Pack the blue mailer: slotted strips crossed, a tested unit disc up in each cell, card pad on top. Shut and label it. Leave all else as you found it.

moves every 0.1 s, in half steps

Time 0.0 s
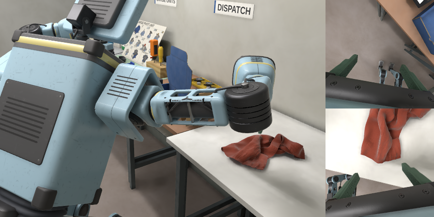C524 R570620475500600499587500451110e547566402 L426608609500600499587500451110e352564588

hold
R500496500 L500494500e499506501
R500484500e497476500 L500482500e503516506
R500468500e496456499 L500468500e507514507
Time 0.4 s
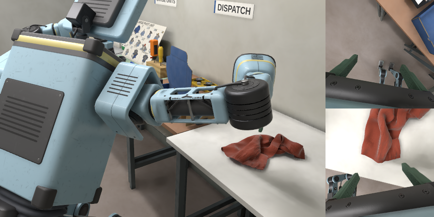C524 R570617475500600499587500451110e547564402 L426605609500600499587500451110e353565588

R500454500e496448499 L499456501501500499500e509504506
R500446500501500499500e496452499 L500446500e513496504
R500454500e499460499 L500452500501500501500e511490503
R500460500e501462499 L500458500e511484500
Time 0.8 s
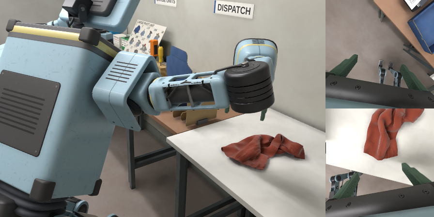C524 R570607475501600500587499451110e546554401 L426595609500600500587500451110e355565589

R500458500e503462500 L500456500e508480500
R500454500e500460500 L500454500e510478498
R500460500e500464500 L500462500e507480498
R500466500e503470500 L500466500e507482498
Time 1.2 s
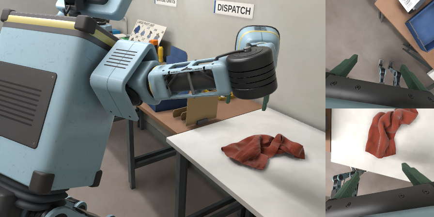C524 R570598475501600500587499451110e547546401 L426586609500600500587500451110e357560589

R500462500e503468500 L500462500e508480497
R500460500e503464500 L501460501e511482497
R500468500e504466501 L501468501e508480494
R501482501499500501500e504472501 L501484501e501480496
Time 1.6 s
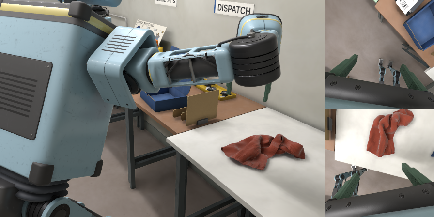C524 R570590475501600500587499451110e547539401 L426578609500600500587500451110e359556588

hold
L500504500499500501500
hold
hold
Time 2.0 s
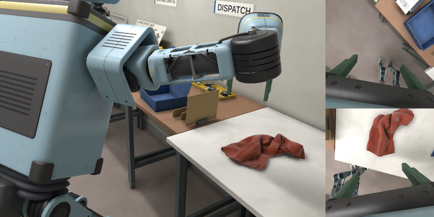C524 R570590475500600499587500451110e548537402 L426579609499600499587500451110e359555588

hold
hold
B503502497
B507506493
B511511488
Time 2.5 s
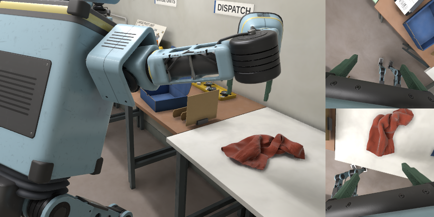C524 R570590475500600500587500450110e547537402 L427578610499600499587500450110e360555590

B515514484
B519518480
R500500500 B523521476
B527524472
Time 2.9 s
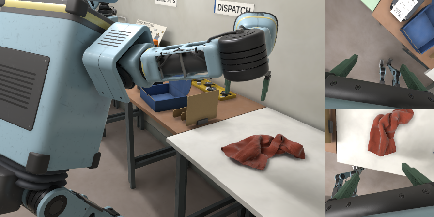C524 R568590477500600500583500445110e541537405 L434578620499600499584500445110e365555604

B530526469
B533529466
B536531464
B538533461
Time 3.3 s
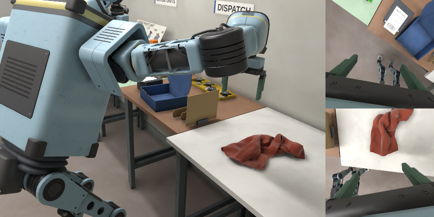C524 R565590480500600500578500437110e531537411 L446578636499600499578500437110e376555626

B539535459
B541536458
B542537457
B543537456
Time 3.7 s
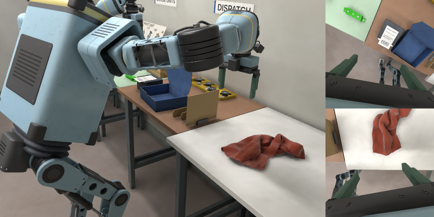C524 R562590484500600500569500428110e520537420 L464578653499600500569500428110e393555653

B543537456
B543537456
B541536458
B540535459
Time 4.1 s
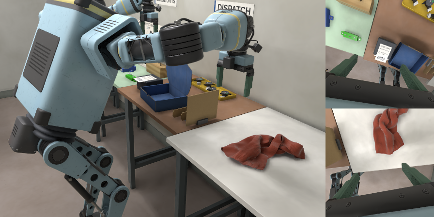C524 R560590488500600500559500419110e509537430 L484579670499600500559500419110e415555678

B539533460
L500500500 B537531462
B534530465
B531528468
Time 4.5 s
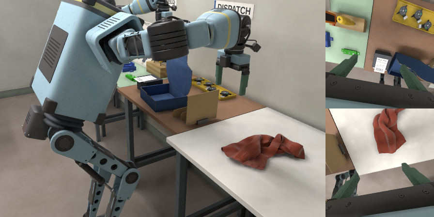C524 R559590492500600499549500413110e501537441 L504579681499600500549500413110e436555697

B528525471
B524522475
B520518479
B517515482
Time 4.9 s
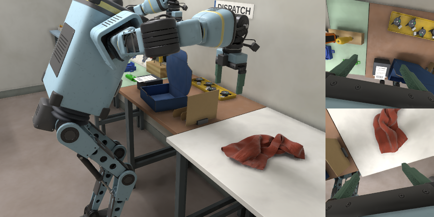C524 R558590496500600499542500409110e497537448 L518579688499600500542500409110e451555709

B513512486
B508508491
B504504496
hold
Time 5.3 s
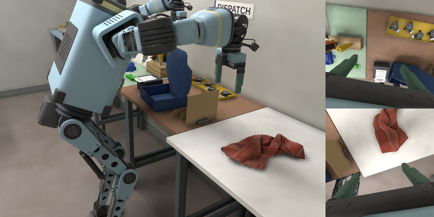C524 R557590497500600499539500408110e495537451 L524579690499600500540500408110e458555713

hold
hold
hold
R501504501500500500460
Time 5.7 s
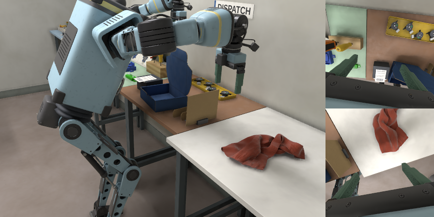C524 R557590496500600499540500408110e495537451 L524579690499600500540500408110e457555713

R501526501500500500460
R501554504500500500460
R502580507500500500460
R500594514501498499460
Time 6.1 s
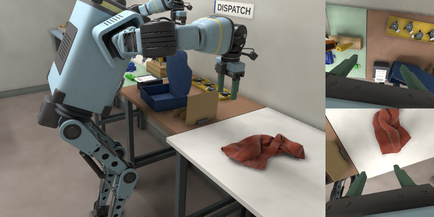C524 R558601497500600499540500408068e497539451 L524578690499600500540500408110e457555713

R492588537501498499460
R481574560500500500465
R474558578
R471546584
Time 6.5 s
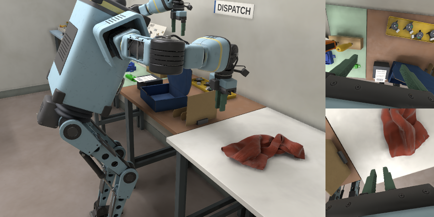C524 R554617509500600500540500408018e503553452 L524578690499600500540500408110e457555713

R473534574
R478524557
R488514533
hold
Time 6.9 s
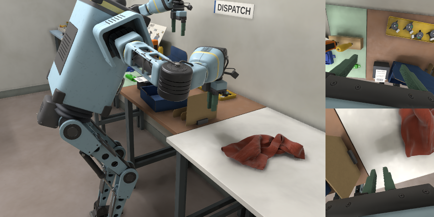C524 R550623521500600500540500408018e508570456 L524579690499600500540500408110e458555713

hold
R500500500
hold
R497498503 L500500500500500500460
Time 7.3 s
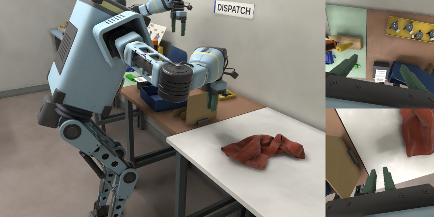C524 R550623522500600500540500408018e509571457 L524578690499600500540500408110e458555713

R485486519507498501500 L500500500500500500460
R472472540513498504500 L500500500500500500460
R464460566517498508500 L500500500500500500463
R464454585520496511500e536550538
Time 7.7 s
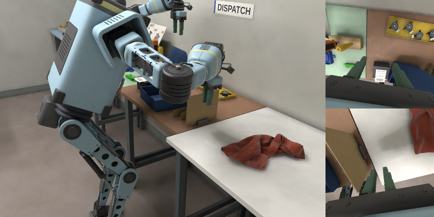C524 R544618530497600508541508409018e510573458 L524578690499600500540500408059e458555713

R480462598519496515500e556568566
R498474605514496517500e572558584
R517490606510494518500e576532591
R530504601504494516500e572512590
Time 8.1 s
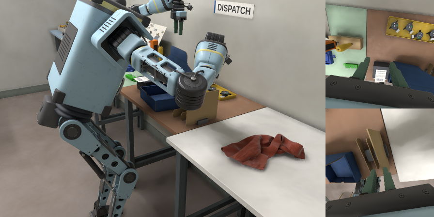C524 R544612552485597518542523412018e524584474 L524579690499600500540500408050e458555713

R535520596500494511500e563506590
R528534589494494506500e551506586
R491542569493496493500
R448544547491496480500
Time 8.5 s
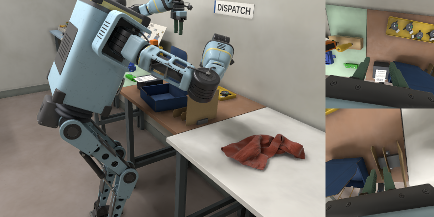C524 R547618570480597514545522413018e535586492 L524578690499600500540500408050e458555713

R417538519493496473500
R407530501495498470500
R405532491497498469500
R415536487498498470500
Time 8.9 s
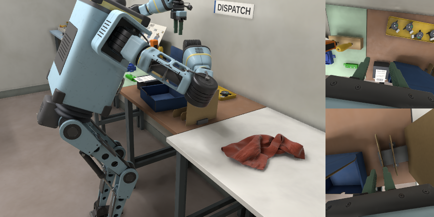C524 R531625573499600510550509414018e533592493 L524578690499600500540500408050e458555713

R445544491498498476500
R479548496500498483500
R497532497
hold
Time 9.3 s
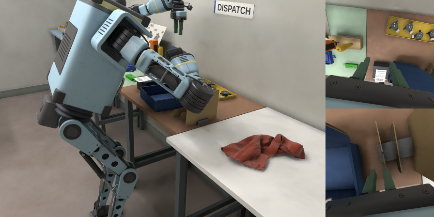C524 R521634571515599509552500414018e530597493 L524579690499600500540500408050e458555713

R500502500500500500500
R500500500
R503500500
R514506503
R528514505
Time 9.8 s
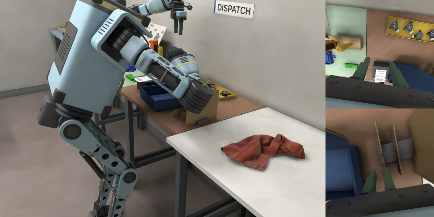C524 R522635571515598509552500414018e530597492 L524578690499600500540500408050e458555713

R543520508
R547526509
R537532508
R521534504e497502497
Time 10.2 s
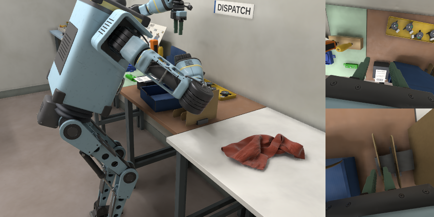C524 R532642573515599509552500414018e529597492 L524579690499600500540500408050e458555713

R510530501
R503524500
hold
hold
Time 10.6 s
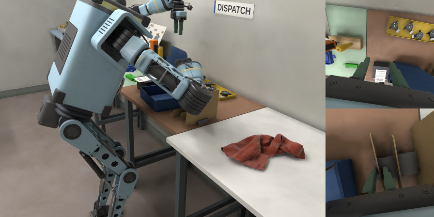C524 R532646573515598509552500414018e529598491 L524579690499600500540500408050e458555713

R500500500
hold
R500500500500500500482
hold
hold
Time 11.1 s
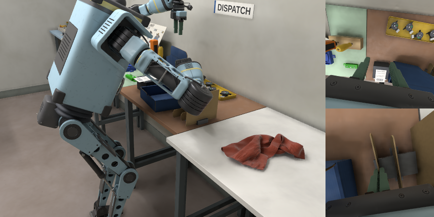C524 R532646573515598509552500414003e529598491 L524579690499600500540500408050e458555713

hold
R500498500
R500486500
R499470499500498500500
R494452489500488503500
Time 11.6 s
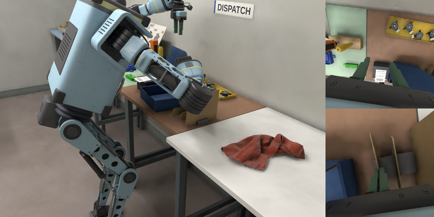C524 R532642573515598509552500415002e529597491 L524579690499600500540500408050e458555713

R488442475499478507500
R484450465497470509500
R481466462496466510500
R478474465496464510500
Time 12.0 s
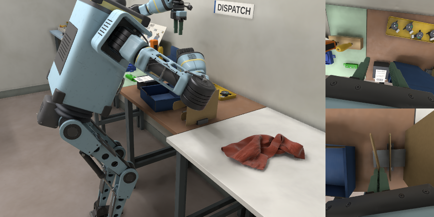C524 R529632566507599510568502427002e530589485 L524579690499600500540500408050e458555713

R477478469497464511500
R477480475499464510500
R477484486497464509500
R476484502499462507500
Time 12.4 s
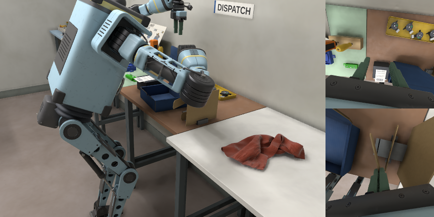C524 R524628561498600509585507448002e528585480 L524578690499600500540500408050e458555713

R475486517501462504500
R474486536504464501500
R474488553504464499500e530512560
R471488570504464499500
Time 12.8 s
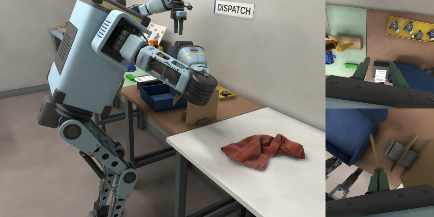C524 R518625568493599510596509474002e533587488 L524578690499600500540500408050e458555713

R470488582506464497500
R469492589507464496500
R464492594508464494500
R463494592508464494500
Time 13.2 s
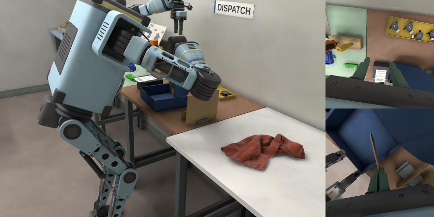C524 R511623587493599512600507501002e539591511 L524579690499600500540500408050e458555713

R462498594508464494500e517490603
R463506592507462496500e514478597
R464512585506464494500e505486589
R471524564504470496500
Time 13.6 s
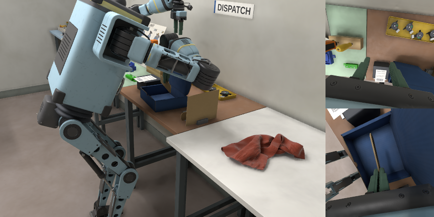C524 R503624607494599515596502529002e542589532 L524579690499600500540500408050e458555713

R481532543504478499500
R492524520504488499500
R497510506
R500502500500500500500
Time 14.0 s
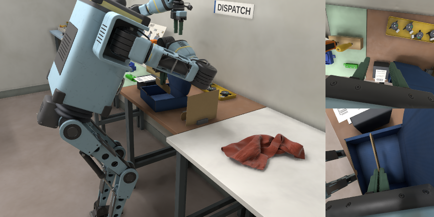C524 R501628612494598516592500539002e540591537 L524578690499600500540500408050e458555713

hold
hold
R504512501
R507526501500498500500
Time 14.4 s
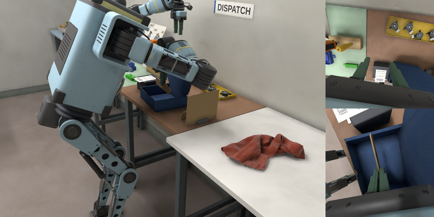C524 R501629613493598516592500539002e540591537 L524578690499600500540500408050e458555713

R507544501
R504554501
R500558500
R500552500
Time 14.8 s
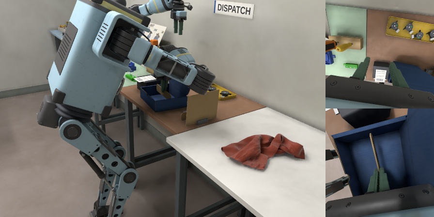C524 R502640613493599516592500540002e538596535 L524579690499600500540500408050e458555713

R500536500
R500524500
R500516500
R500512500
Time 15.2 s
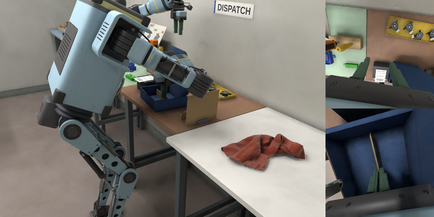C524 R502646613493598516592500540002e537599533 L524579690499600500540500408050e458555713

hold
R500506500
hold
hold
R500500500
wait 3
R500500500500500500516
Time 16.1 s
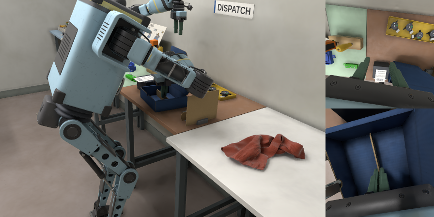C524 R502646613493598516592500540002e537599534 L524579690499600500540500408050e458555713

hold
hold
hold
R500496500
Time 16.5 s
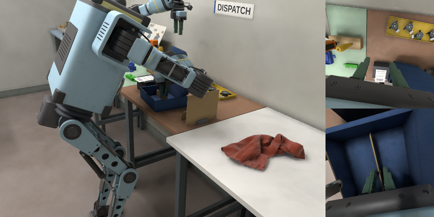C524 R502646613493598516592500540018e537599534 L524579690499600500540500408050e458555713

R500484500
R500468497500504500500
R503448491500510500500
R508442483497518500500
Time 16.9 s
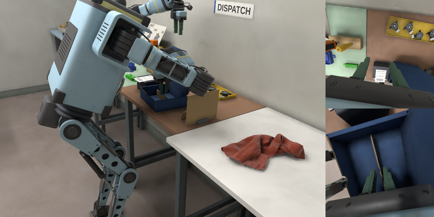C524 R502640612494598516593500537018e538597534 L524579690499600500540500408050e458555713

R515456470496528501500
R521474462494536503500
R523484456494538503500
R523490453496538501500
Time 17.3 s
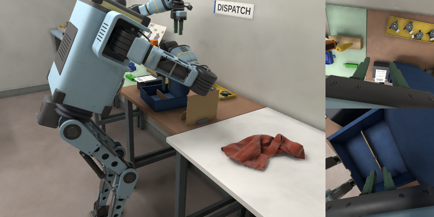C524 R506633604496599514599502513018e539595528 L524579690499600500540500408050e458555713

R525494452496538501500
R526494453493538502500
R526494453493538502500
R525494452496538501500
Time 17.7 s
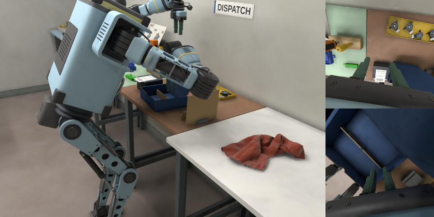C524 R512631594499599511599503484018e539594518 L524579690499600500540500408050e458555713

R525492452496538501500
R523490453494538503500
R523492453494538503500e497484455
R523492453494538500500
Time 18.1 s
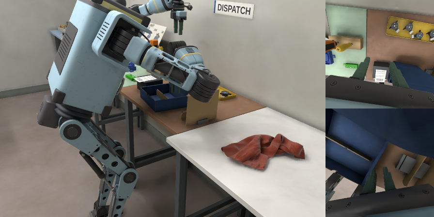C524 R517629584500600508590504457018e538592507 L524579690499600500540500408050e458555713

R525488452494538500500
R525488452494538503500
R523492453494538503500
R525496454496538501500
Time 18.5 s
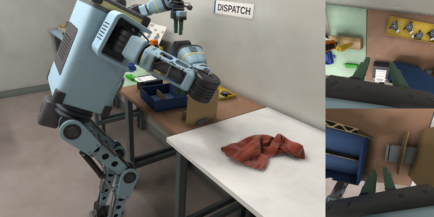C524 R522627573500600504574502433018e536589497 L524579690499600500540500408050e458555713

R526506453496538501500
R529518456496536501500
R528534466496528501500
R522536477497518500500
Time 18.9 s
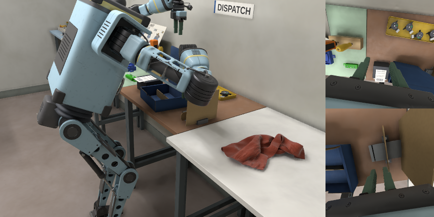C524 R528631564500600501554501416018e532588488 L524578690499600500540500408050e458555713

R511522489
hold
hold
hold
hold
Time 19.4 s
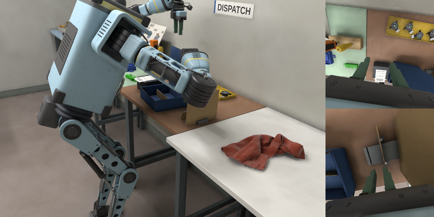C524 R529634563500600500552500414018e531588486 L524579690499600500540500408050e458555713

R506510497497500500500
R513522496496500499500
R517532491494500497500
R517536491496500496500
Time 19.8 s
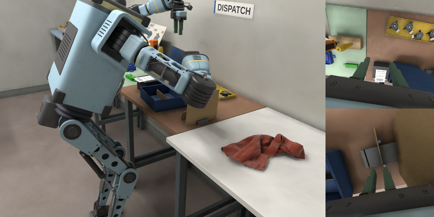C524 R532638562501600498552497414018e530589486 L524579690499600500540500408050e458555713

R511534494
R506530497
R503524500
R500520500
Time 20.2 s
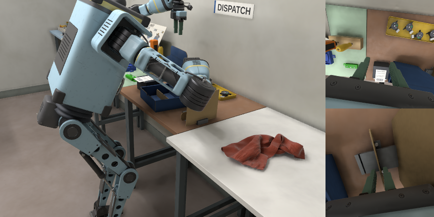C524 R533644561502600497552496414018e529591486 L524579690499600500540500408050e458555713

hold
hold
R500500500
hold
R500500500500500500482
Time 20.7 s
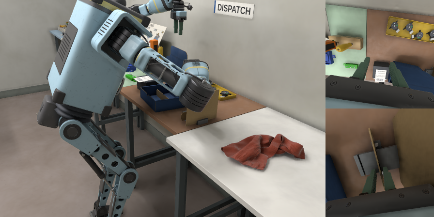C524 R533646561502600497552496414018e529592485 L524579690499600500540500408050e458555713

hold
hold
hold
R499498501 L503504500
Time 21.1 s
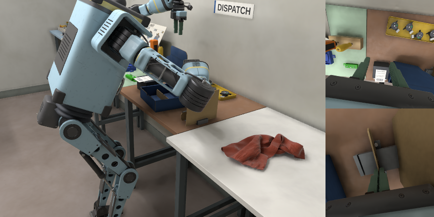C524 R533646561502600497552496414002e529592485 L524579690499600500540500408050e458555713

R499486501 L514522500501500493500e493494504
R497468503 L531544500504500487500e487486507
R480446506503502506500e511478503 L545562499505500483500e493500504
R456430513504506513500 L555578498507500479500e504524499
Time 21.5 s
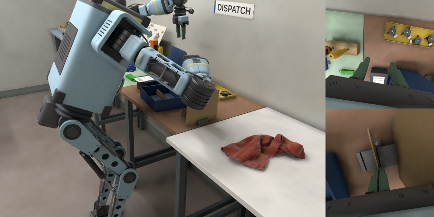C524 R531639561501600497551497414002e530589486 L530587690507600503540500408050e456554714

R432438523507508518500 L559584496507500479500e511536494
R411454536507510521500 L559588499507500482500e514540491
R406464551507508518500 L559584499505500486500e525546483
R412468565506506514500e529514579 L561584498506500489500
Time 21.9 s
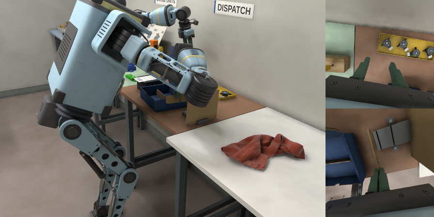C524 R514628569488599503545508411002e534591493 L542605689519598507540499408050e460562712

R426472576502504510500e538498601 L562582496504500493500
R437476584500504503500e541482618 L564580495504500496500
R453482594499504496500e538468632 L561582495
R464490599496504490500e529460640 L554584497
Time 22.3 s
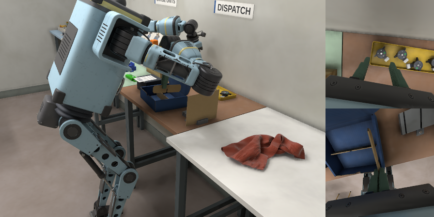C524 R501623587486599504542509410002e542588519 L555623688523597510540500408050e468570704

R473500602496504484500e516450638 L534576500500500497500
R481510599497504483500e499462627 L518562498
R490526577497504486500e487492591 L506536500
R495538551498502490500e484512554
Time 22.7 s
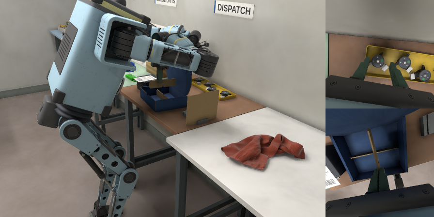C524 R496625607498600500540501408002e543581545 L560636688524597510539500408050e472576700

R499528524
R500510506501500499500
hold
hold
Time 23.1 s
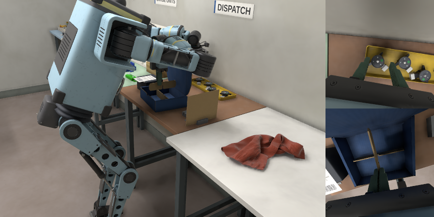C524 R496629610500600500540500408002e541582548 L560636688524597510540500408050e472576700

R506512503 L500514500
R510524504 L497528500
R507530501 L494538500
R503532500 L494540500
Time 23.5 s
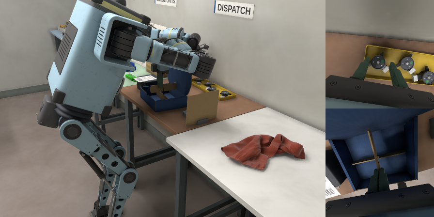C524 R497633611500600500540500408002e541584547 L560641688524597510540500408050e471578699

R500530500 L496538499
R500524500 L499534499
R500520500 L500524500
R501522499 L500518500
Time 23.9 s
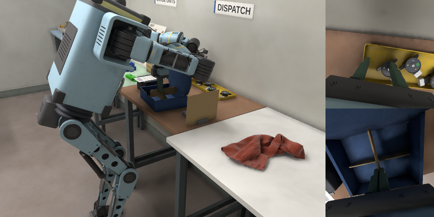C524 R497638611500600500540500408002e540587546 L559647688524596510540499408050e471581698

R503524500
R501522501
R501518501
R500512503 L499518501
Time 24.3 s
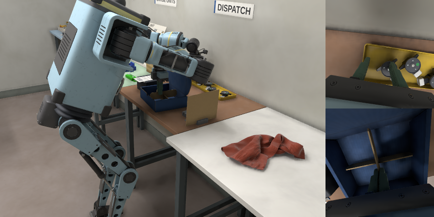C524 R497642611500600500540500408002e539589546 L559647688525596509540499408050e471582698

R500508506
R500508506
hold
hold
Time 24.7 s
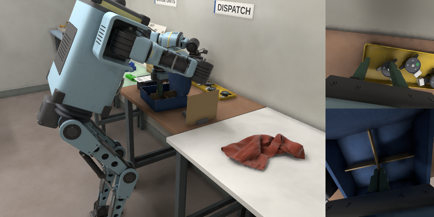C524 R497643611500600500540500408002e539590546 L559647688525596509540498408050e471582698

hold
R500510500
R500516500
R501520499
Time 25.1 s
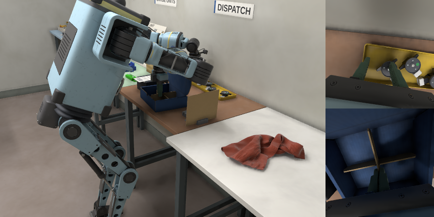C524 R497645611500600500540500408002e539590546 L559647688525596509540498408050e471582698

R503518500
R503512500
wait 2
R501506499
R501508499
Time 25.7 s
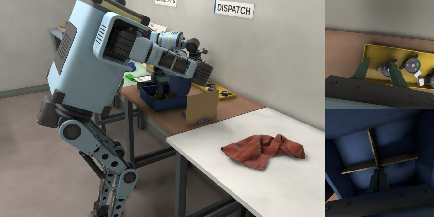C524 R497646611500600501540501408002e538591545 L559647688525596509540498408050e471582698

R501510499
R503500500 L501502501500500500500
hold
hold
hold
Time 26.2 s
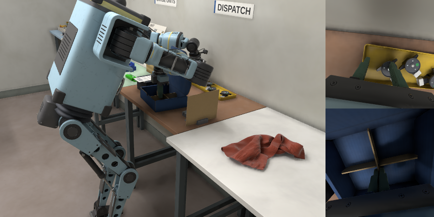C524 R498646611500600500540500408002e538591545 L560647688525596508539498408050e471582699

hold
hold
L500494500
L500486497500502500500
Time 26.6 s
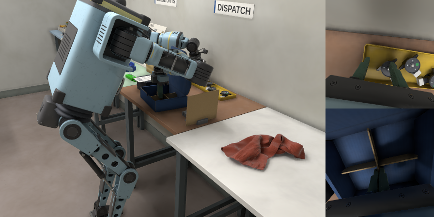C524 R498646611500600500540500408002e538591545 L559646688525596509539498408050e471582699

L503482491501510501500
L501488484501520501500
L503494477501528501500
R499502499 L503498475501532501500
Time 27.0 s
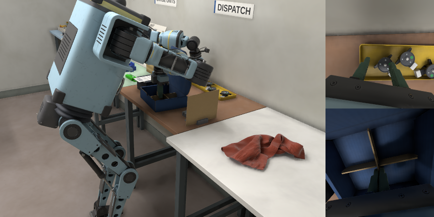C524 R498646611500600500540500408002e538591545 L560644684525597506524499403050e471581699

L504502473501534501500
L503508477501532501500
L501518484501520501500
L501526493
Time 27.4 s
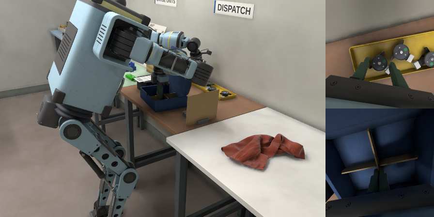C524 R497646611500600500540500408002e538591545 L560646680525597502506500400050e472581698

L500526497
L500520500
hold
hold
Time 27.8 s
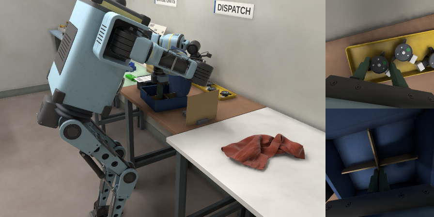C524 R497646611500600500540500408002e538591545 L560650680525597502506500400050e472583696

L500500500
hold
R500502500499500501540 L500500500500500500460
R500502500499500501540 L500500500500500500460
R500500500500500500540 L500500500500500500460
R500500500500500500531 L500502500500500500490
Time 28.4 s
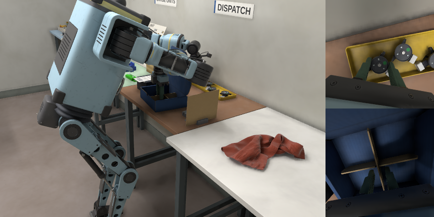C524 R497647611500600500540500408035e538592545 L560650680525597502506500400043e472583696

L500502500500500500490
L500502500500500500490
R500498500 L500498500
R500486500 L499486501
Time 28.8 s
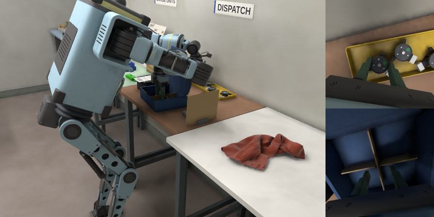C524 R497647611500600500540500408051e538591545 L560649680525597502506500400042e472583696

R501468499 L494468500e496480513
R513448487501500499500 L473450499499496501500e481472531
R526434470504502499500 L445440496497494503500
R543438450504502499500 L416450494499494504500
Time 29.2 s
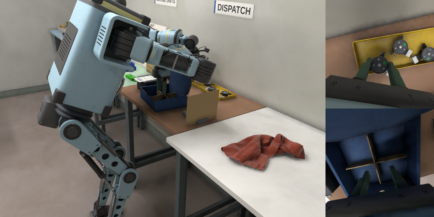C524 R500636608501600502539501408051e541587542 L555640679525597502508500400042e468579703

R556448434504502499500 L398462493499492504500
R563456427506502500500 L388474491496492504500
R566462427506502500500e509462388 L390474490496494504500e421486549
R568464427506504500500e500460385 L390472487497494503500e423482542
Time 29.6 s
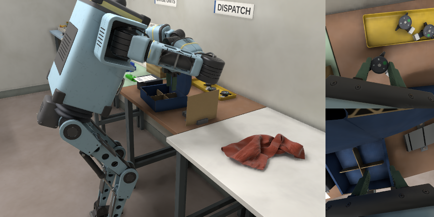C524 R513626593501600506538505408051e545579520 L532632678523597502513498401042e451576714

R570466428504504499500e490464390 L392470484496494501500e425482536
R573468431504504499500e483468394 L394470477496494501500
R580470438504506499500e478470406 L396468469496494501500
R587476456504508499500e479476432 L403472453497494503500
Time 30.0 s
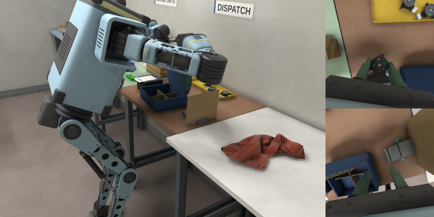C524 R529619578502599510535509407051e542572497 L510625673523597500518496402042e436573721

R596484479503508500500e488484466 L416478437500492503500
R594500516500508497500e506496511 L438488417501490504500
R587516548499510496500e519506552 L462496404501488504500
R579524571496510496500e525510577 L489502394503486500500
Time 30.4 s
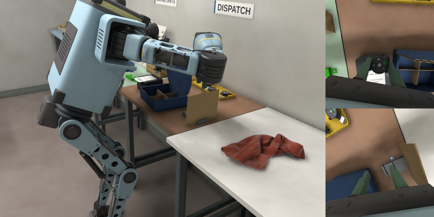C524 R549618580504599510529509405051e542570497 L496622657521598503525497403042e441574719

R572526581497508494500e524512590 L511508394504486499500
R563528587497508494500e521510596 L530514395503486497500
R560526587497510492500 L540520405504486496500
R561520590496510490500 L539530429503488494500
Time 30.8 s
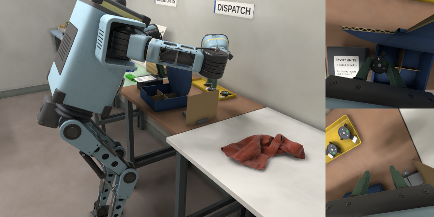C524 R564624597508599507523505403051e546572517 L501625635522597509536500407042e466581704

R559518591497510489500 L528538454501490496500
R561516593498510487500 L514528480
R563514590498512487500 L504510493
R563518587498514484500
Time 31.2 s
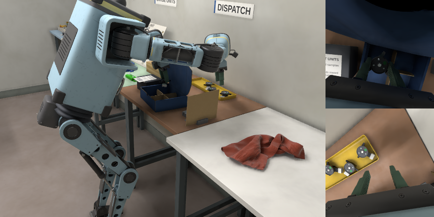C524 R577627616516599504515502401051e546573540 L504630628523597510540500408042e471585697

R560526581498514484500e472494612
R546538562498510487500
R529544539501508490500
R512536520 L500500500
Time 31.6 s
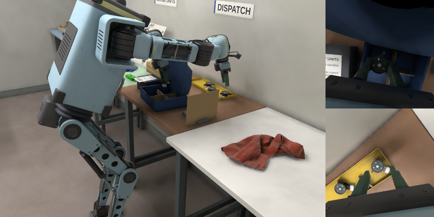C524 R588635628524597501507500400051e540574559 L504630628523597510540500408042e471585697

R503514508
R500502503500500497500
hold
R499502501 L500502500
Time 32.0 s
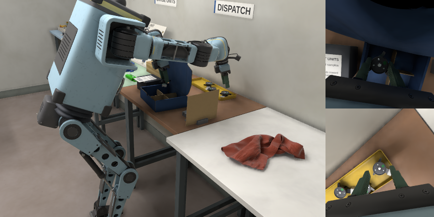C524 R588636629526597502506500400051e539574560 L504630628523597510540500408042e471585697

R500516503 L504514501
R500532503 L507528501500498500500
R500542503 L504544501
R501544501 L504554501e490520499
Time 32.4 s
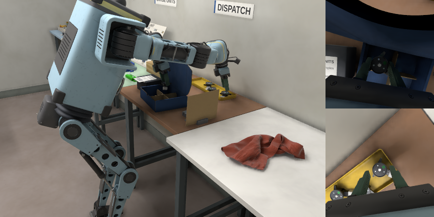C524 R588642630526597502507500400051e537577562 L505636628523597511540500409042e470587697

R500538500 L501558501e490520499
R501526501 L503554500
R500514500 L500544500
L499530499
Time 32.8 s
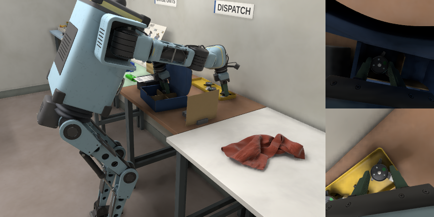C524 R588648630526597502507500400051e536580563 L506647628523597511540500408042e467592696

L500518500
L500514500
L500514500
hold
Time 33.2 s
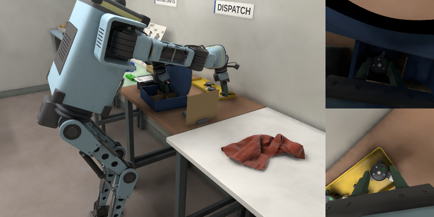C524 R588648630526597502507500400051e536580563 L506649628524597511540500408042e467593696

hold
R501500501
L500500500500500500500
hold
hold
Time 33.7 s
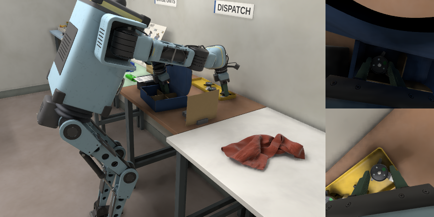C524 R588648630526597502507500400051e536580563 L506649628524597511540500408042e467593696

hold
hold
R500500500500500500460 L501500501500500500510
R500502500500500500460 L501500501500500500509
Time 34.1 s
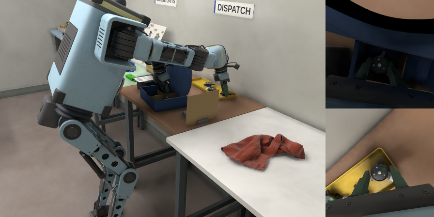C524 R588648630526597502507500400051e536580563 L506649628524597511540500408044e467593696

R500502500500500500460
R500502500500500500490
R500498500500500500490 L500498500
R500486500500500500490 L499492499
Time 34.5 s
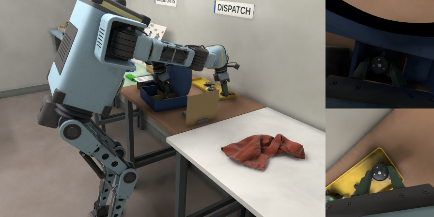C524 R588648630526597502507500400042e536580563 L506649629524597511540500408051e467593696

R499468496 L499480499
R490446479501498501500 L500460500
R478434456501496504500 L497444506
R468440435503496503500 L488436527499502501500
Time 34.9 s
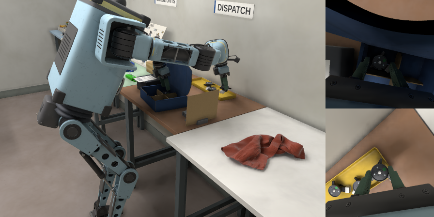C524 R585636624525597503508501400042e541577553 L505639630524597510540500408051e468590697

R459454421503494503500e533486386 L477436550497504500500e467454551
R452464414504494504500e524488384 L470444574497506500500
R452464411503494506500e513488387 L466454590497506500500
R451466410503494506500e504490392 L469462595497506500500
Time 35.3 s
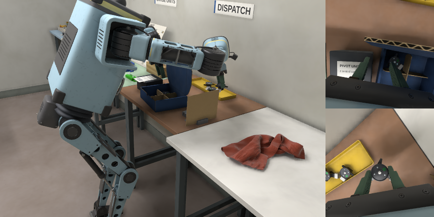C524 R577629608523597507512504401042e546574529 L500629644524597508537498407051e456580711

R451464410504492504500e497488391 L479464599496506499500
R447468412504492504500e490490395 L497468598496508499500
R442468416504492507500e485488401 L522470592497508500500
R435472420504490507500e479486407 L556478574497508500500
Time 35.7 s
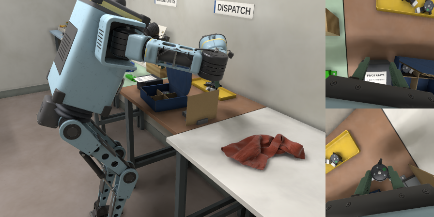C524 R564620587520597512518509402042e544572506 L501621667525597503531495405051e435571722

R427480426504490504500 L587488551499506499500
R416488437504490504500 L604498526500506500500
R407498452504490504500 L608508507
R398506473501490501500 L610514496503502500500
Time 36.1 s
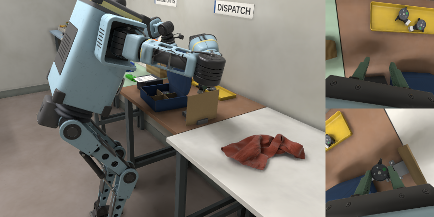C524 R546618575517597517525512404042e539571490 L522621672525597501527494404051e444571719

R394512494499490501500 L612516492503502500500
R403516522497490500500e517514542 L612514489504502501500e590502448
R413518546496488496500 L612514489e587496445
R424516569494490494500 L613514490504502499500
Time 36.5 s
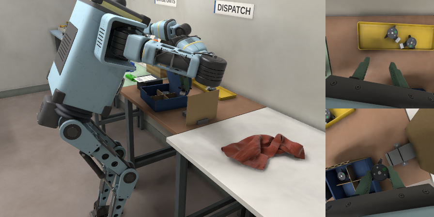C524 R525622581518597516533509406042e541574498 L546624670524597502526496404051e463572708

R439516583493492493500 L610518490506502500500
R453520591493492493500 L609526492507502498500
R460526590493492493500 L602536490
R471532572494492494500e494516600 L575548492504502499500
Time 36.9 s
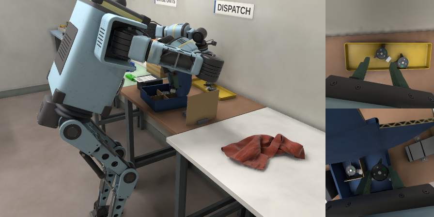C524 R515626600522597511539502408042e545580527 L568630668524597505524499403051e479573692

R481534551496494496500e492512565 L545550494
R492522526 L520536497
R497508509 L506514497
hold
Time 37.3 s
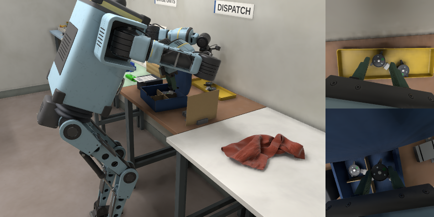C524 R514630605523597510540500409042e544582536 L572636668525597506524500403051e484576685

hold
R501500499
hold
R506506503 L500508500
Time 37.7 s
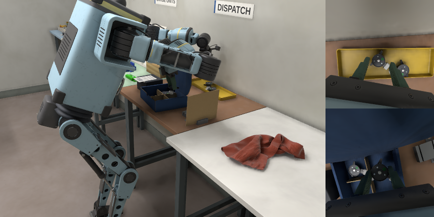C524 R514630605523597510540500409042e544582535 L572637668525597506524500403051e484576685

R511516508 L500520500
R516532510 L499532499
R510546507 L499538499
R506554503 L500540500
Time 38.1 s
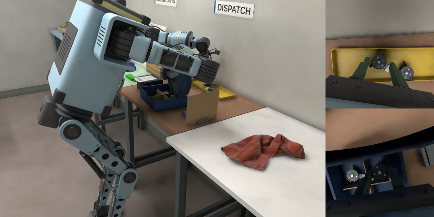C524 R516638607523597510540500409042e543585535 L571644668525597506524500403051e483579684

R501554501 L501536499
R500546500 L501526499
R499532501e496510501 L500520500
R500522500 L499514501e501500499
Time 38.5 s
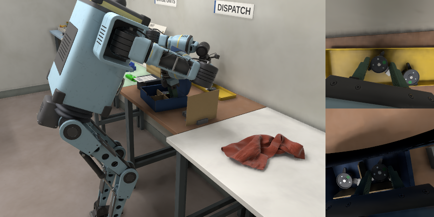C524 R516647607523597510540500409042e541590534 L571649668525597506524500403051e484582682

R500514500
R499510499
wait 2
R500500500500500500500
hold
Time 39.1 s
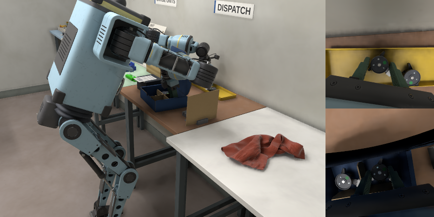C524 R516648607523597511541500409042e541590534 L571650668525597506524500403051e484582682

hold
hold
R500500500500500500510 L500500500500500500460
R500500500500500500509 L500500500500500500460
L500500500500500500460
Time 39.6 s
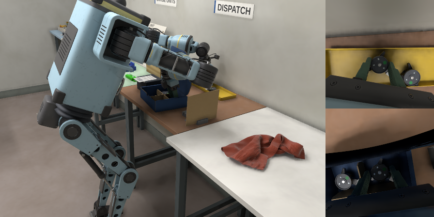C524 R516648607523597511540500409051e541590534 L571649668525597506524500403043e484582682

L500500500500500500490
L500500500500500500490
R500490500 L500490500500500500490
R500478500 L499474501
R499462499 L483454509
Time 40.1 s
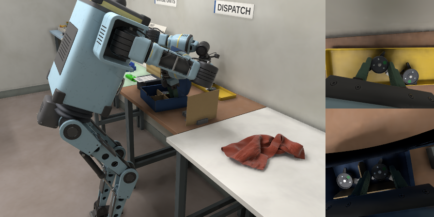C524 R517646607523597511541500409051e541589534 L571647668525597506524500403042e483580683

R500450497 L462442519497498500500
R508440477500498500500 L435448532496496501500
R518436450500494500500e519456446 L414466539493496502500
R530446426501490501500e514454411 L404476535493496502500e420490584
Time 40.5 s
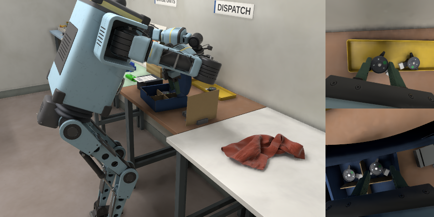C524 R518634602523597511542501409051e544583529 L559637674525597504526498403042e473577698

R539458415501488501500e506460385 L400476531494496500500
R547468412503486503500e491464371 L400472525496494501500
R553472414504486501500e479462367 L400468522497492506500
R567474428506486500500e469462377 L404464529502492510500
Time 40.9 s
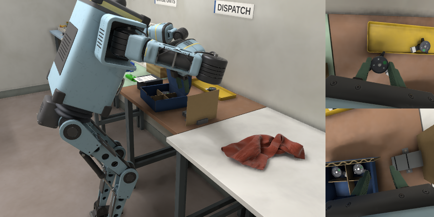C524 R528626583520597516551504414051e543574502 L538630680524597503530495405042e455574713

R580474447507486501500 L406464539504490513500
R592474480510488501500 L404468538506488517500
R596478516510490501500 L401474524507488518500
R590486548507490501500 L409482490507490513500
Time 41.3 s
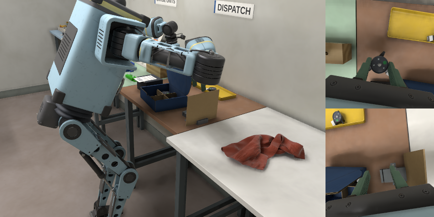C524 R547620578518595524559510420051e538569488 L517623687514599509538503407042e442570720

R579494571504492501500e529498562 L422492449504492507500
R565502585500494503500 L435498420
R551508591496496504500 L447502409501498501500e521506493
R538512599496498504500 L456506404500500497500e534512485
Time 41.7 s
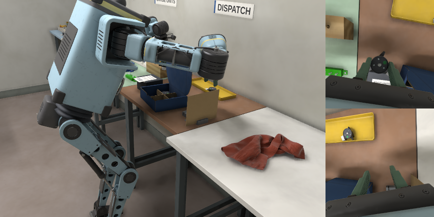C524 R561620595513596525562512423051e544569505 L503621673511599512541506409042e441570720

R531514603494500503500 L462508401500500494500e545516480
R524516604492502500500 L465510399500500494500e558520472
R520516603491504497500 L469510400500502494500
R518516604493506496500 L472510400497502494500
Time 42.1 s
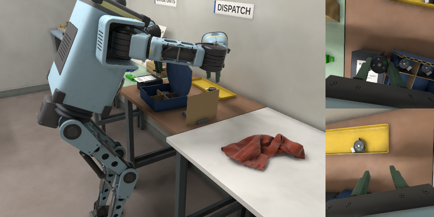C524 R567623617512597520561509422051e547570530 L495623651516598513541505409042e453574714

R518518604494508494500 L470512399497502494500e576522448
R518526602494508492500 L472516400498502493500e587496440
R517536597496508490500 L473520401498502493500e590486428
R512546576496508490500 L479526418498500493500e571498433
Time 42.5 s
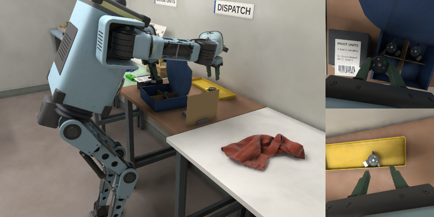C524 R572629639518597515557502418051e541571556 L489626630521597511540502408042e471575701

R506552551498506493500 L484528437497500494500e553498440
R502538524 L491520463e532492464
R502516507500500497500 L497508486
R500502500
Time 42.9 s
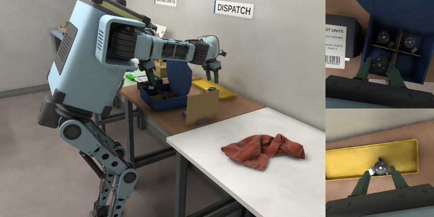C524 R573636645521597514555500417051e537574565 L487630620523597510540500408042e479575692

hold
R500502500 L500500500
R501516501 L501512499
R503532503 L500526497
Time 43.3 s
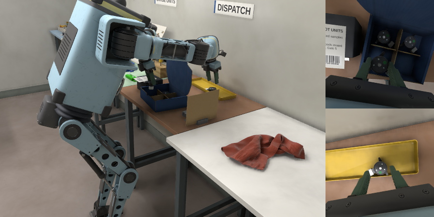C524 R573637645521597514555500417051e536575565 L487631620523597510540500408042e478575693

R503542503 L500542497
R501544501 L501552499
R500538500 L501556499
R500528500 L500554500e491524497
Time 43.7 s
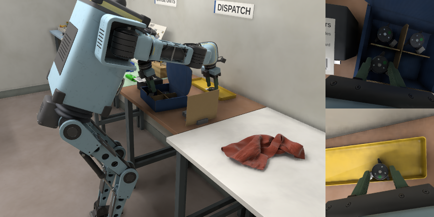C524 R573646646521597514555500417051e534579567 L487642620523597510540500408042e477582692

R500514503 L500542500
R500506500 L500528500
L500518500
L500514500
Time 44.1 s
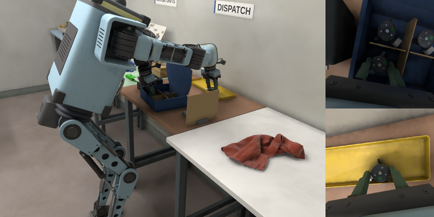C524 R573648646521597514556500417051e533580568 L487649620523597510540500408042e476585692

L500510500
hold
hold
hold
L500500500
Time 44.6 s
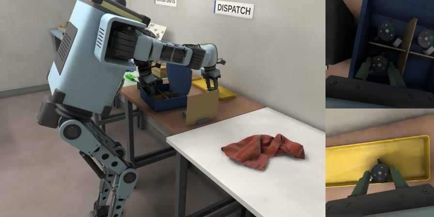C524 R573648646521597514556500417051e533580568 L487649620524597510540500408042e476585692

hold
hold
hold
R500500500500500500460 L500500500500500500510
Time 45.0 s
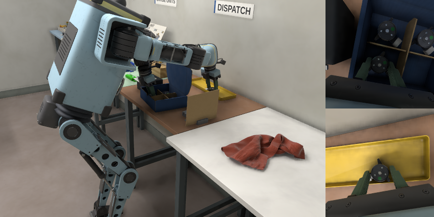C524 R573648646521597514556500417051e533580568 L487649620524597510540500408042e476585692

R500500500500500500460 L500500500500500500509
R500500500500500500460
R500500500500500500490
R500500500500500500490
R500492500500500500490 L500494500
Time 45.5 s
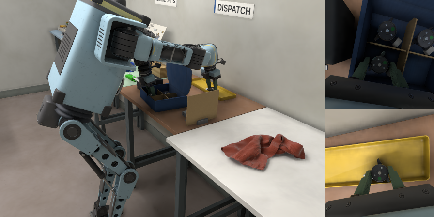C524 R573648646521597514556500417043e533580568 L487649620523597510540500408051e476585692

R500478500 L500486500
R498454490497502500500 L500472500
R493430476493506502500 L500458500
R490418453489510503500 L504444513501504501500
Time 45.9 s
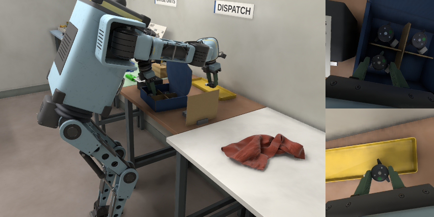C524 R572636642521597510553497415043e536576565 L487641620523597510540500408051e476583692

R485420435483514506500 L512434534501512504500e489440537
R482428421480518506500e529456450 L518438559502518507500
R479434415483518506500e529460444 L521450576502522510500
R478442411486518506500e526470436 L518456585500524508500
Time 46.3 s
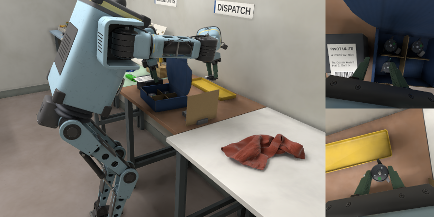C524 R568621625519598496542489410043e543567553 L491629634519598508526503404051e470569704

R479446407489518506500e522476429 L514454583499526507500
R478450406492516503500e519478423 L507454582497528506500
R476454404494516503500e516482418 L504450582497528503500
R476464401499514504500e512488411 L500456575497526503500
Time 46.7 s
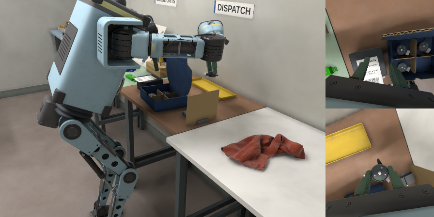C524 R563611605516598490532485406043e547562537 L493618652517598502506501400051e449559718

R476470401500510506500 L501464562499522501500
R476480398500508506500 L500476540500514500500
R473492399 L500490517500506500500
R463506403501498504500
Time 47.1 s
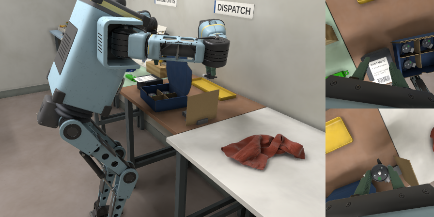C524 R558607584513599490528487405043e547562516 L493614659517598499497500400051e437556722

R452520411503492506500
R434532436501490504500e481514428
R416536471503488500500e488514461
R405536503506490497500e497518494
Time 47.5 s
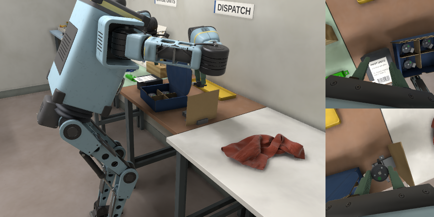C524 R542613573513599494536490407043e544565500 L493614659517599500498500400051e437556722

R403532522508492497500
R404528535508494497500
R409526542508496494500
R410526546510496493500
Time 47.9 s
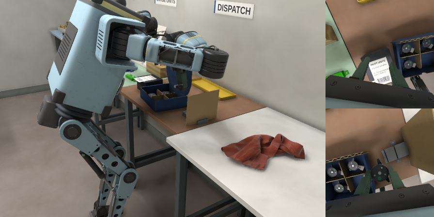C524 R522619581517599501539494408043e545571509 L493614659517599500498500400051e438556722

R410524549510498493500e508526589
R410526549508498494500e507508602
R413530549508498494500e500504609
R427534543508498494500e496500599
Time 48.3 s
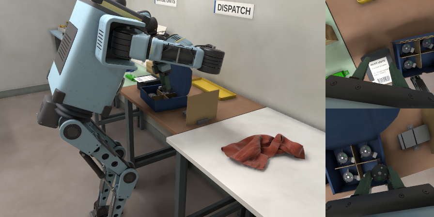C524 R503626592522597507540498408043e546574531 L493614659517599500498500400051e438556722

R444538535507500496500e491508578
R466528520e489514545
R486512509e496508516
hold
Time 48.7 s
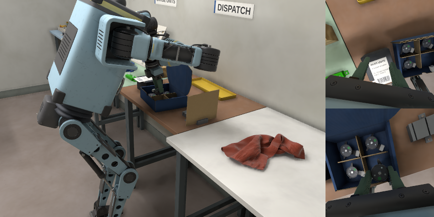C524 R497630595523597510540500408043e544576542 L493614659517599500498500400051e438556722

hold
R501502499
R501514501
R503528506
R501542504
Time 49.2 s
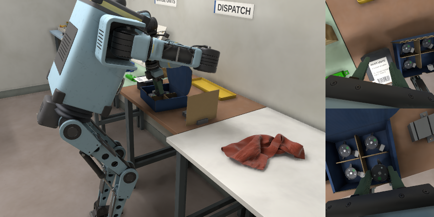C524 R497633596523597509540499408043e544578542 L493614659517599500498500400051e438556722

R501552501
R500554500
R500548500
R500536500
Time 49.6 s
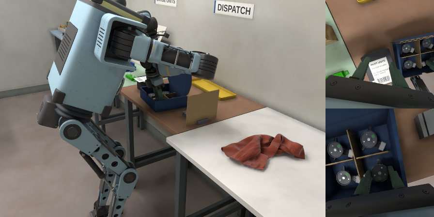C524 R497644596524597510540499408043e542584540 L493614659517599500498500400051e438556722

R500526500e499508499
R501518501
R501512501
R500508500
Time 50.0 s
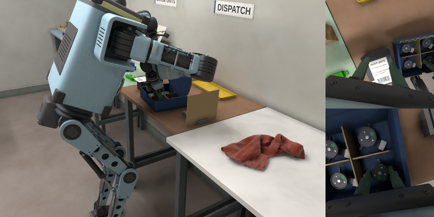C524 R498648596524597510540500408043e542585540 L493614659517599500498500400051e438556722

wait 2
R500500500500500500500
hold
R501500501
hold
R500500500500500500510
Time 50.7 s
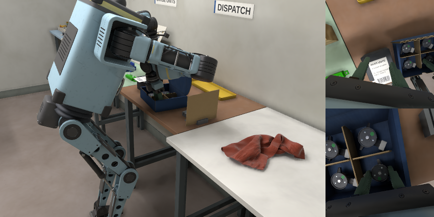C524 R498648596524597510540500408043e542585540 L493614659517599500498500400051e438556722

R500500500500500500509
hold
hold
R500496500
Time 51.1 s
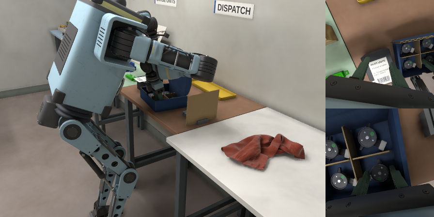C524 R498648596524597510540500408052e542585540 L493614659517599500498500400051e438556722

R499486499
R499472499
R500456500
R508442494499498501500
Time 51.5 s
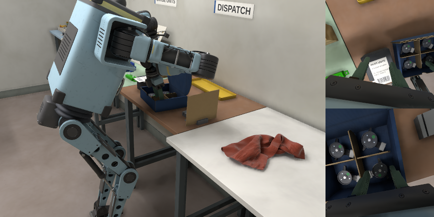C524 R498641596523597510540500408052e543583540 L493614659517599500498500400051e438556722

R528432480496496504500e521444464
R549434464494494509500
R569444452494492511500
R581458445493492513500
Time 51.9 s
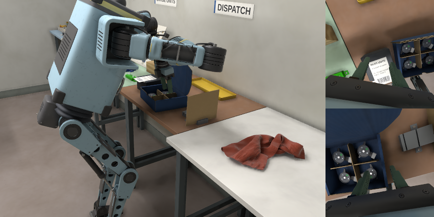C524 R509628588516598507545499411052e547571526 L493614659517599500498500400051e437556722

R588464447492492511500
R590466451493492510500
R593464456496492510500 L500500500
R594462463496494510500
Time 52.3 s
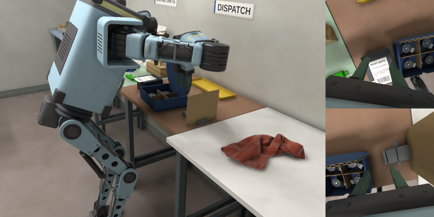C524 R529620577508600504550500413052e544563502 L493614659517599500498500400051e437556722

R596462473497496509500e485468452
R599460485497496506500
R602460493497498506500
R600460503497498506500
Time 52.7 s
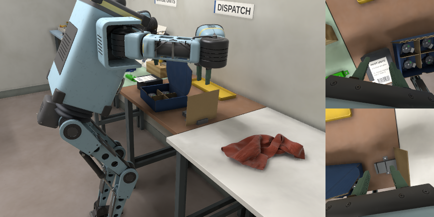C524 R550611574502600502551501414052e542557496 L493614659517599500498500400051e438556722

R602460513
R603464520497498500500
R604474526497500500500e516480555
R595488529497500500500
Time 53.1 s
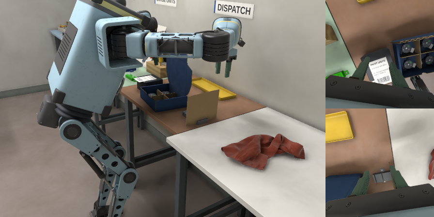C524 R573604579500600501552501415052e545554504 L493614659517599500498500400051e438556722

R572512523
R545528516497500500500
R521522507
hold
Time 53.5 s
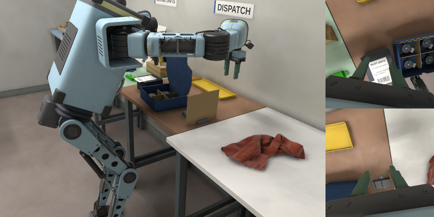C524 R581608581499600499552500415052e547555513 L493614659517599500498500400051e438556722

R501500501501500499500
hold
R500500500
B498499500
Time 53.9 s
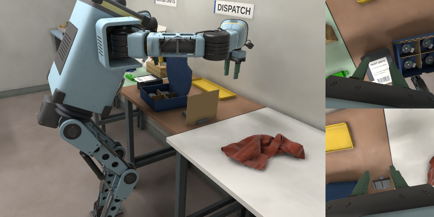C524 R581608581500600500552500415052e547555512 L493614659517599500498500400051e438556722

B490497500
B477494500
B464491499
B453488499
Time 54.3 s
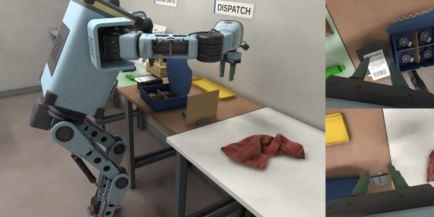C524 R572608574499600500552500415052e540555507 L484615652517599499497500400051e431556716

B446486499
B442485499
B441484499
B443485500
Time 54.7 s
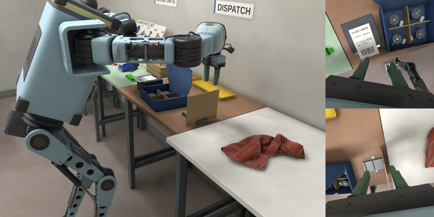C524 R551608557500600500552500414052e520555491 L463614636517599500497500400051e411556701

B448487500
B456489499
B468491499
B481495500
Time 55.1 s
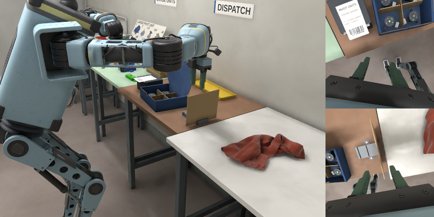C524 R537608546500600500552500414052e504555478 L449614624518598500497500400051e395556689

hold
hold
hold
hold
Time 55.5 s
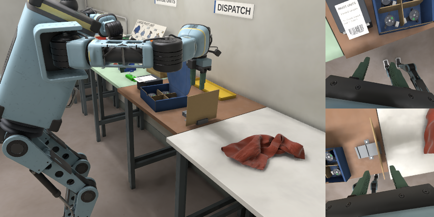C524 R537608547500600500552500414052e503555477 L449615625517599499497500400051e394556688

hold
hold
hold
R507516501500500500467
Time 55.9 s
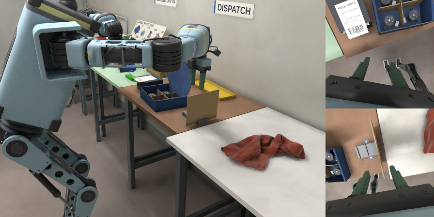C524 R537608546500600500552500414052e503555477 L449614624517599499497500400051e394556688

R513530501
R513540501
R509542503
R504536501
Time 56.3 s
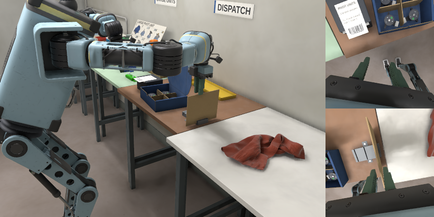C524 R539617547499600500552500414019e503559479 L449614624517599499497500400051e394556688

R501526499
R500514500
hold
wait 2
R500500500500500500481
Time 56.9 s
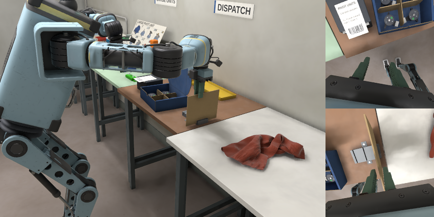C524 R539619547500600500552500414019e503561479 L449614624517599499497500400051e394556688

hold
hold
hold
hold
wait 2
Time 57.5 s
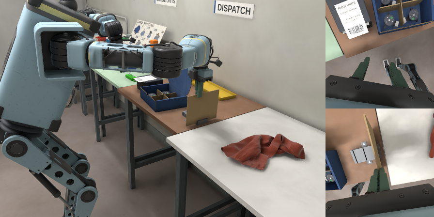C524 R539619547500600500552500414002e503561479 L449614624517599499497500400051e394556688

hold
R500492500
R501478499
R492464500499496496500
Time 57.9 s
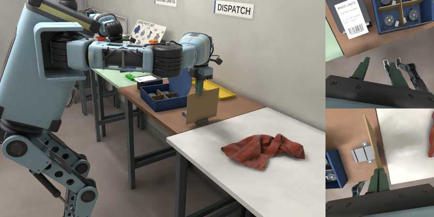C524 R539616547500600500552500415002e503560479 L449614624517599499497500400051e394556688

R473454502496488487500
R452460503493482479500e497468480
R434478508490478476500
R427496512490476476500
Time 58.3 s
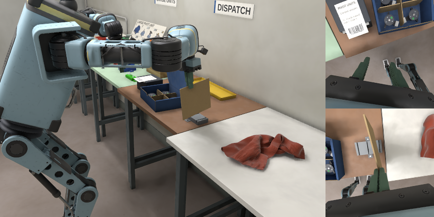C524 R528610548516599495562486423002e502555475 L449614624517599499497500400051e394556688

R425502516490474476500
R427506518490474473500
R432508521490476473500
R437508525491476475500
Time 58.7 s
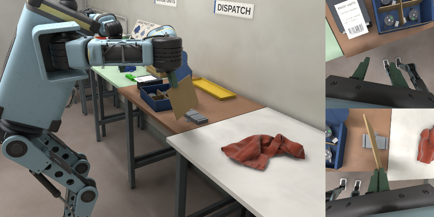C524 R513611552536593493571468438002e503554479 L449614624517599499497500400051e394556688

R444506529491476475500e505490549
R448508530491476475500
R454508533491476475500
R458508534491476475500
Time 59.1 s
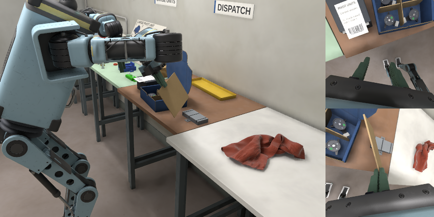C524 R502612559555584496573450454002e504553491 L449614624517599499497500400051e394556688

R462504539491476475500e495490576
R467506540491476475500e490472582
R469506543493474473500e483466586
R474506544493474473500e477462587
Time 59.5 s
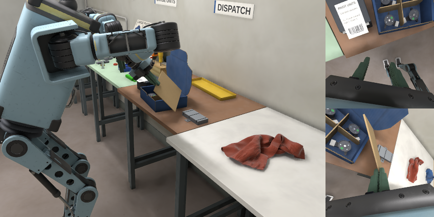C524 R495614568570571503568433471002e502548508 L449614624517599500497500400051e394556688

R477508544493476473500e474476584
R479508547493476473500e473490580
R482508550493476473500
R485508550493476473500
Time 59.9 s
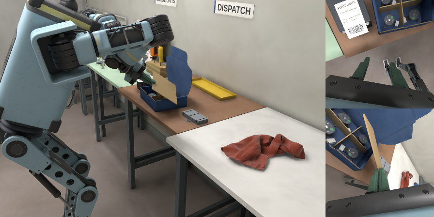C524 R491615579582556513557419487002e496545525 L449614624517599500497500400051e394556688

R485508550493476473500
R488514550493476473500
R489514551493476473500
R494516552494476472500
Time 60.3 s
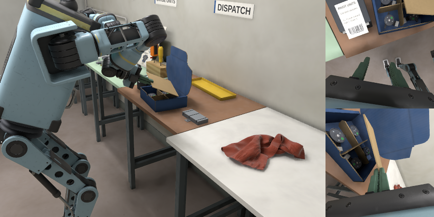C524 R488618590588539526540409500002e489547538 L449614624517599500497500400051e394556688

R496522552494476472500
R501526545495478476500e478530531
R508530535494482480500e492538514
R509524523496488487500e500532503
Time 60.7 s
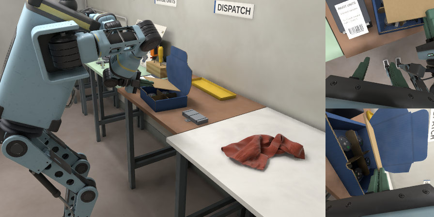C524 R489624599589525537523403509002e484554546 L449615624517599499497500400051e394556688

R504514510e501520499
hold
R500500500500500500500
hold
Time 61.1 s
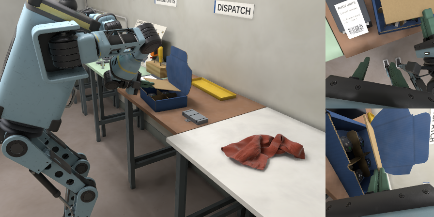C524 R489624599589524539522403510002e484556545 L449614624517599499497500400051e394556688

R503506500
R507516501501498499500e506520494
R511524503e508536489
R513530501500500497500e510544484
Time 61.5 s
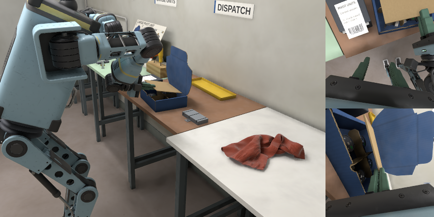C524 R491628600589523539521403509002e485560544 L449614624517599500497500400051e394556688

R511530503501500496500e507542487
R509530503e503540491
R507524504e503534489
R506518503e503528489
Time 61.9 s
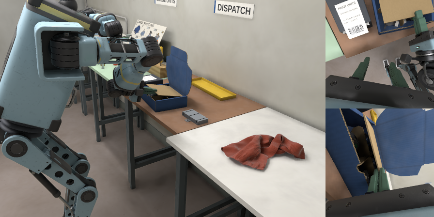C524 R493634600589521539519402509002e486569542 L449614624517598500497500400051e394556688

R504514501501500499500e501520493
hold
hold
hold
hold
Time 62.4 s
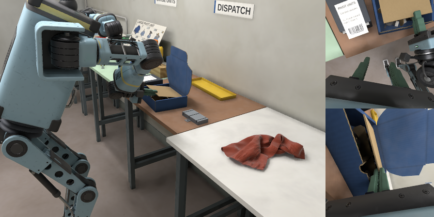C524 R493635601590521539519402508002e486571541 L449614624517599499497500400051e394556688

R500496500496500510514e513498484 L518492507501510501464
R500494500492500520500e525498466 L540484516503520503500
R500496500488500527500 L558478526503528503500
R500500500486498531500 L568474530503532506500
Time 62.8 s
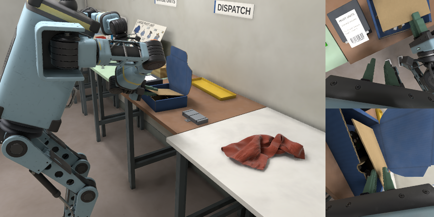C524 R493635600586534538531406514016e490570536 L456612627515599499484501401016e397554687

R497504500485498536500 L574472533503536506500
R496508499483500537500 L575472532504536504500
R496510499485500536500 L573474532504536504500e539484483
R496510499485500536500 L573472532504536504500e542482480
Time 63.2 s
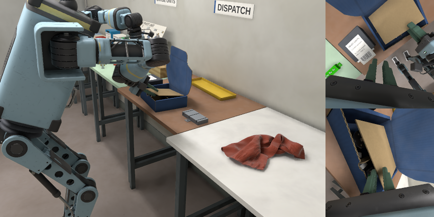C524 R493636600574559533554420524016e494566529 L472606634511599497459502409015e405552684

R497512500485500536500 L570472532504536504500e539484480
R497512500485500536500 L567474532504536504500
R496510499485500536500 L565472530504538504500
R494508497483500534500 L563472528504538504500
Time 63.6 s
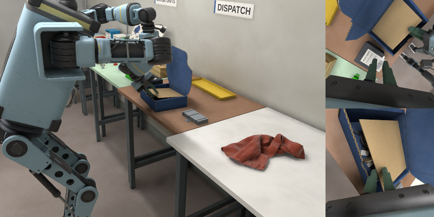C524 R492638600555580524573440532016e496564525 L487600641506600497436502424015e414549678

R493500496485500533500 L560472528504536504500
R491488494488500530500e507482487 L555474526504536504500
R491476497490498521500 L555474526504536504500
R496464499495498514500 L554478525504536504500
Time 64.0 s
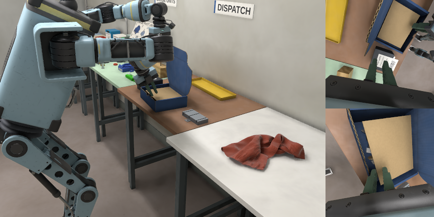C524 R490636599537592516584460537016e498561523 L499594647502600498417501444015e424547671

R508444494494500511500 L548490522503530503500
R527424490494502511500 L541500518503524503500
R548418485493500513500 L524504512503514500500
R568422479493500516500
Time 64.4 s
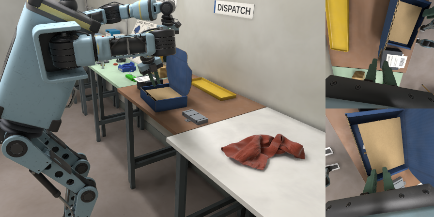C524 R495622597528595512587469539016e500554517 L508593650500600500408499460015e432546664

R576426479493500518500
R578428481490500521500e503468480
R578426481490500521500
R578426483490500521500 L500500500
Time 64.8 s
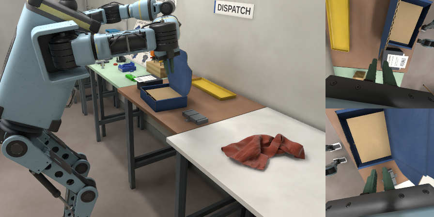C524 R512606593513599506591485540016e500547512 L508593651500600500408500460015e431546664

R582430488492500517500
R585440493492500514500
R578464500494500511500
R564488506497500506500
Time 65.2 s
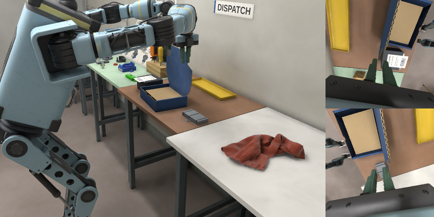C524 R529593591501600501592499540016e498544520 L508593651500600500409500460015e431546664

R537502505499500501500
R514502503
hold
hold
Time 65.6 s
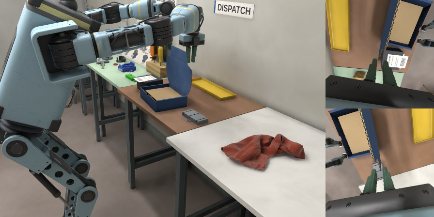C524 R534593592500600500592500540016e496545525 L508593650500600500409500460015e431546664

hold
hold
L501500501
hold
L503500500
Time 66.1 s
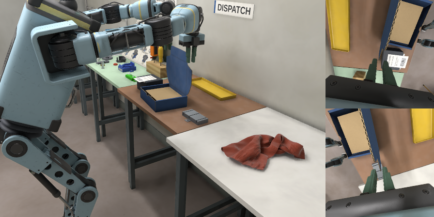C524 R534593592500600500592500540016e496545525 L508593651500600500409500460015e432546664

hold
L500500500
hold
R501508499 L500506500
R504520499499500501500 L501514499e504500499
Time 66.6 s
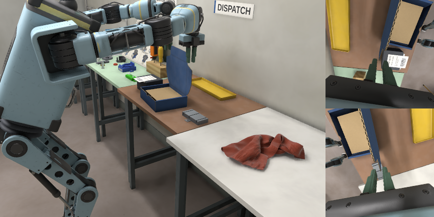C524 R534594592500600500592500540016e496545524 L508594651500600500409500460015e432547664

R504532499499502501500 L503524497500500503500e504506496
R501540499 L504530496e508510494
R501540499 L504536496499500501500
R501530499 L503532497
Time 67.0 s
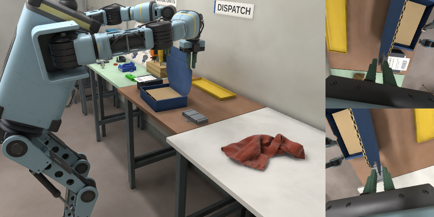C524 R535601591500600500592501539016e497549524 L509600650499600500409499459015e433549663

R500522500 L500528500
L500522500
L500514500
hold
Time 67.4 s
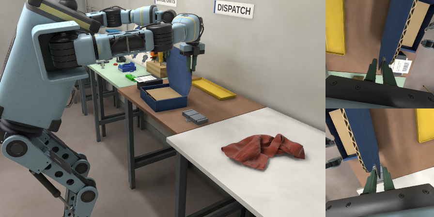C524 R535604591500600500592501539016e497551524 L509605650499600499409499460015e433551663

hold
hold
R500500500499500501496 L500500500500500500496
hold
R499500501500500500497 L500500500500500500497
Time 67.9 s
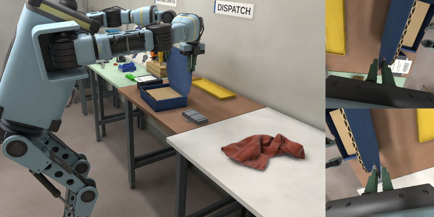C524 R535604591499600499592501539012e497551525 L509605650499600499409499460011e433551663

hold
R500500500500502500497 L500500500500500500497
hold
R501500499500500500500 L500500500
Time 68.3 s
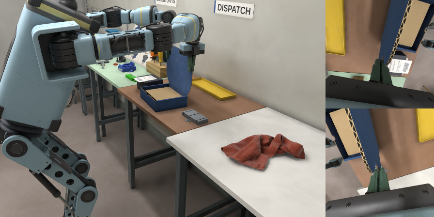C524 R535604591499600499592501539003e497551525 L509605650499600499409499460002e433551663

hold
R499500499500506500497 L499500499500496500500
R497500497500514500500e501490493 L497500497500486500500
R494500497500524500500 L494500497500474500500
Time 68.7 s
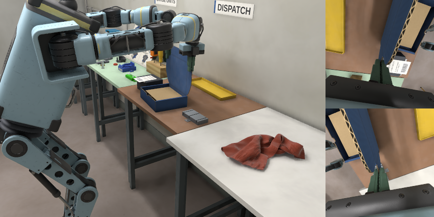C524 R534604591499600499595501533002e497550524 L508605649499600499412499453002e433551663

R491500497500534500506 L491500494500466500500
R490500499500538500500 L491500494500462500500
R490500499500540500500 L491500494500460500500
R489500500500540500500 L493500493500460500500e496492504
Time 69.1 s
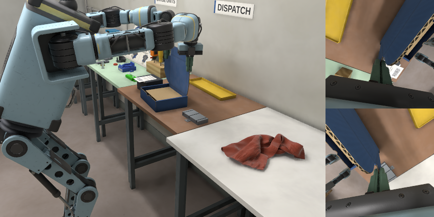C524 R532604590500600499600500505003e498550522 L506605648499600500428499431002e431552665

R489500500500540503500 L493500493500460500500
R489500500500540503500 L493500490500460500500
R489500503500540500500 L493500490500460500500
R489500503500540500500 L496500490500460500500
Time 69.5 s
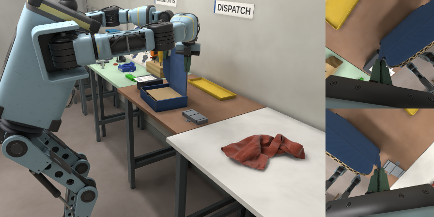C524 R530604591499600499597500476003e498550521 L505605646499600500451499413002e430551666

R489500503499540501500 L496500490500462500500
R490500504499540501500e497490503 L497500489500462500500
R489500506499540501500e497494503 L497500489500460500500
R489500506500540500500e500500500 L497500489500460500500
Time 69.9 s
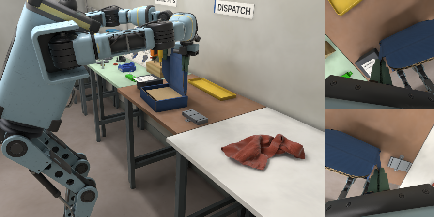C524 R527604592499600499586500448003e498549521 L504605644499600500478500402002e430551666

R489500506500538500500e500498503 L498500487499460499500
R489502506501538499500e500494494 L496502487500460497500
R484502504504538496500 L493504485501462493500
R479504502506536491500 L487506482503464489500
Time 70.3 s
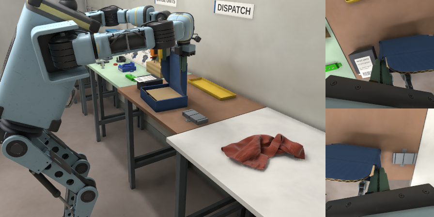C524 R525604593503600501568499426003e498548519 L503605642502600502507501400002e429550667

R473506499508534486500 L483508480503466483500e473494524
R469508498511532483500 L479510479504470479500
R467512496512530481500 L476514479505472474500
R466514495515528481500 L474516478505472474500
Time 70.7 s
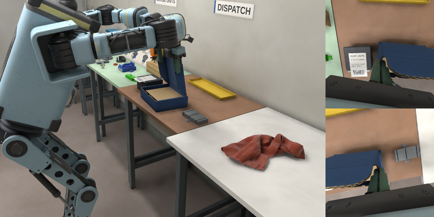C524 R518606592519598508549498413003e500546512 L498607637518598508530502405002e422550673

R466516495518524479500 L471520478505476472500
R466522492517520474500 L470524479507480467500
R465526491517516472500 L469528481508486466500
R463528489518510470500e501496490 L467532482509490467500
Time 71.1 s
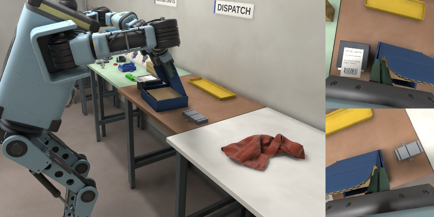C524 R511611590541590517536501407003e501545507 L492612633540590518543499410002e416552678

R466532489517504469500 L467536482512494467500
R469536489515502467500 L469538483512498467500
R472538489515500467500 L472542486514502466500
R473540490514498466500 L473544488515502467500e496542501
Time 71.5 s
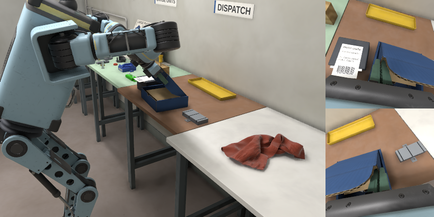C524 R504619587562574526535503407003e502548508 L485619630562573528544497410002e412560680

R476542490512498464500 L476544490517502469500
R480542492509496465500 L480546492518504470500
R483544492508496463500e489548543 L482546493521506470500
R486540495508496466500e486546543 L484544496519504474500
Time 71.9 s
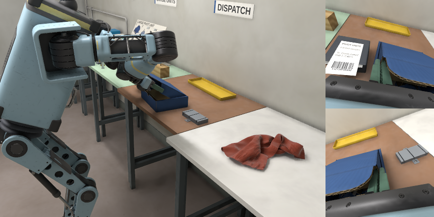C524 R500628585578553533538501408003e500558515 L481628629578552535541499409002e412571679

R490534496505496472500e486540537 L489536497515504479500
R494524497503496480500e489528526 L493526496511504486500
R497510500501498490500 L497512497
L499504499501500501500
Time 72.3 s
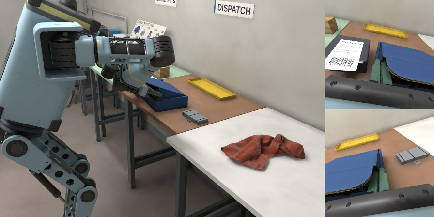C524 R499632584583543535540498408002e498564521 L479632628583542536539501408002e413578677

hold
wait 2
R501500501499500499540
R501500501499500499540
R500500503500500500540
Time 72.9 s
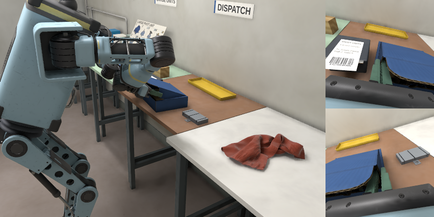C524 R499632584583542535540498408016e498564521 L479632628583542536539501408002e413578677

R501500501500500500540
R503500500500500500540
R501500499500500500540
R501500499500500500540
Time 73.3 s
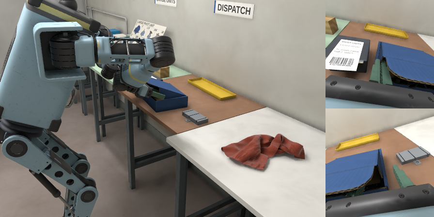C524 R499632585583543536540498408074e498564521 L479632628583542536539502408002e413578677

R500500500500500500534
hold
hold
hold
hold
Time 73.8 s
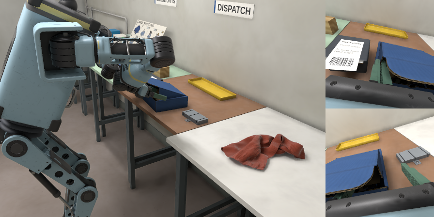C524 R499632585583542536540498408108e498564521 L479632628583542536539502408002e413578677

R491494494
R474486489
R456476482497498500500e497494509
R440470478492494500500e496484516
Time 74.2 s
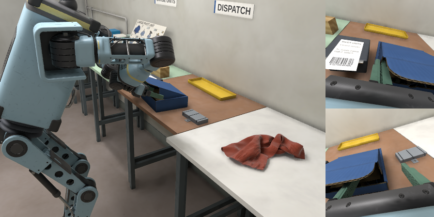C524 R493629582583543536541498409108e498563521 L479632628583542537539502408002e413578677

R445466485487488502500e497476511
R463468498480480503500e500460503
R482474510475476503500e501448499
R493478518473476505500e500446494
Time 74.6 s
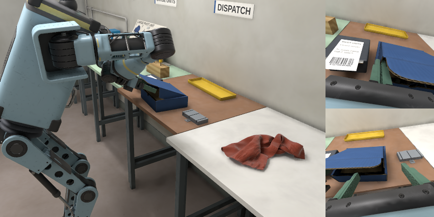C524 R485622581577550540552486416108e498555523 L479632628583542537539502408002e413578677

R496480521473476505500e501446490
R499480521473474505500e498442490
R502482521473474505500
R503480523473474505500
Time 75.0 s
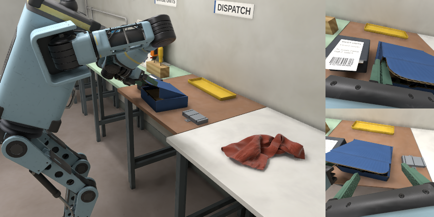C524 R484618586567560542568473432108e497544521 L479632628583542537539502408002e413579677

R503482523475476506500
R502484521475476506500
R503482520473474505500e489450492
R505482521475474503500e487452496
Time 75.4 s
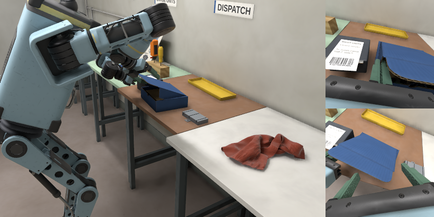C524 R485614590557571541580464452108e496533518 L479632628583542537539502408002e413578677

R505484524476474505500e487462499
R505484524475474506500e486464500
R506484523473474505500
R506482525473474505500
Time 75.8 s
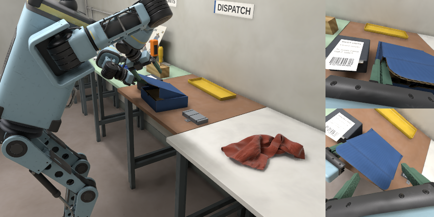C524 R486611595547580536588460476108e493525518 L479632628583542537539502408002e413578677

R506482525473474505500
R507484527475474503500
R510484527475474503500
R510486527475474503500
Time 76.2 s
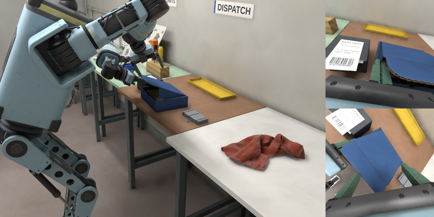C524 R488607601538588528592460501108e490522522 L479632628583542537539502408002e413578677

R512486525475474503500
R513490527473474505500
R513498524475474503500e492512528
R510512518477476503500e492518531
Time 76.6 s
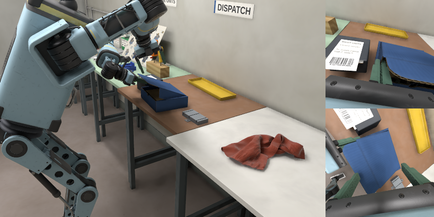C524 R490605607531594517590466526108e488524527 L479632628583542537539502408002e413578677

R509522511483482503500e496522527
R504528504490490502500
R501520501
R500514500
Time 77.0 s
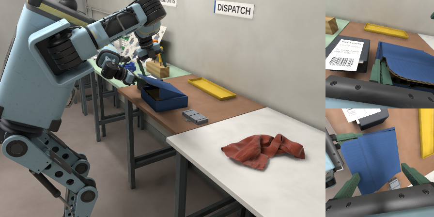C524 R491610608528595511588470536108e488528531 L479632628583542537539502408002e413578676

hold
hold
hold
L501502501499500501514
hold
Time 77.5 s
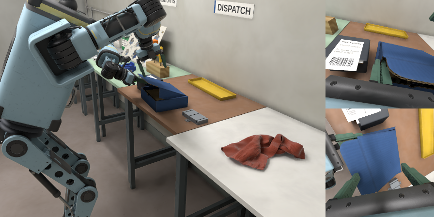C524 R491610608528595512588469536108e488528531 L479632628583542536539502408007e413578677

hold
L500498500
L490494496
L473486488
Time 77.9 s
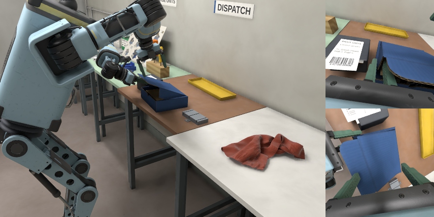C524 R492610608528595512588469536108e488528531 L479632628583543536539502408016e412578677

L462480482e500502500
L457478481e503502497
L462482496e489496509
R500498500 L468490524e465488522
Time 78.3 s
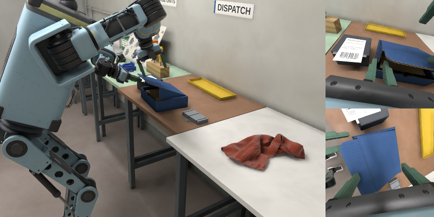C524 R492610608528595512588469536108e488528531 L470628625583543536539502408016e411578678

L474492553500502500500e437470539
L482488570501510501500e399462552
R499504499 L511486569503520503500e390458547
R497508497 L549490553504530504500
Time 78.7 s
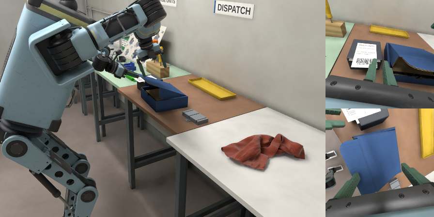C524 R491610608528595512588469536108e488528531 L468626638585543530532503405016e393571687

R496512496500498500500 L577494536504536504500
R496518493 L588500527504538504500
R493522493500498500500 L588502522503538503500e507468501
R491524494 L586504517504538504500e525468497
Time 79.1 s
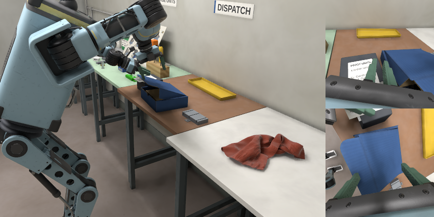C524 R490614607528595512588469537108e488530531 L485625645589545508506507400016e388563689

R491522494 L581504512504538507500e535472492
R491522494 L575504506504538507500e541476490
R493522496 L567504503504538507500
R493522496 L558504501506538511500
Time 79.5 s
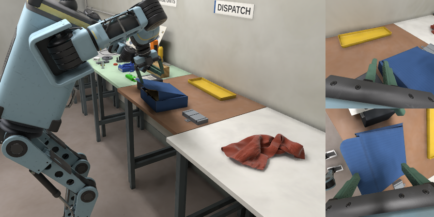C524 R488618606528595512588469537108e489531532 L502626647586549485477510403016e397558687

R493522496 L549502495507536513500
R493524496 L544500490507536513500
R494524497e499508507 L534502485509534514500
R496522499e496506510 L528502483512532517500
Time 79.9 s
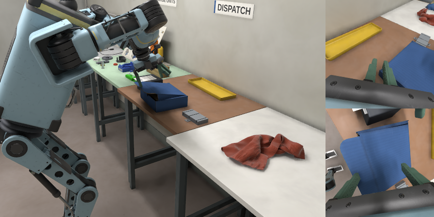C524 R487623605528595512588469537108e489534533 L511627646574558466452512413016e409550682

R496522499 L527504478513530518500
R496524499 L525508474514530520500
R497522500e501508501 L529506470514530520500e564482448
R497524500 L532512467516528521500e564498445
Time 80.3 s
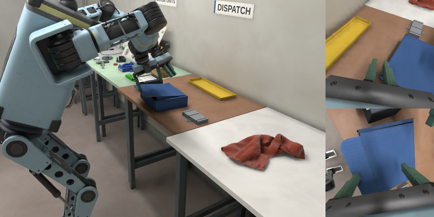C524 R486628605528595512588469537108e489536535 L517628640556571458431512428016e423544671

R499524499 L535516467517526520500e563512444
R497526497 L536522466519526521500e564528440
R499520499 L538524461519526521500e561540434
R500516500 L539530457519526521500e564554420
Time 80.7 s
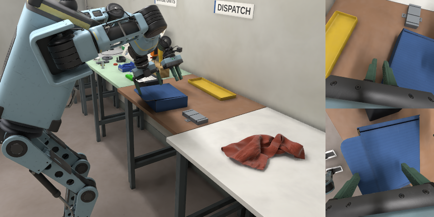C524 R486633605528595512588469537108e489539536 L525632632536584459417508445016e437549658

R500512500 L531538457516522518500e556564423
L519544460513518513500e537564436
L507536473509512508500e522550457
L504516487
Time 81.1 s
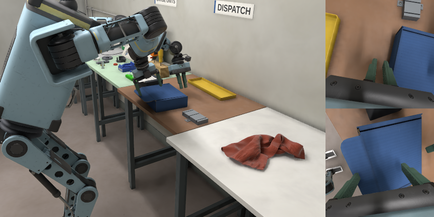C524 R486634605528595512588469537108e489540536 L529640624521590463409503458016e445562644

L501504499
hold
hold
hold
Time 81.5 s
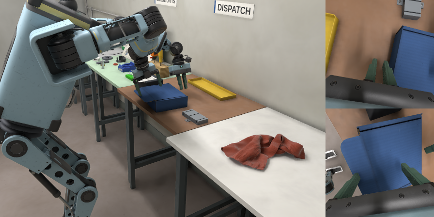C524 R486634605528595512588469537108e489540536 L529641624520591463409503458016e446563644

R501514499500498500500 L491510494500504500500
R503524497500496500500 L483520489500508500500
R510528498 L486518492
R516526501
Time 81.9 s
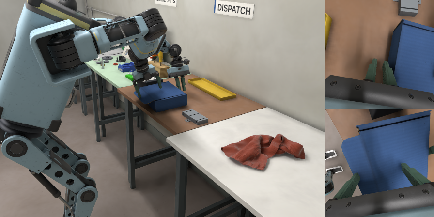C524 R486637605527596512587470539108e489542536 L527643622519591462408503461016e445563645

R518526501
R514524500500500494500
R508522497501500490500
R504520496504500487500e499510504
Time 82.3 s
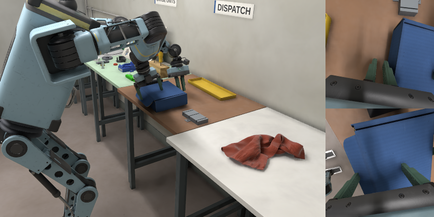C524 R487640605528595513587469538107e489544537 L527643622519591462408503461016e445563645

R501522496505500486500e501516501
R501526496505500486500e500522506
R504528496504500487500
R507528498503500489500
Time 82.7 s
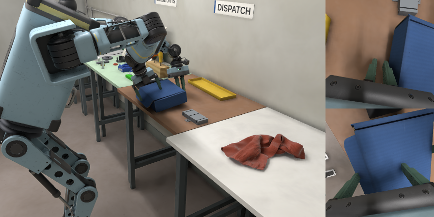C524 R486640605536592517584460537107e489545537 L527643622519591462408503461016e445563645

hold
hold
hold
hold
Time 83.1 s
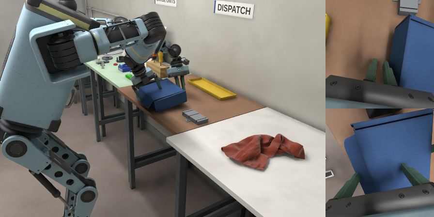C524 R486640605538591517583458537107e489545538 L527643622519591462408503461016e445563645

hold
L504502504
hold
hold
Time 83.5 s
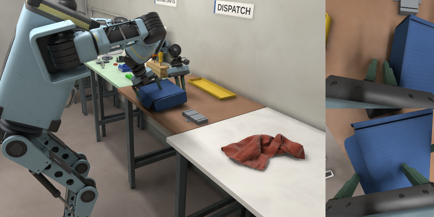C524 R486640605538591517583458537108e489545538 L527643622519591462408503461016e445563645

L503502500
hold
R506526497501500496500
R503528494503500491500
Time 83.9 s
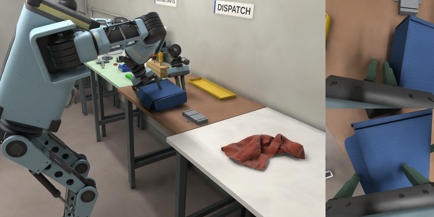C524 R486640605539590518582457536108e489545538 L527643622519591462408503461016e445563645

R500530494504500487500e500526506
R500530494503500489500
hold
hold
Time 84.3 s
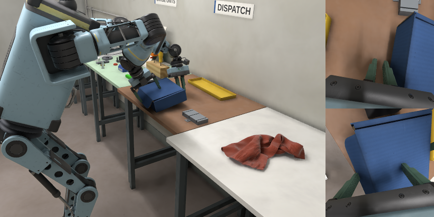C524 R486640605545587520580451535109e489546538 L527643622519591462408503461016e445563645

hold
hold
R500532494500500497500e503524500
R498532493503500494500e503534503
hold
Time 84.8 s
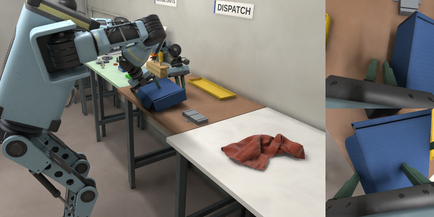C524 R485640605547585522578448534110e489548538 L527643622519591462408504461016e445563645

R500532494
hold
hold
R504530496494500506500
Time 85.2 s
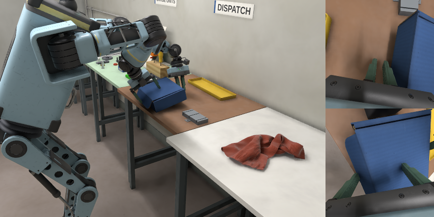C524 R485640605548585522577447534110e489548538 L527643622519591462408503461016e445563645

R506528497492500511500
R507526498490500516500
R507522498492500517500
R507518498493500516500
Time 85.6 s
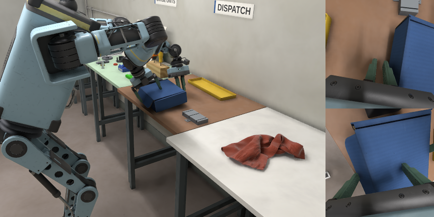C524 R487641605540590518582456536110e490548536 L527643622519591462408503461016e445563645

R508516500492500514500
R507512501493500513500
R507508501496500510500
R507506501497500509500
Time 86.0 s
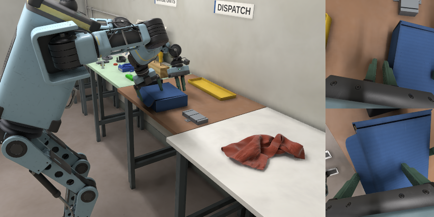C524 R487641606531594514586466538108e491550535 L527643622519591462408503461016e445563645

R507504501497500506500
hold
hold
hold
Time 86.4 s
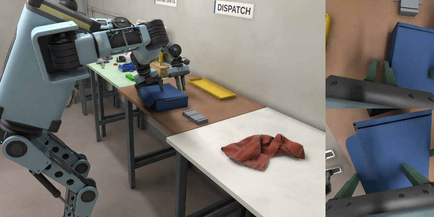C524 R488642606527595513587470539108e492551534 L527643622519591462408503461016e445563645

R506500500501498493500
R506494500506498489500
R510492501507500487500e494482506
R513490504505500486500e493482507
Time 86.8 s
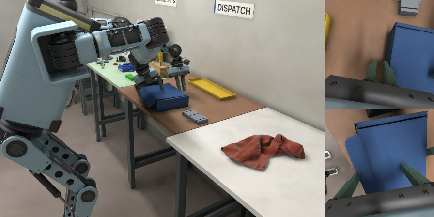C524 R488640606533593515585464538108e491548535 L527643622519591462408503461016e445563645

R516484507504500487500
R516478507503500491500
R517472505
R517470505
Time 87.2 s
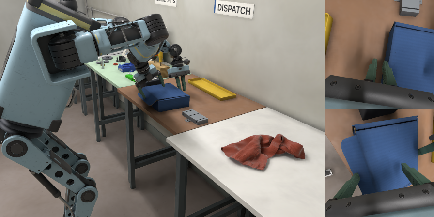C524 R491636607537591517583459538108e491545535 L528643623520591463408504461016e445563645

R516470507
R511472506501500499500
R506482503
hold
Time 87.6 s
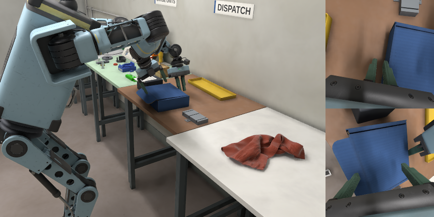C524 R493631608538591517582458538108e491543533 L527643622519591462408503461016e445563645

hold
hold
R490502493501500499500
R477502486501498496500
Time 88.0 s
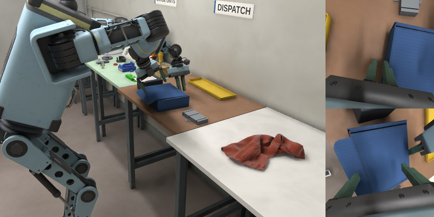C524 R492631607539590518582457538108e491543533 L527643622519591462408503461016e445563645

R467506482501498496500e496492504
R462514482501500496500e493496510
R467522485e493504513
R477528489
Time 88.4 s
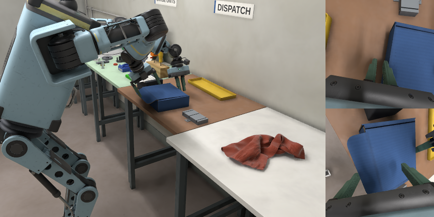C524 R485634603541589519581455538108e490542535 L527643622519591462408503461016e445563645

R491530497
R506528503
R514520505
R516508507
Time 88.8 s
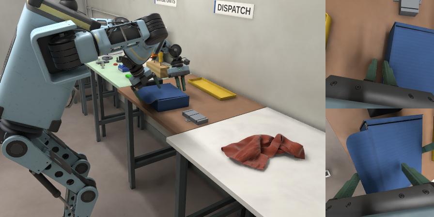C524 R486639604541589519581455538108e490546536 L527643622519591462408503461016e445563645

R516502507
R513500507
R511498506
hold
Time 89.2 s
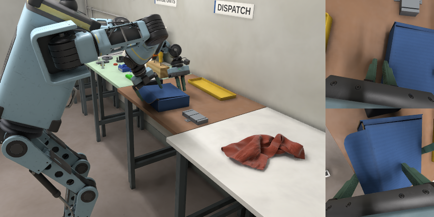C524 R487639605540590519581455538109e490547536 L527643623520591463408504461015e445563645

hold
hold
R513496504
R520494508
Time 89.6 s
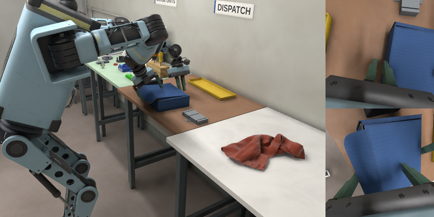C524 R488639605540590519581456538109e490547536 L528643623520591463408504461015e445563645

R526488511500500500500
R527480512501500501500
R527472512500500503500
R527468512e499478496
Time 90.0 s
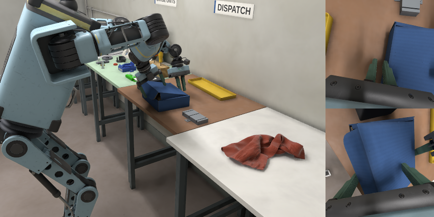C524 R493635607538591518582458539109e491546534 L528643623520591463408504461015e445563645

R527470512e499480496
R530478512
R531486514501500496500
R533492515503502494500
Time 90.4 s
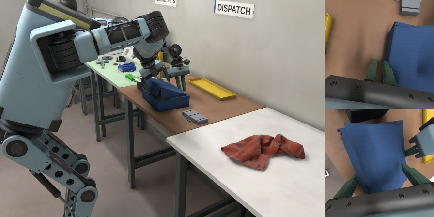C524 R498631610539590518582457538109e491543534 L528643623520591463408504461015e445563645

R516496507
R493494496500500500500
R470484485497500506500
R457472478497500509500
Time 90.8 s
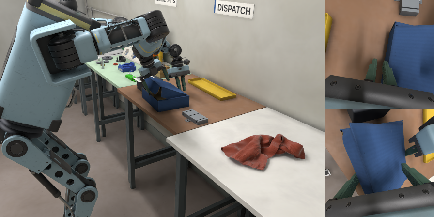C524 R495629608537591517583460538108e491543533 L527643623519591463408504461016e445563645

R454456478496500510500e501466487
R460446481494500511500e497460486
R477442492494500511500e498464484
R494448497496498510500
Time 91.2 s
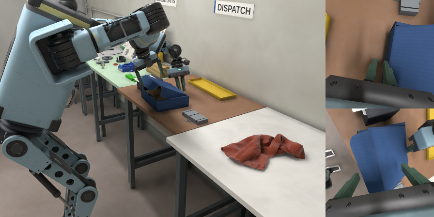C524 R488618605529595514586467540108e491535530 L527643622519591462408503461016e445564645

R504464501497500506500
hold
hold
hold
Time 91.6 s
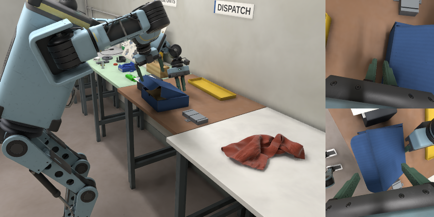C524 R489615605528595513586469540108e491534529 L527644622519591462408503461016e445563645

R509502506
R517504511
R520514511500498500500
R517526511
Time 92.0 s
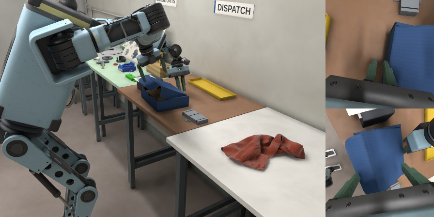C524 R492617607528595513586469541108e492536529 L527643622519591462408503461016e445563645

R519532510
R523530511
R526524514
R528518514
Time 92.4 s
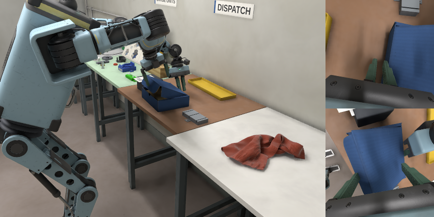C524 R496623610527595513586470541109e492541531 L527643623519591463408504461015e445563645

R526512511e497508509
R520508508
R513512504
R504522501
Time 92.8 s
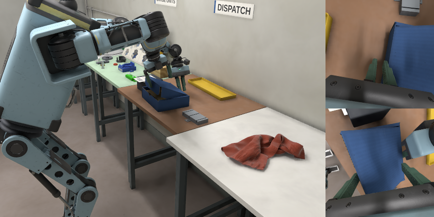C524 R499626611527596513586470541109e492543533 L528643623520591463408504461015e445563645

R500530500
R499532499
R500530500
R499522499
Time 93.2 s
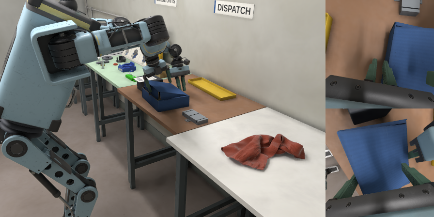C524 R498632610527595513586470541109e492547534 L528643623520591463408504461015e445563645

R490510493
R479498488
R469478483e500470492
R462460482e497456492
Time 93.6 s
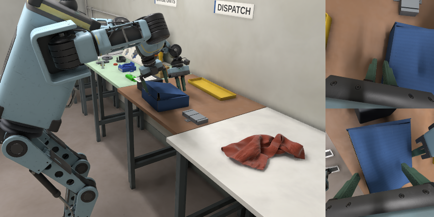C524 R493629608528595513586469541108e492545533 L527643622519591462408503461016e445563645

R466452483
R474456489
R487472493
hold
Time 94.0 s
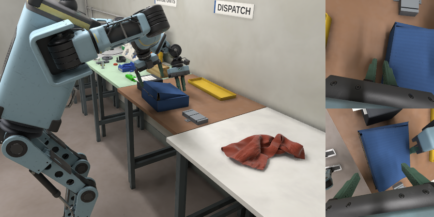C524 R488622606528595513586469541108e492538530 L527643622519591462408503461016e445563645

hold
hold
R500500500500500500460 L505488524501500493508
R500500500500500500460 L511476552504498484500
R500500503500500500460 L509472579503498475500
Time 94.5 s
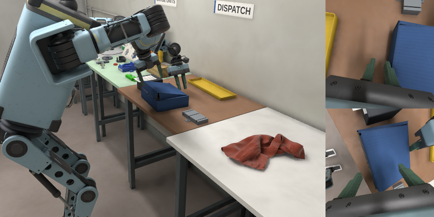C524 R489622606528595513586469541087e492537530 L528641628524590464408509461024e443562649

R500502503500500500460 L504478593504498467500
R501502501497500506460 L497486600504498465500
R503502500494500511470 L494488598504498462500
R504502501492502517500 L487490594504498462500
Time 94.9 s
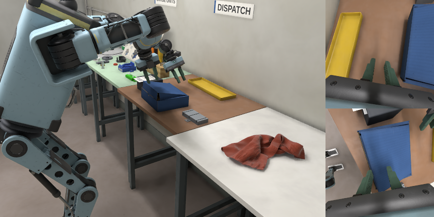C524 R489622606524596512587473541029e492539530 L528637648547582467414533460024e432560665

R506504503490502521500 L479490591505496463500
R507506504488500524500 L469490587507496465500
R507510504488500527500 L460488581509496465500
R507520504490500519500 L450486574512494464500
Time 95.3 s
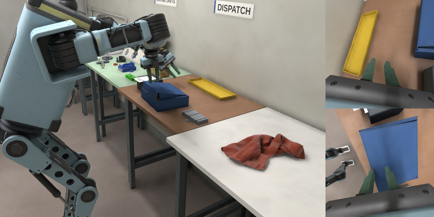C524 R490624607506600503591493542028e493546531 L522635667568568472428557460024e414565678

R510530504496500507500 L440484567512492467500
R506538503e497522509 L429480556514490469500
R503542500e497518509 L420480545517488469500
R500542500 L411480528518486470500
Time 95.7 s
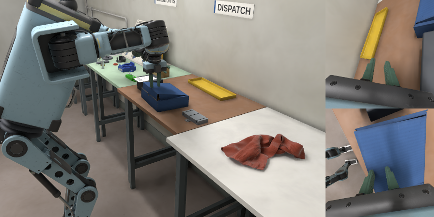C524 R492631607503600501591497542028e492551534 L507631680584552485447576463024e392567688

R500542500 L410480515519484471500
R501534501 L411480497519482474500e412480512
R503524500 L411482480521480479500
R501518499 L410484466521478481500
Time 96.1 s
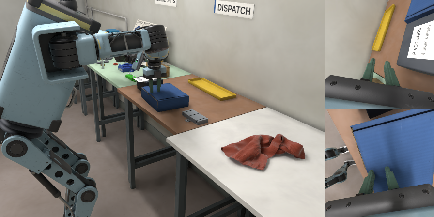C524 R491638607503600501591497542028e492555535 L487627680593536503467590471024e373563691

R501512499 L419488452521478481500
R501496499 L427494437521476484500
R504478499 L433494426521474484500
R517462497 L438496420521474484500
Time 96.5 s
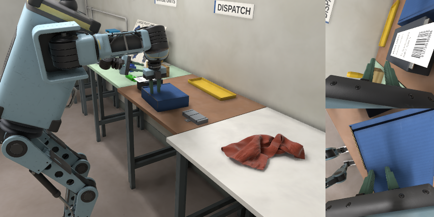C524 R492637607503600501591497542028e492555534 L471625668594522524482597481024e367567690

R531458491 L444500417521474487500
R551466485e510480479 L452506414521474487500
R565476482501500499500e510486479 L459512413520474486500e583600466
R572482481e510496479 L471520427517478486500e556608457
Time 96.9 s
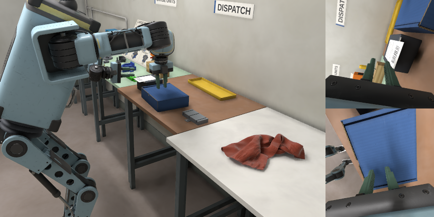C524 R502630604504600502591496542028e494551530 L459626649590508544494600494024e382582686

R572484481e510500481 L481524448513484487500e528596457
R572484481 L490516473507490493500e511556472
R568484482501500499500
R559484485
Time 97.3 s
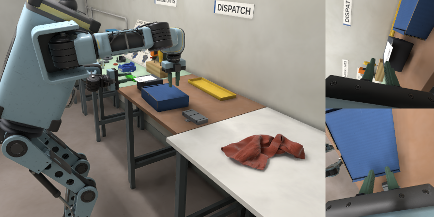C524 R517626600504600502591495542028e496551527 L456629642586500552500600500024e385595680

R544492487
R524496493
R507498498
hold
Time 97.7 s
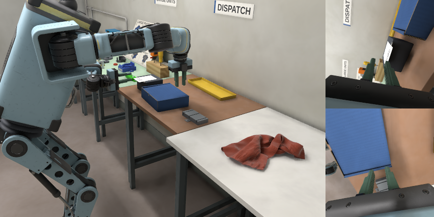C524 R523625598504600502591495542028e496552526 L457629642586500551500600500024e385595680

hold
R500500500
hold
hold
L499498499
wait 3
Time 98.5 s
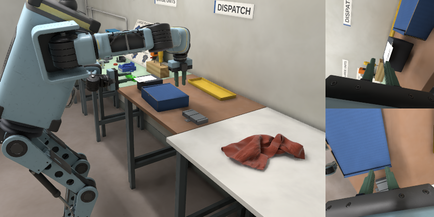C524 R523625598504600502591495542028e496552526 L456628642586500551500600500024e385595680

L506512506501502499500e490506499
L513524513e483512497
L521532518500504500500e489508497
L527532521
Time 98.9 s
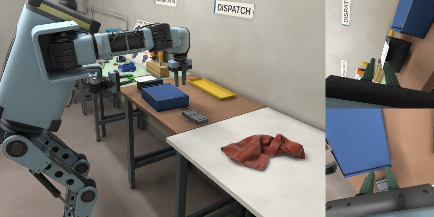C524 R523625598504600502591495542028e496552526 L459633644587500550500600500024e383597680

L531524522
L531512519
L528502517
L521500512
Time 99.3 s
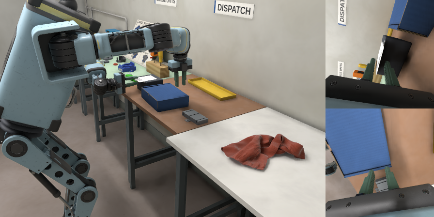C524 R523625598504600502591495542028e496552526 L465636649587500550500600500024e384597680

L511500506
hold
hold
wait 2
L500500500500500500476
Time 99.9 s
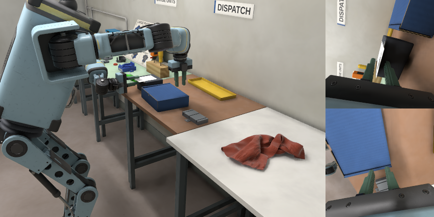C524 R523625598504600502591495542028e496552526 L467636649587500549500600500024e385596680

hold
hold
hold
L500496500
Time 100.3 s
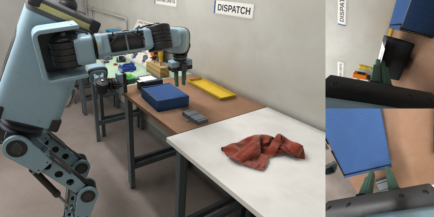C524 R523625598504600502591495542028e496552526 L467636649587500550500600500000e385596680

L496484499
L497466492
L500450480499502501500e506482508
L517450463e528492500
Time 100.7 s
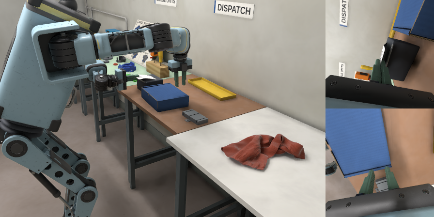C524 R523625598504600502591495542028e496552526 L467629647587501549500600500000e385594681

L540468444499502504500e555512481
L557484430499502504500e573526465
L563492424497502506500e577528455
L560494424496502507500e574526452
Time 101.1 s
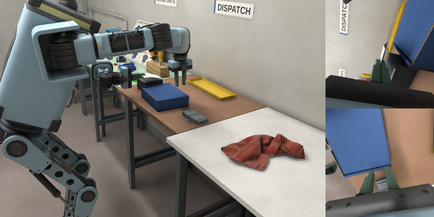C524 R523625598504600502591495542028e496552526 L477624634588504548496600498000e399598675

L560492424494504509500e572520452
L558490423494506511500e569514452
L558488423493506516500e567506448
L551490430492506514500e557504453
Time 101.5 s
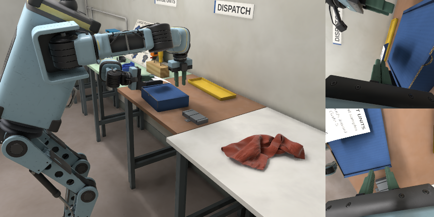C524 R523625598504600502591495542028e496552526 L490623617588514545487599494000e414601664

L545492443494504511500e546502458
L529498461497504509500e531502471
hold
hold
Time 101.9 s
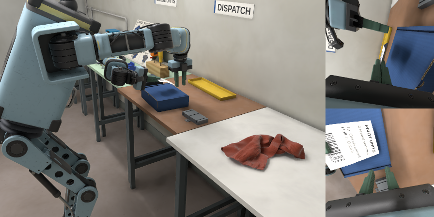C524 R523625598504600502591495542028e496552526 L497622608588521542481598492000e421602658

L500498500
hold
L500506500499500501500
L500518503497500503500
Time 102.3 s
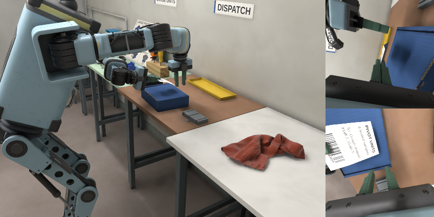C524 R523625598504600502591495542028e496552526 L497622608588521542481598491000e421602658

L499530504497500506500
L496538504496500507500
L496538501
L494534500
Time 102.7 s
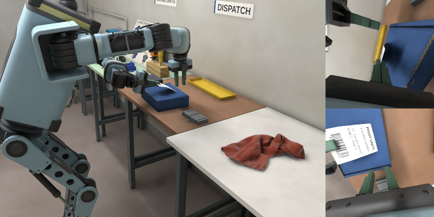C524 R523625598504600502591495542028e496552526 L496629609587525541477597489000e418604657

R494502511 L491528497
R488504533 L490526496e497504497
R477508555 L490522496
R471512572 L494516497
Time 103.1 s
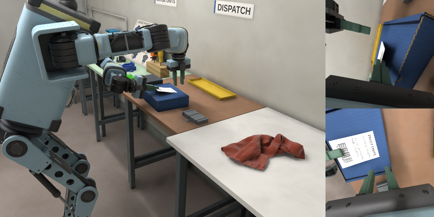C524 R521626604504600502591495542028e493554532 L494634608588525541477597489000e417606656

R470522574 L494512497
R474532567500498497500
R484542545
R490550521
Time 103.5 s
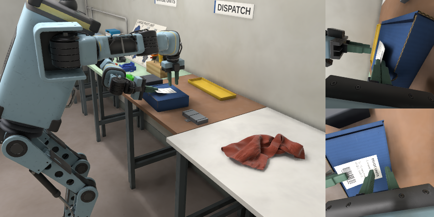C524 R515632618505600502590495543028e482562548 L493636608587525541477597489000e417607656

R500544503500500500500
R501532499
R501516501
hold
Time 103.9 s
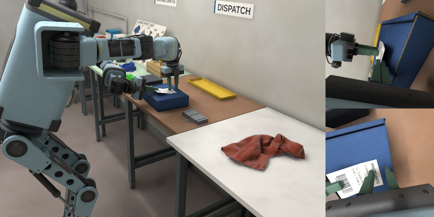C524 R515638618505600502590495543028e479567550 L493636608587525541477597489000e417607656

hold
hold
L500500500499502501512
hold
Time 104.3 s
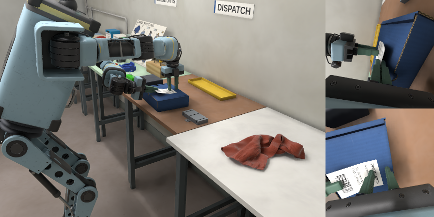C524 R515638618504600502590495543028e479567550 L494636608588526541477597489008e417606656

L500500500500500500500
hold
L500500500
L500496500
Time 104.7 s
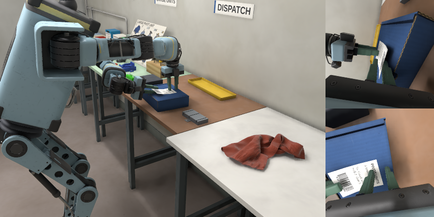C524 R515638618504600502590495543028e479567550 L493636608588526541477597489012e417607656

L496494499
L489494497
L477494495
L466490495
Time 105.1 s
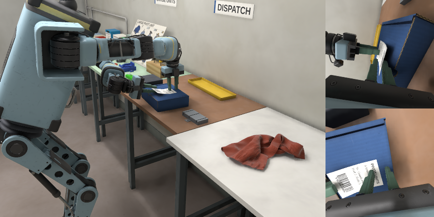C524 R515638618504600502590495543028e479567550 L491634607588526541477597489012e416607657

L451482502
L435472515e475492529
R499504501 L427464524e467490537
R499492501 L425462528e442506533
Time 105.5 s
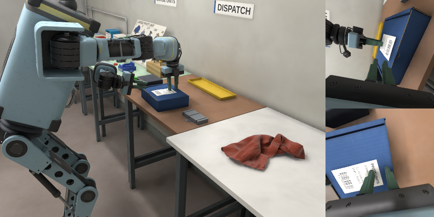C524 R515638618505600502590495543028e479567550 L477628609588526541477597489012e411606662

R489482497e522472480 L432466526e430520526
R469478486e539458463 L447472520e439520516
R452486475499500501500e543458453 L462480513e456514510
R439492468e538462453 L480488506e476508505
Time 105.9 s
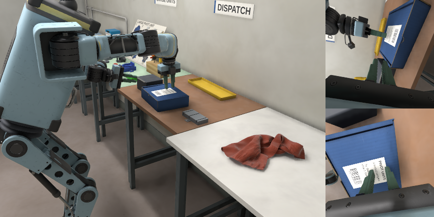C524 R509635616505600502590495543028e486560543 L465622614588526541477597489012e398610667

R436500468499500504500e529472459
R453514477
R473524488
R489524494
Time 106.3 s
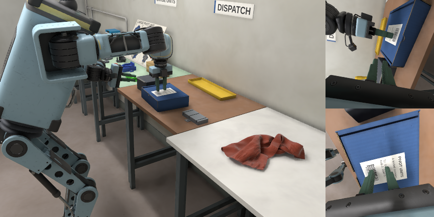C524 R499637611503600501590497543028e490557538 L465622614588526541477597489012e397610667

R496518499
R500510500
hold
hold
R501488501 L500500500500500500540
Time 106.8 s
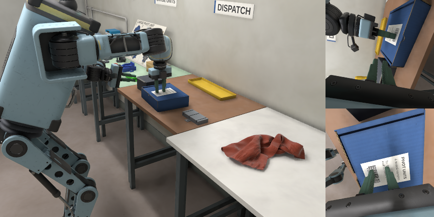C524 R498639611503600501590497543028e490558538 L465622614588526541477597489012e397610666

R501466499 L500500500500500500540
R507442490 L500500500500500500540
R511432477e515450470 L500500500500500500532
R519432460e521446456
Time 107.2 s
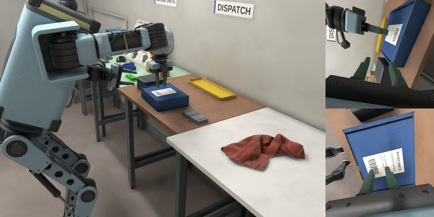C524 R500628609503600501590497543028e492551534 L465622614588526541477597489056e397610666

R525438446e525454446
R525450449e521462445
R519464460
R510480479
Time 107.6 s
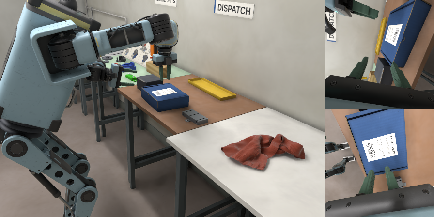C524 R504617598503600502590497543028e496543523 L465622614588526541477597489059e397610666

hold
hold
R500500500
hold
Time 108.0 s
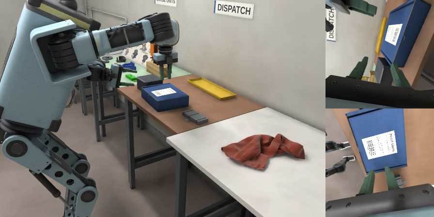C524 R505617597503600501590497543028e497542522 L465622614588526541477597489059e397610666

hold
hold
hold
hold
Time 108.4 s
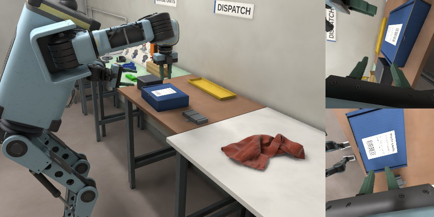C524 R505617597503600501590497543028e497542522 L465622614588526541477597489059e397610666

done
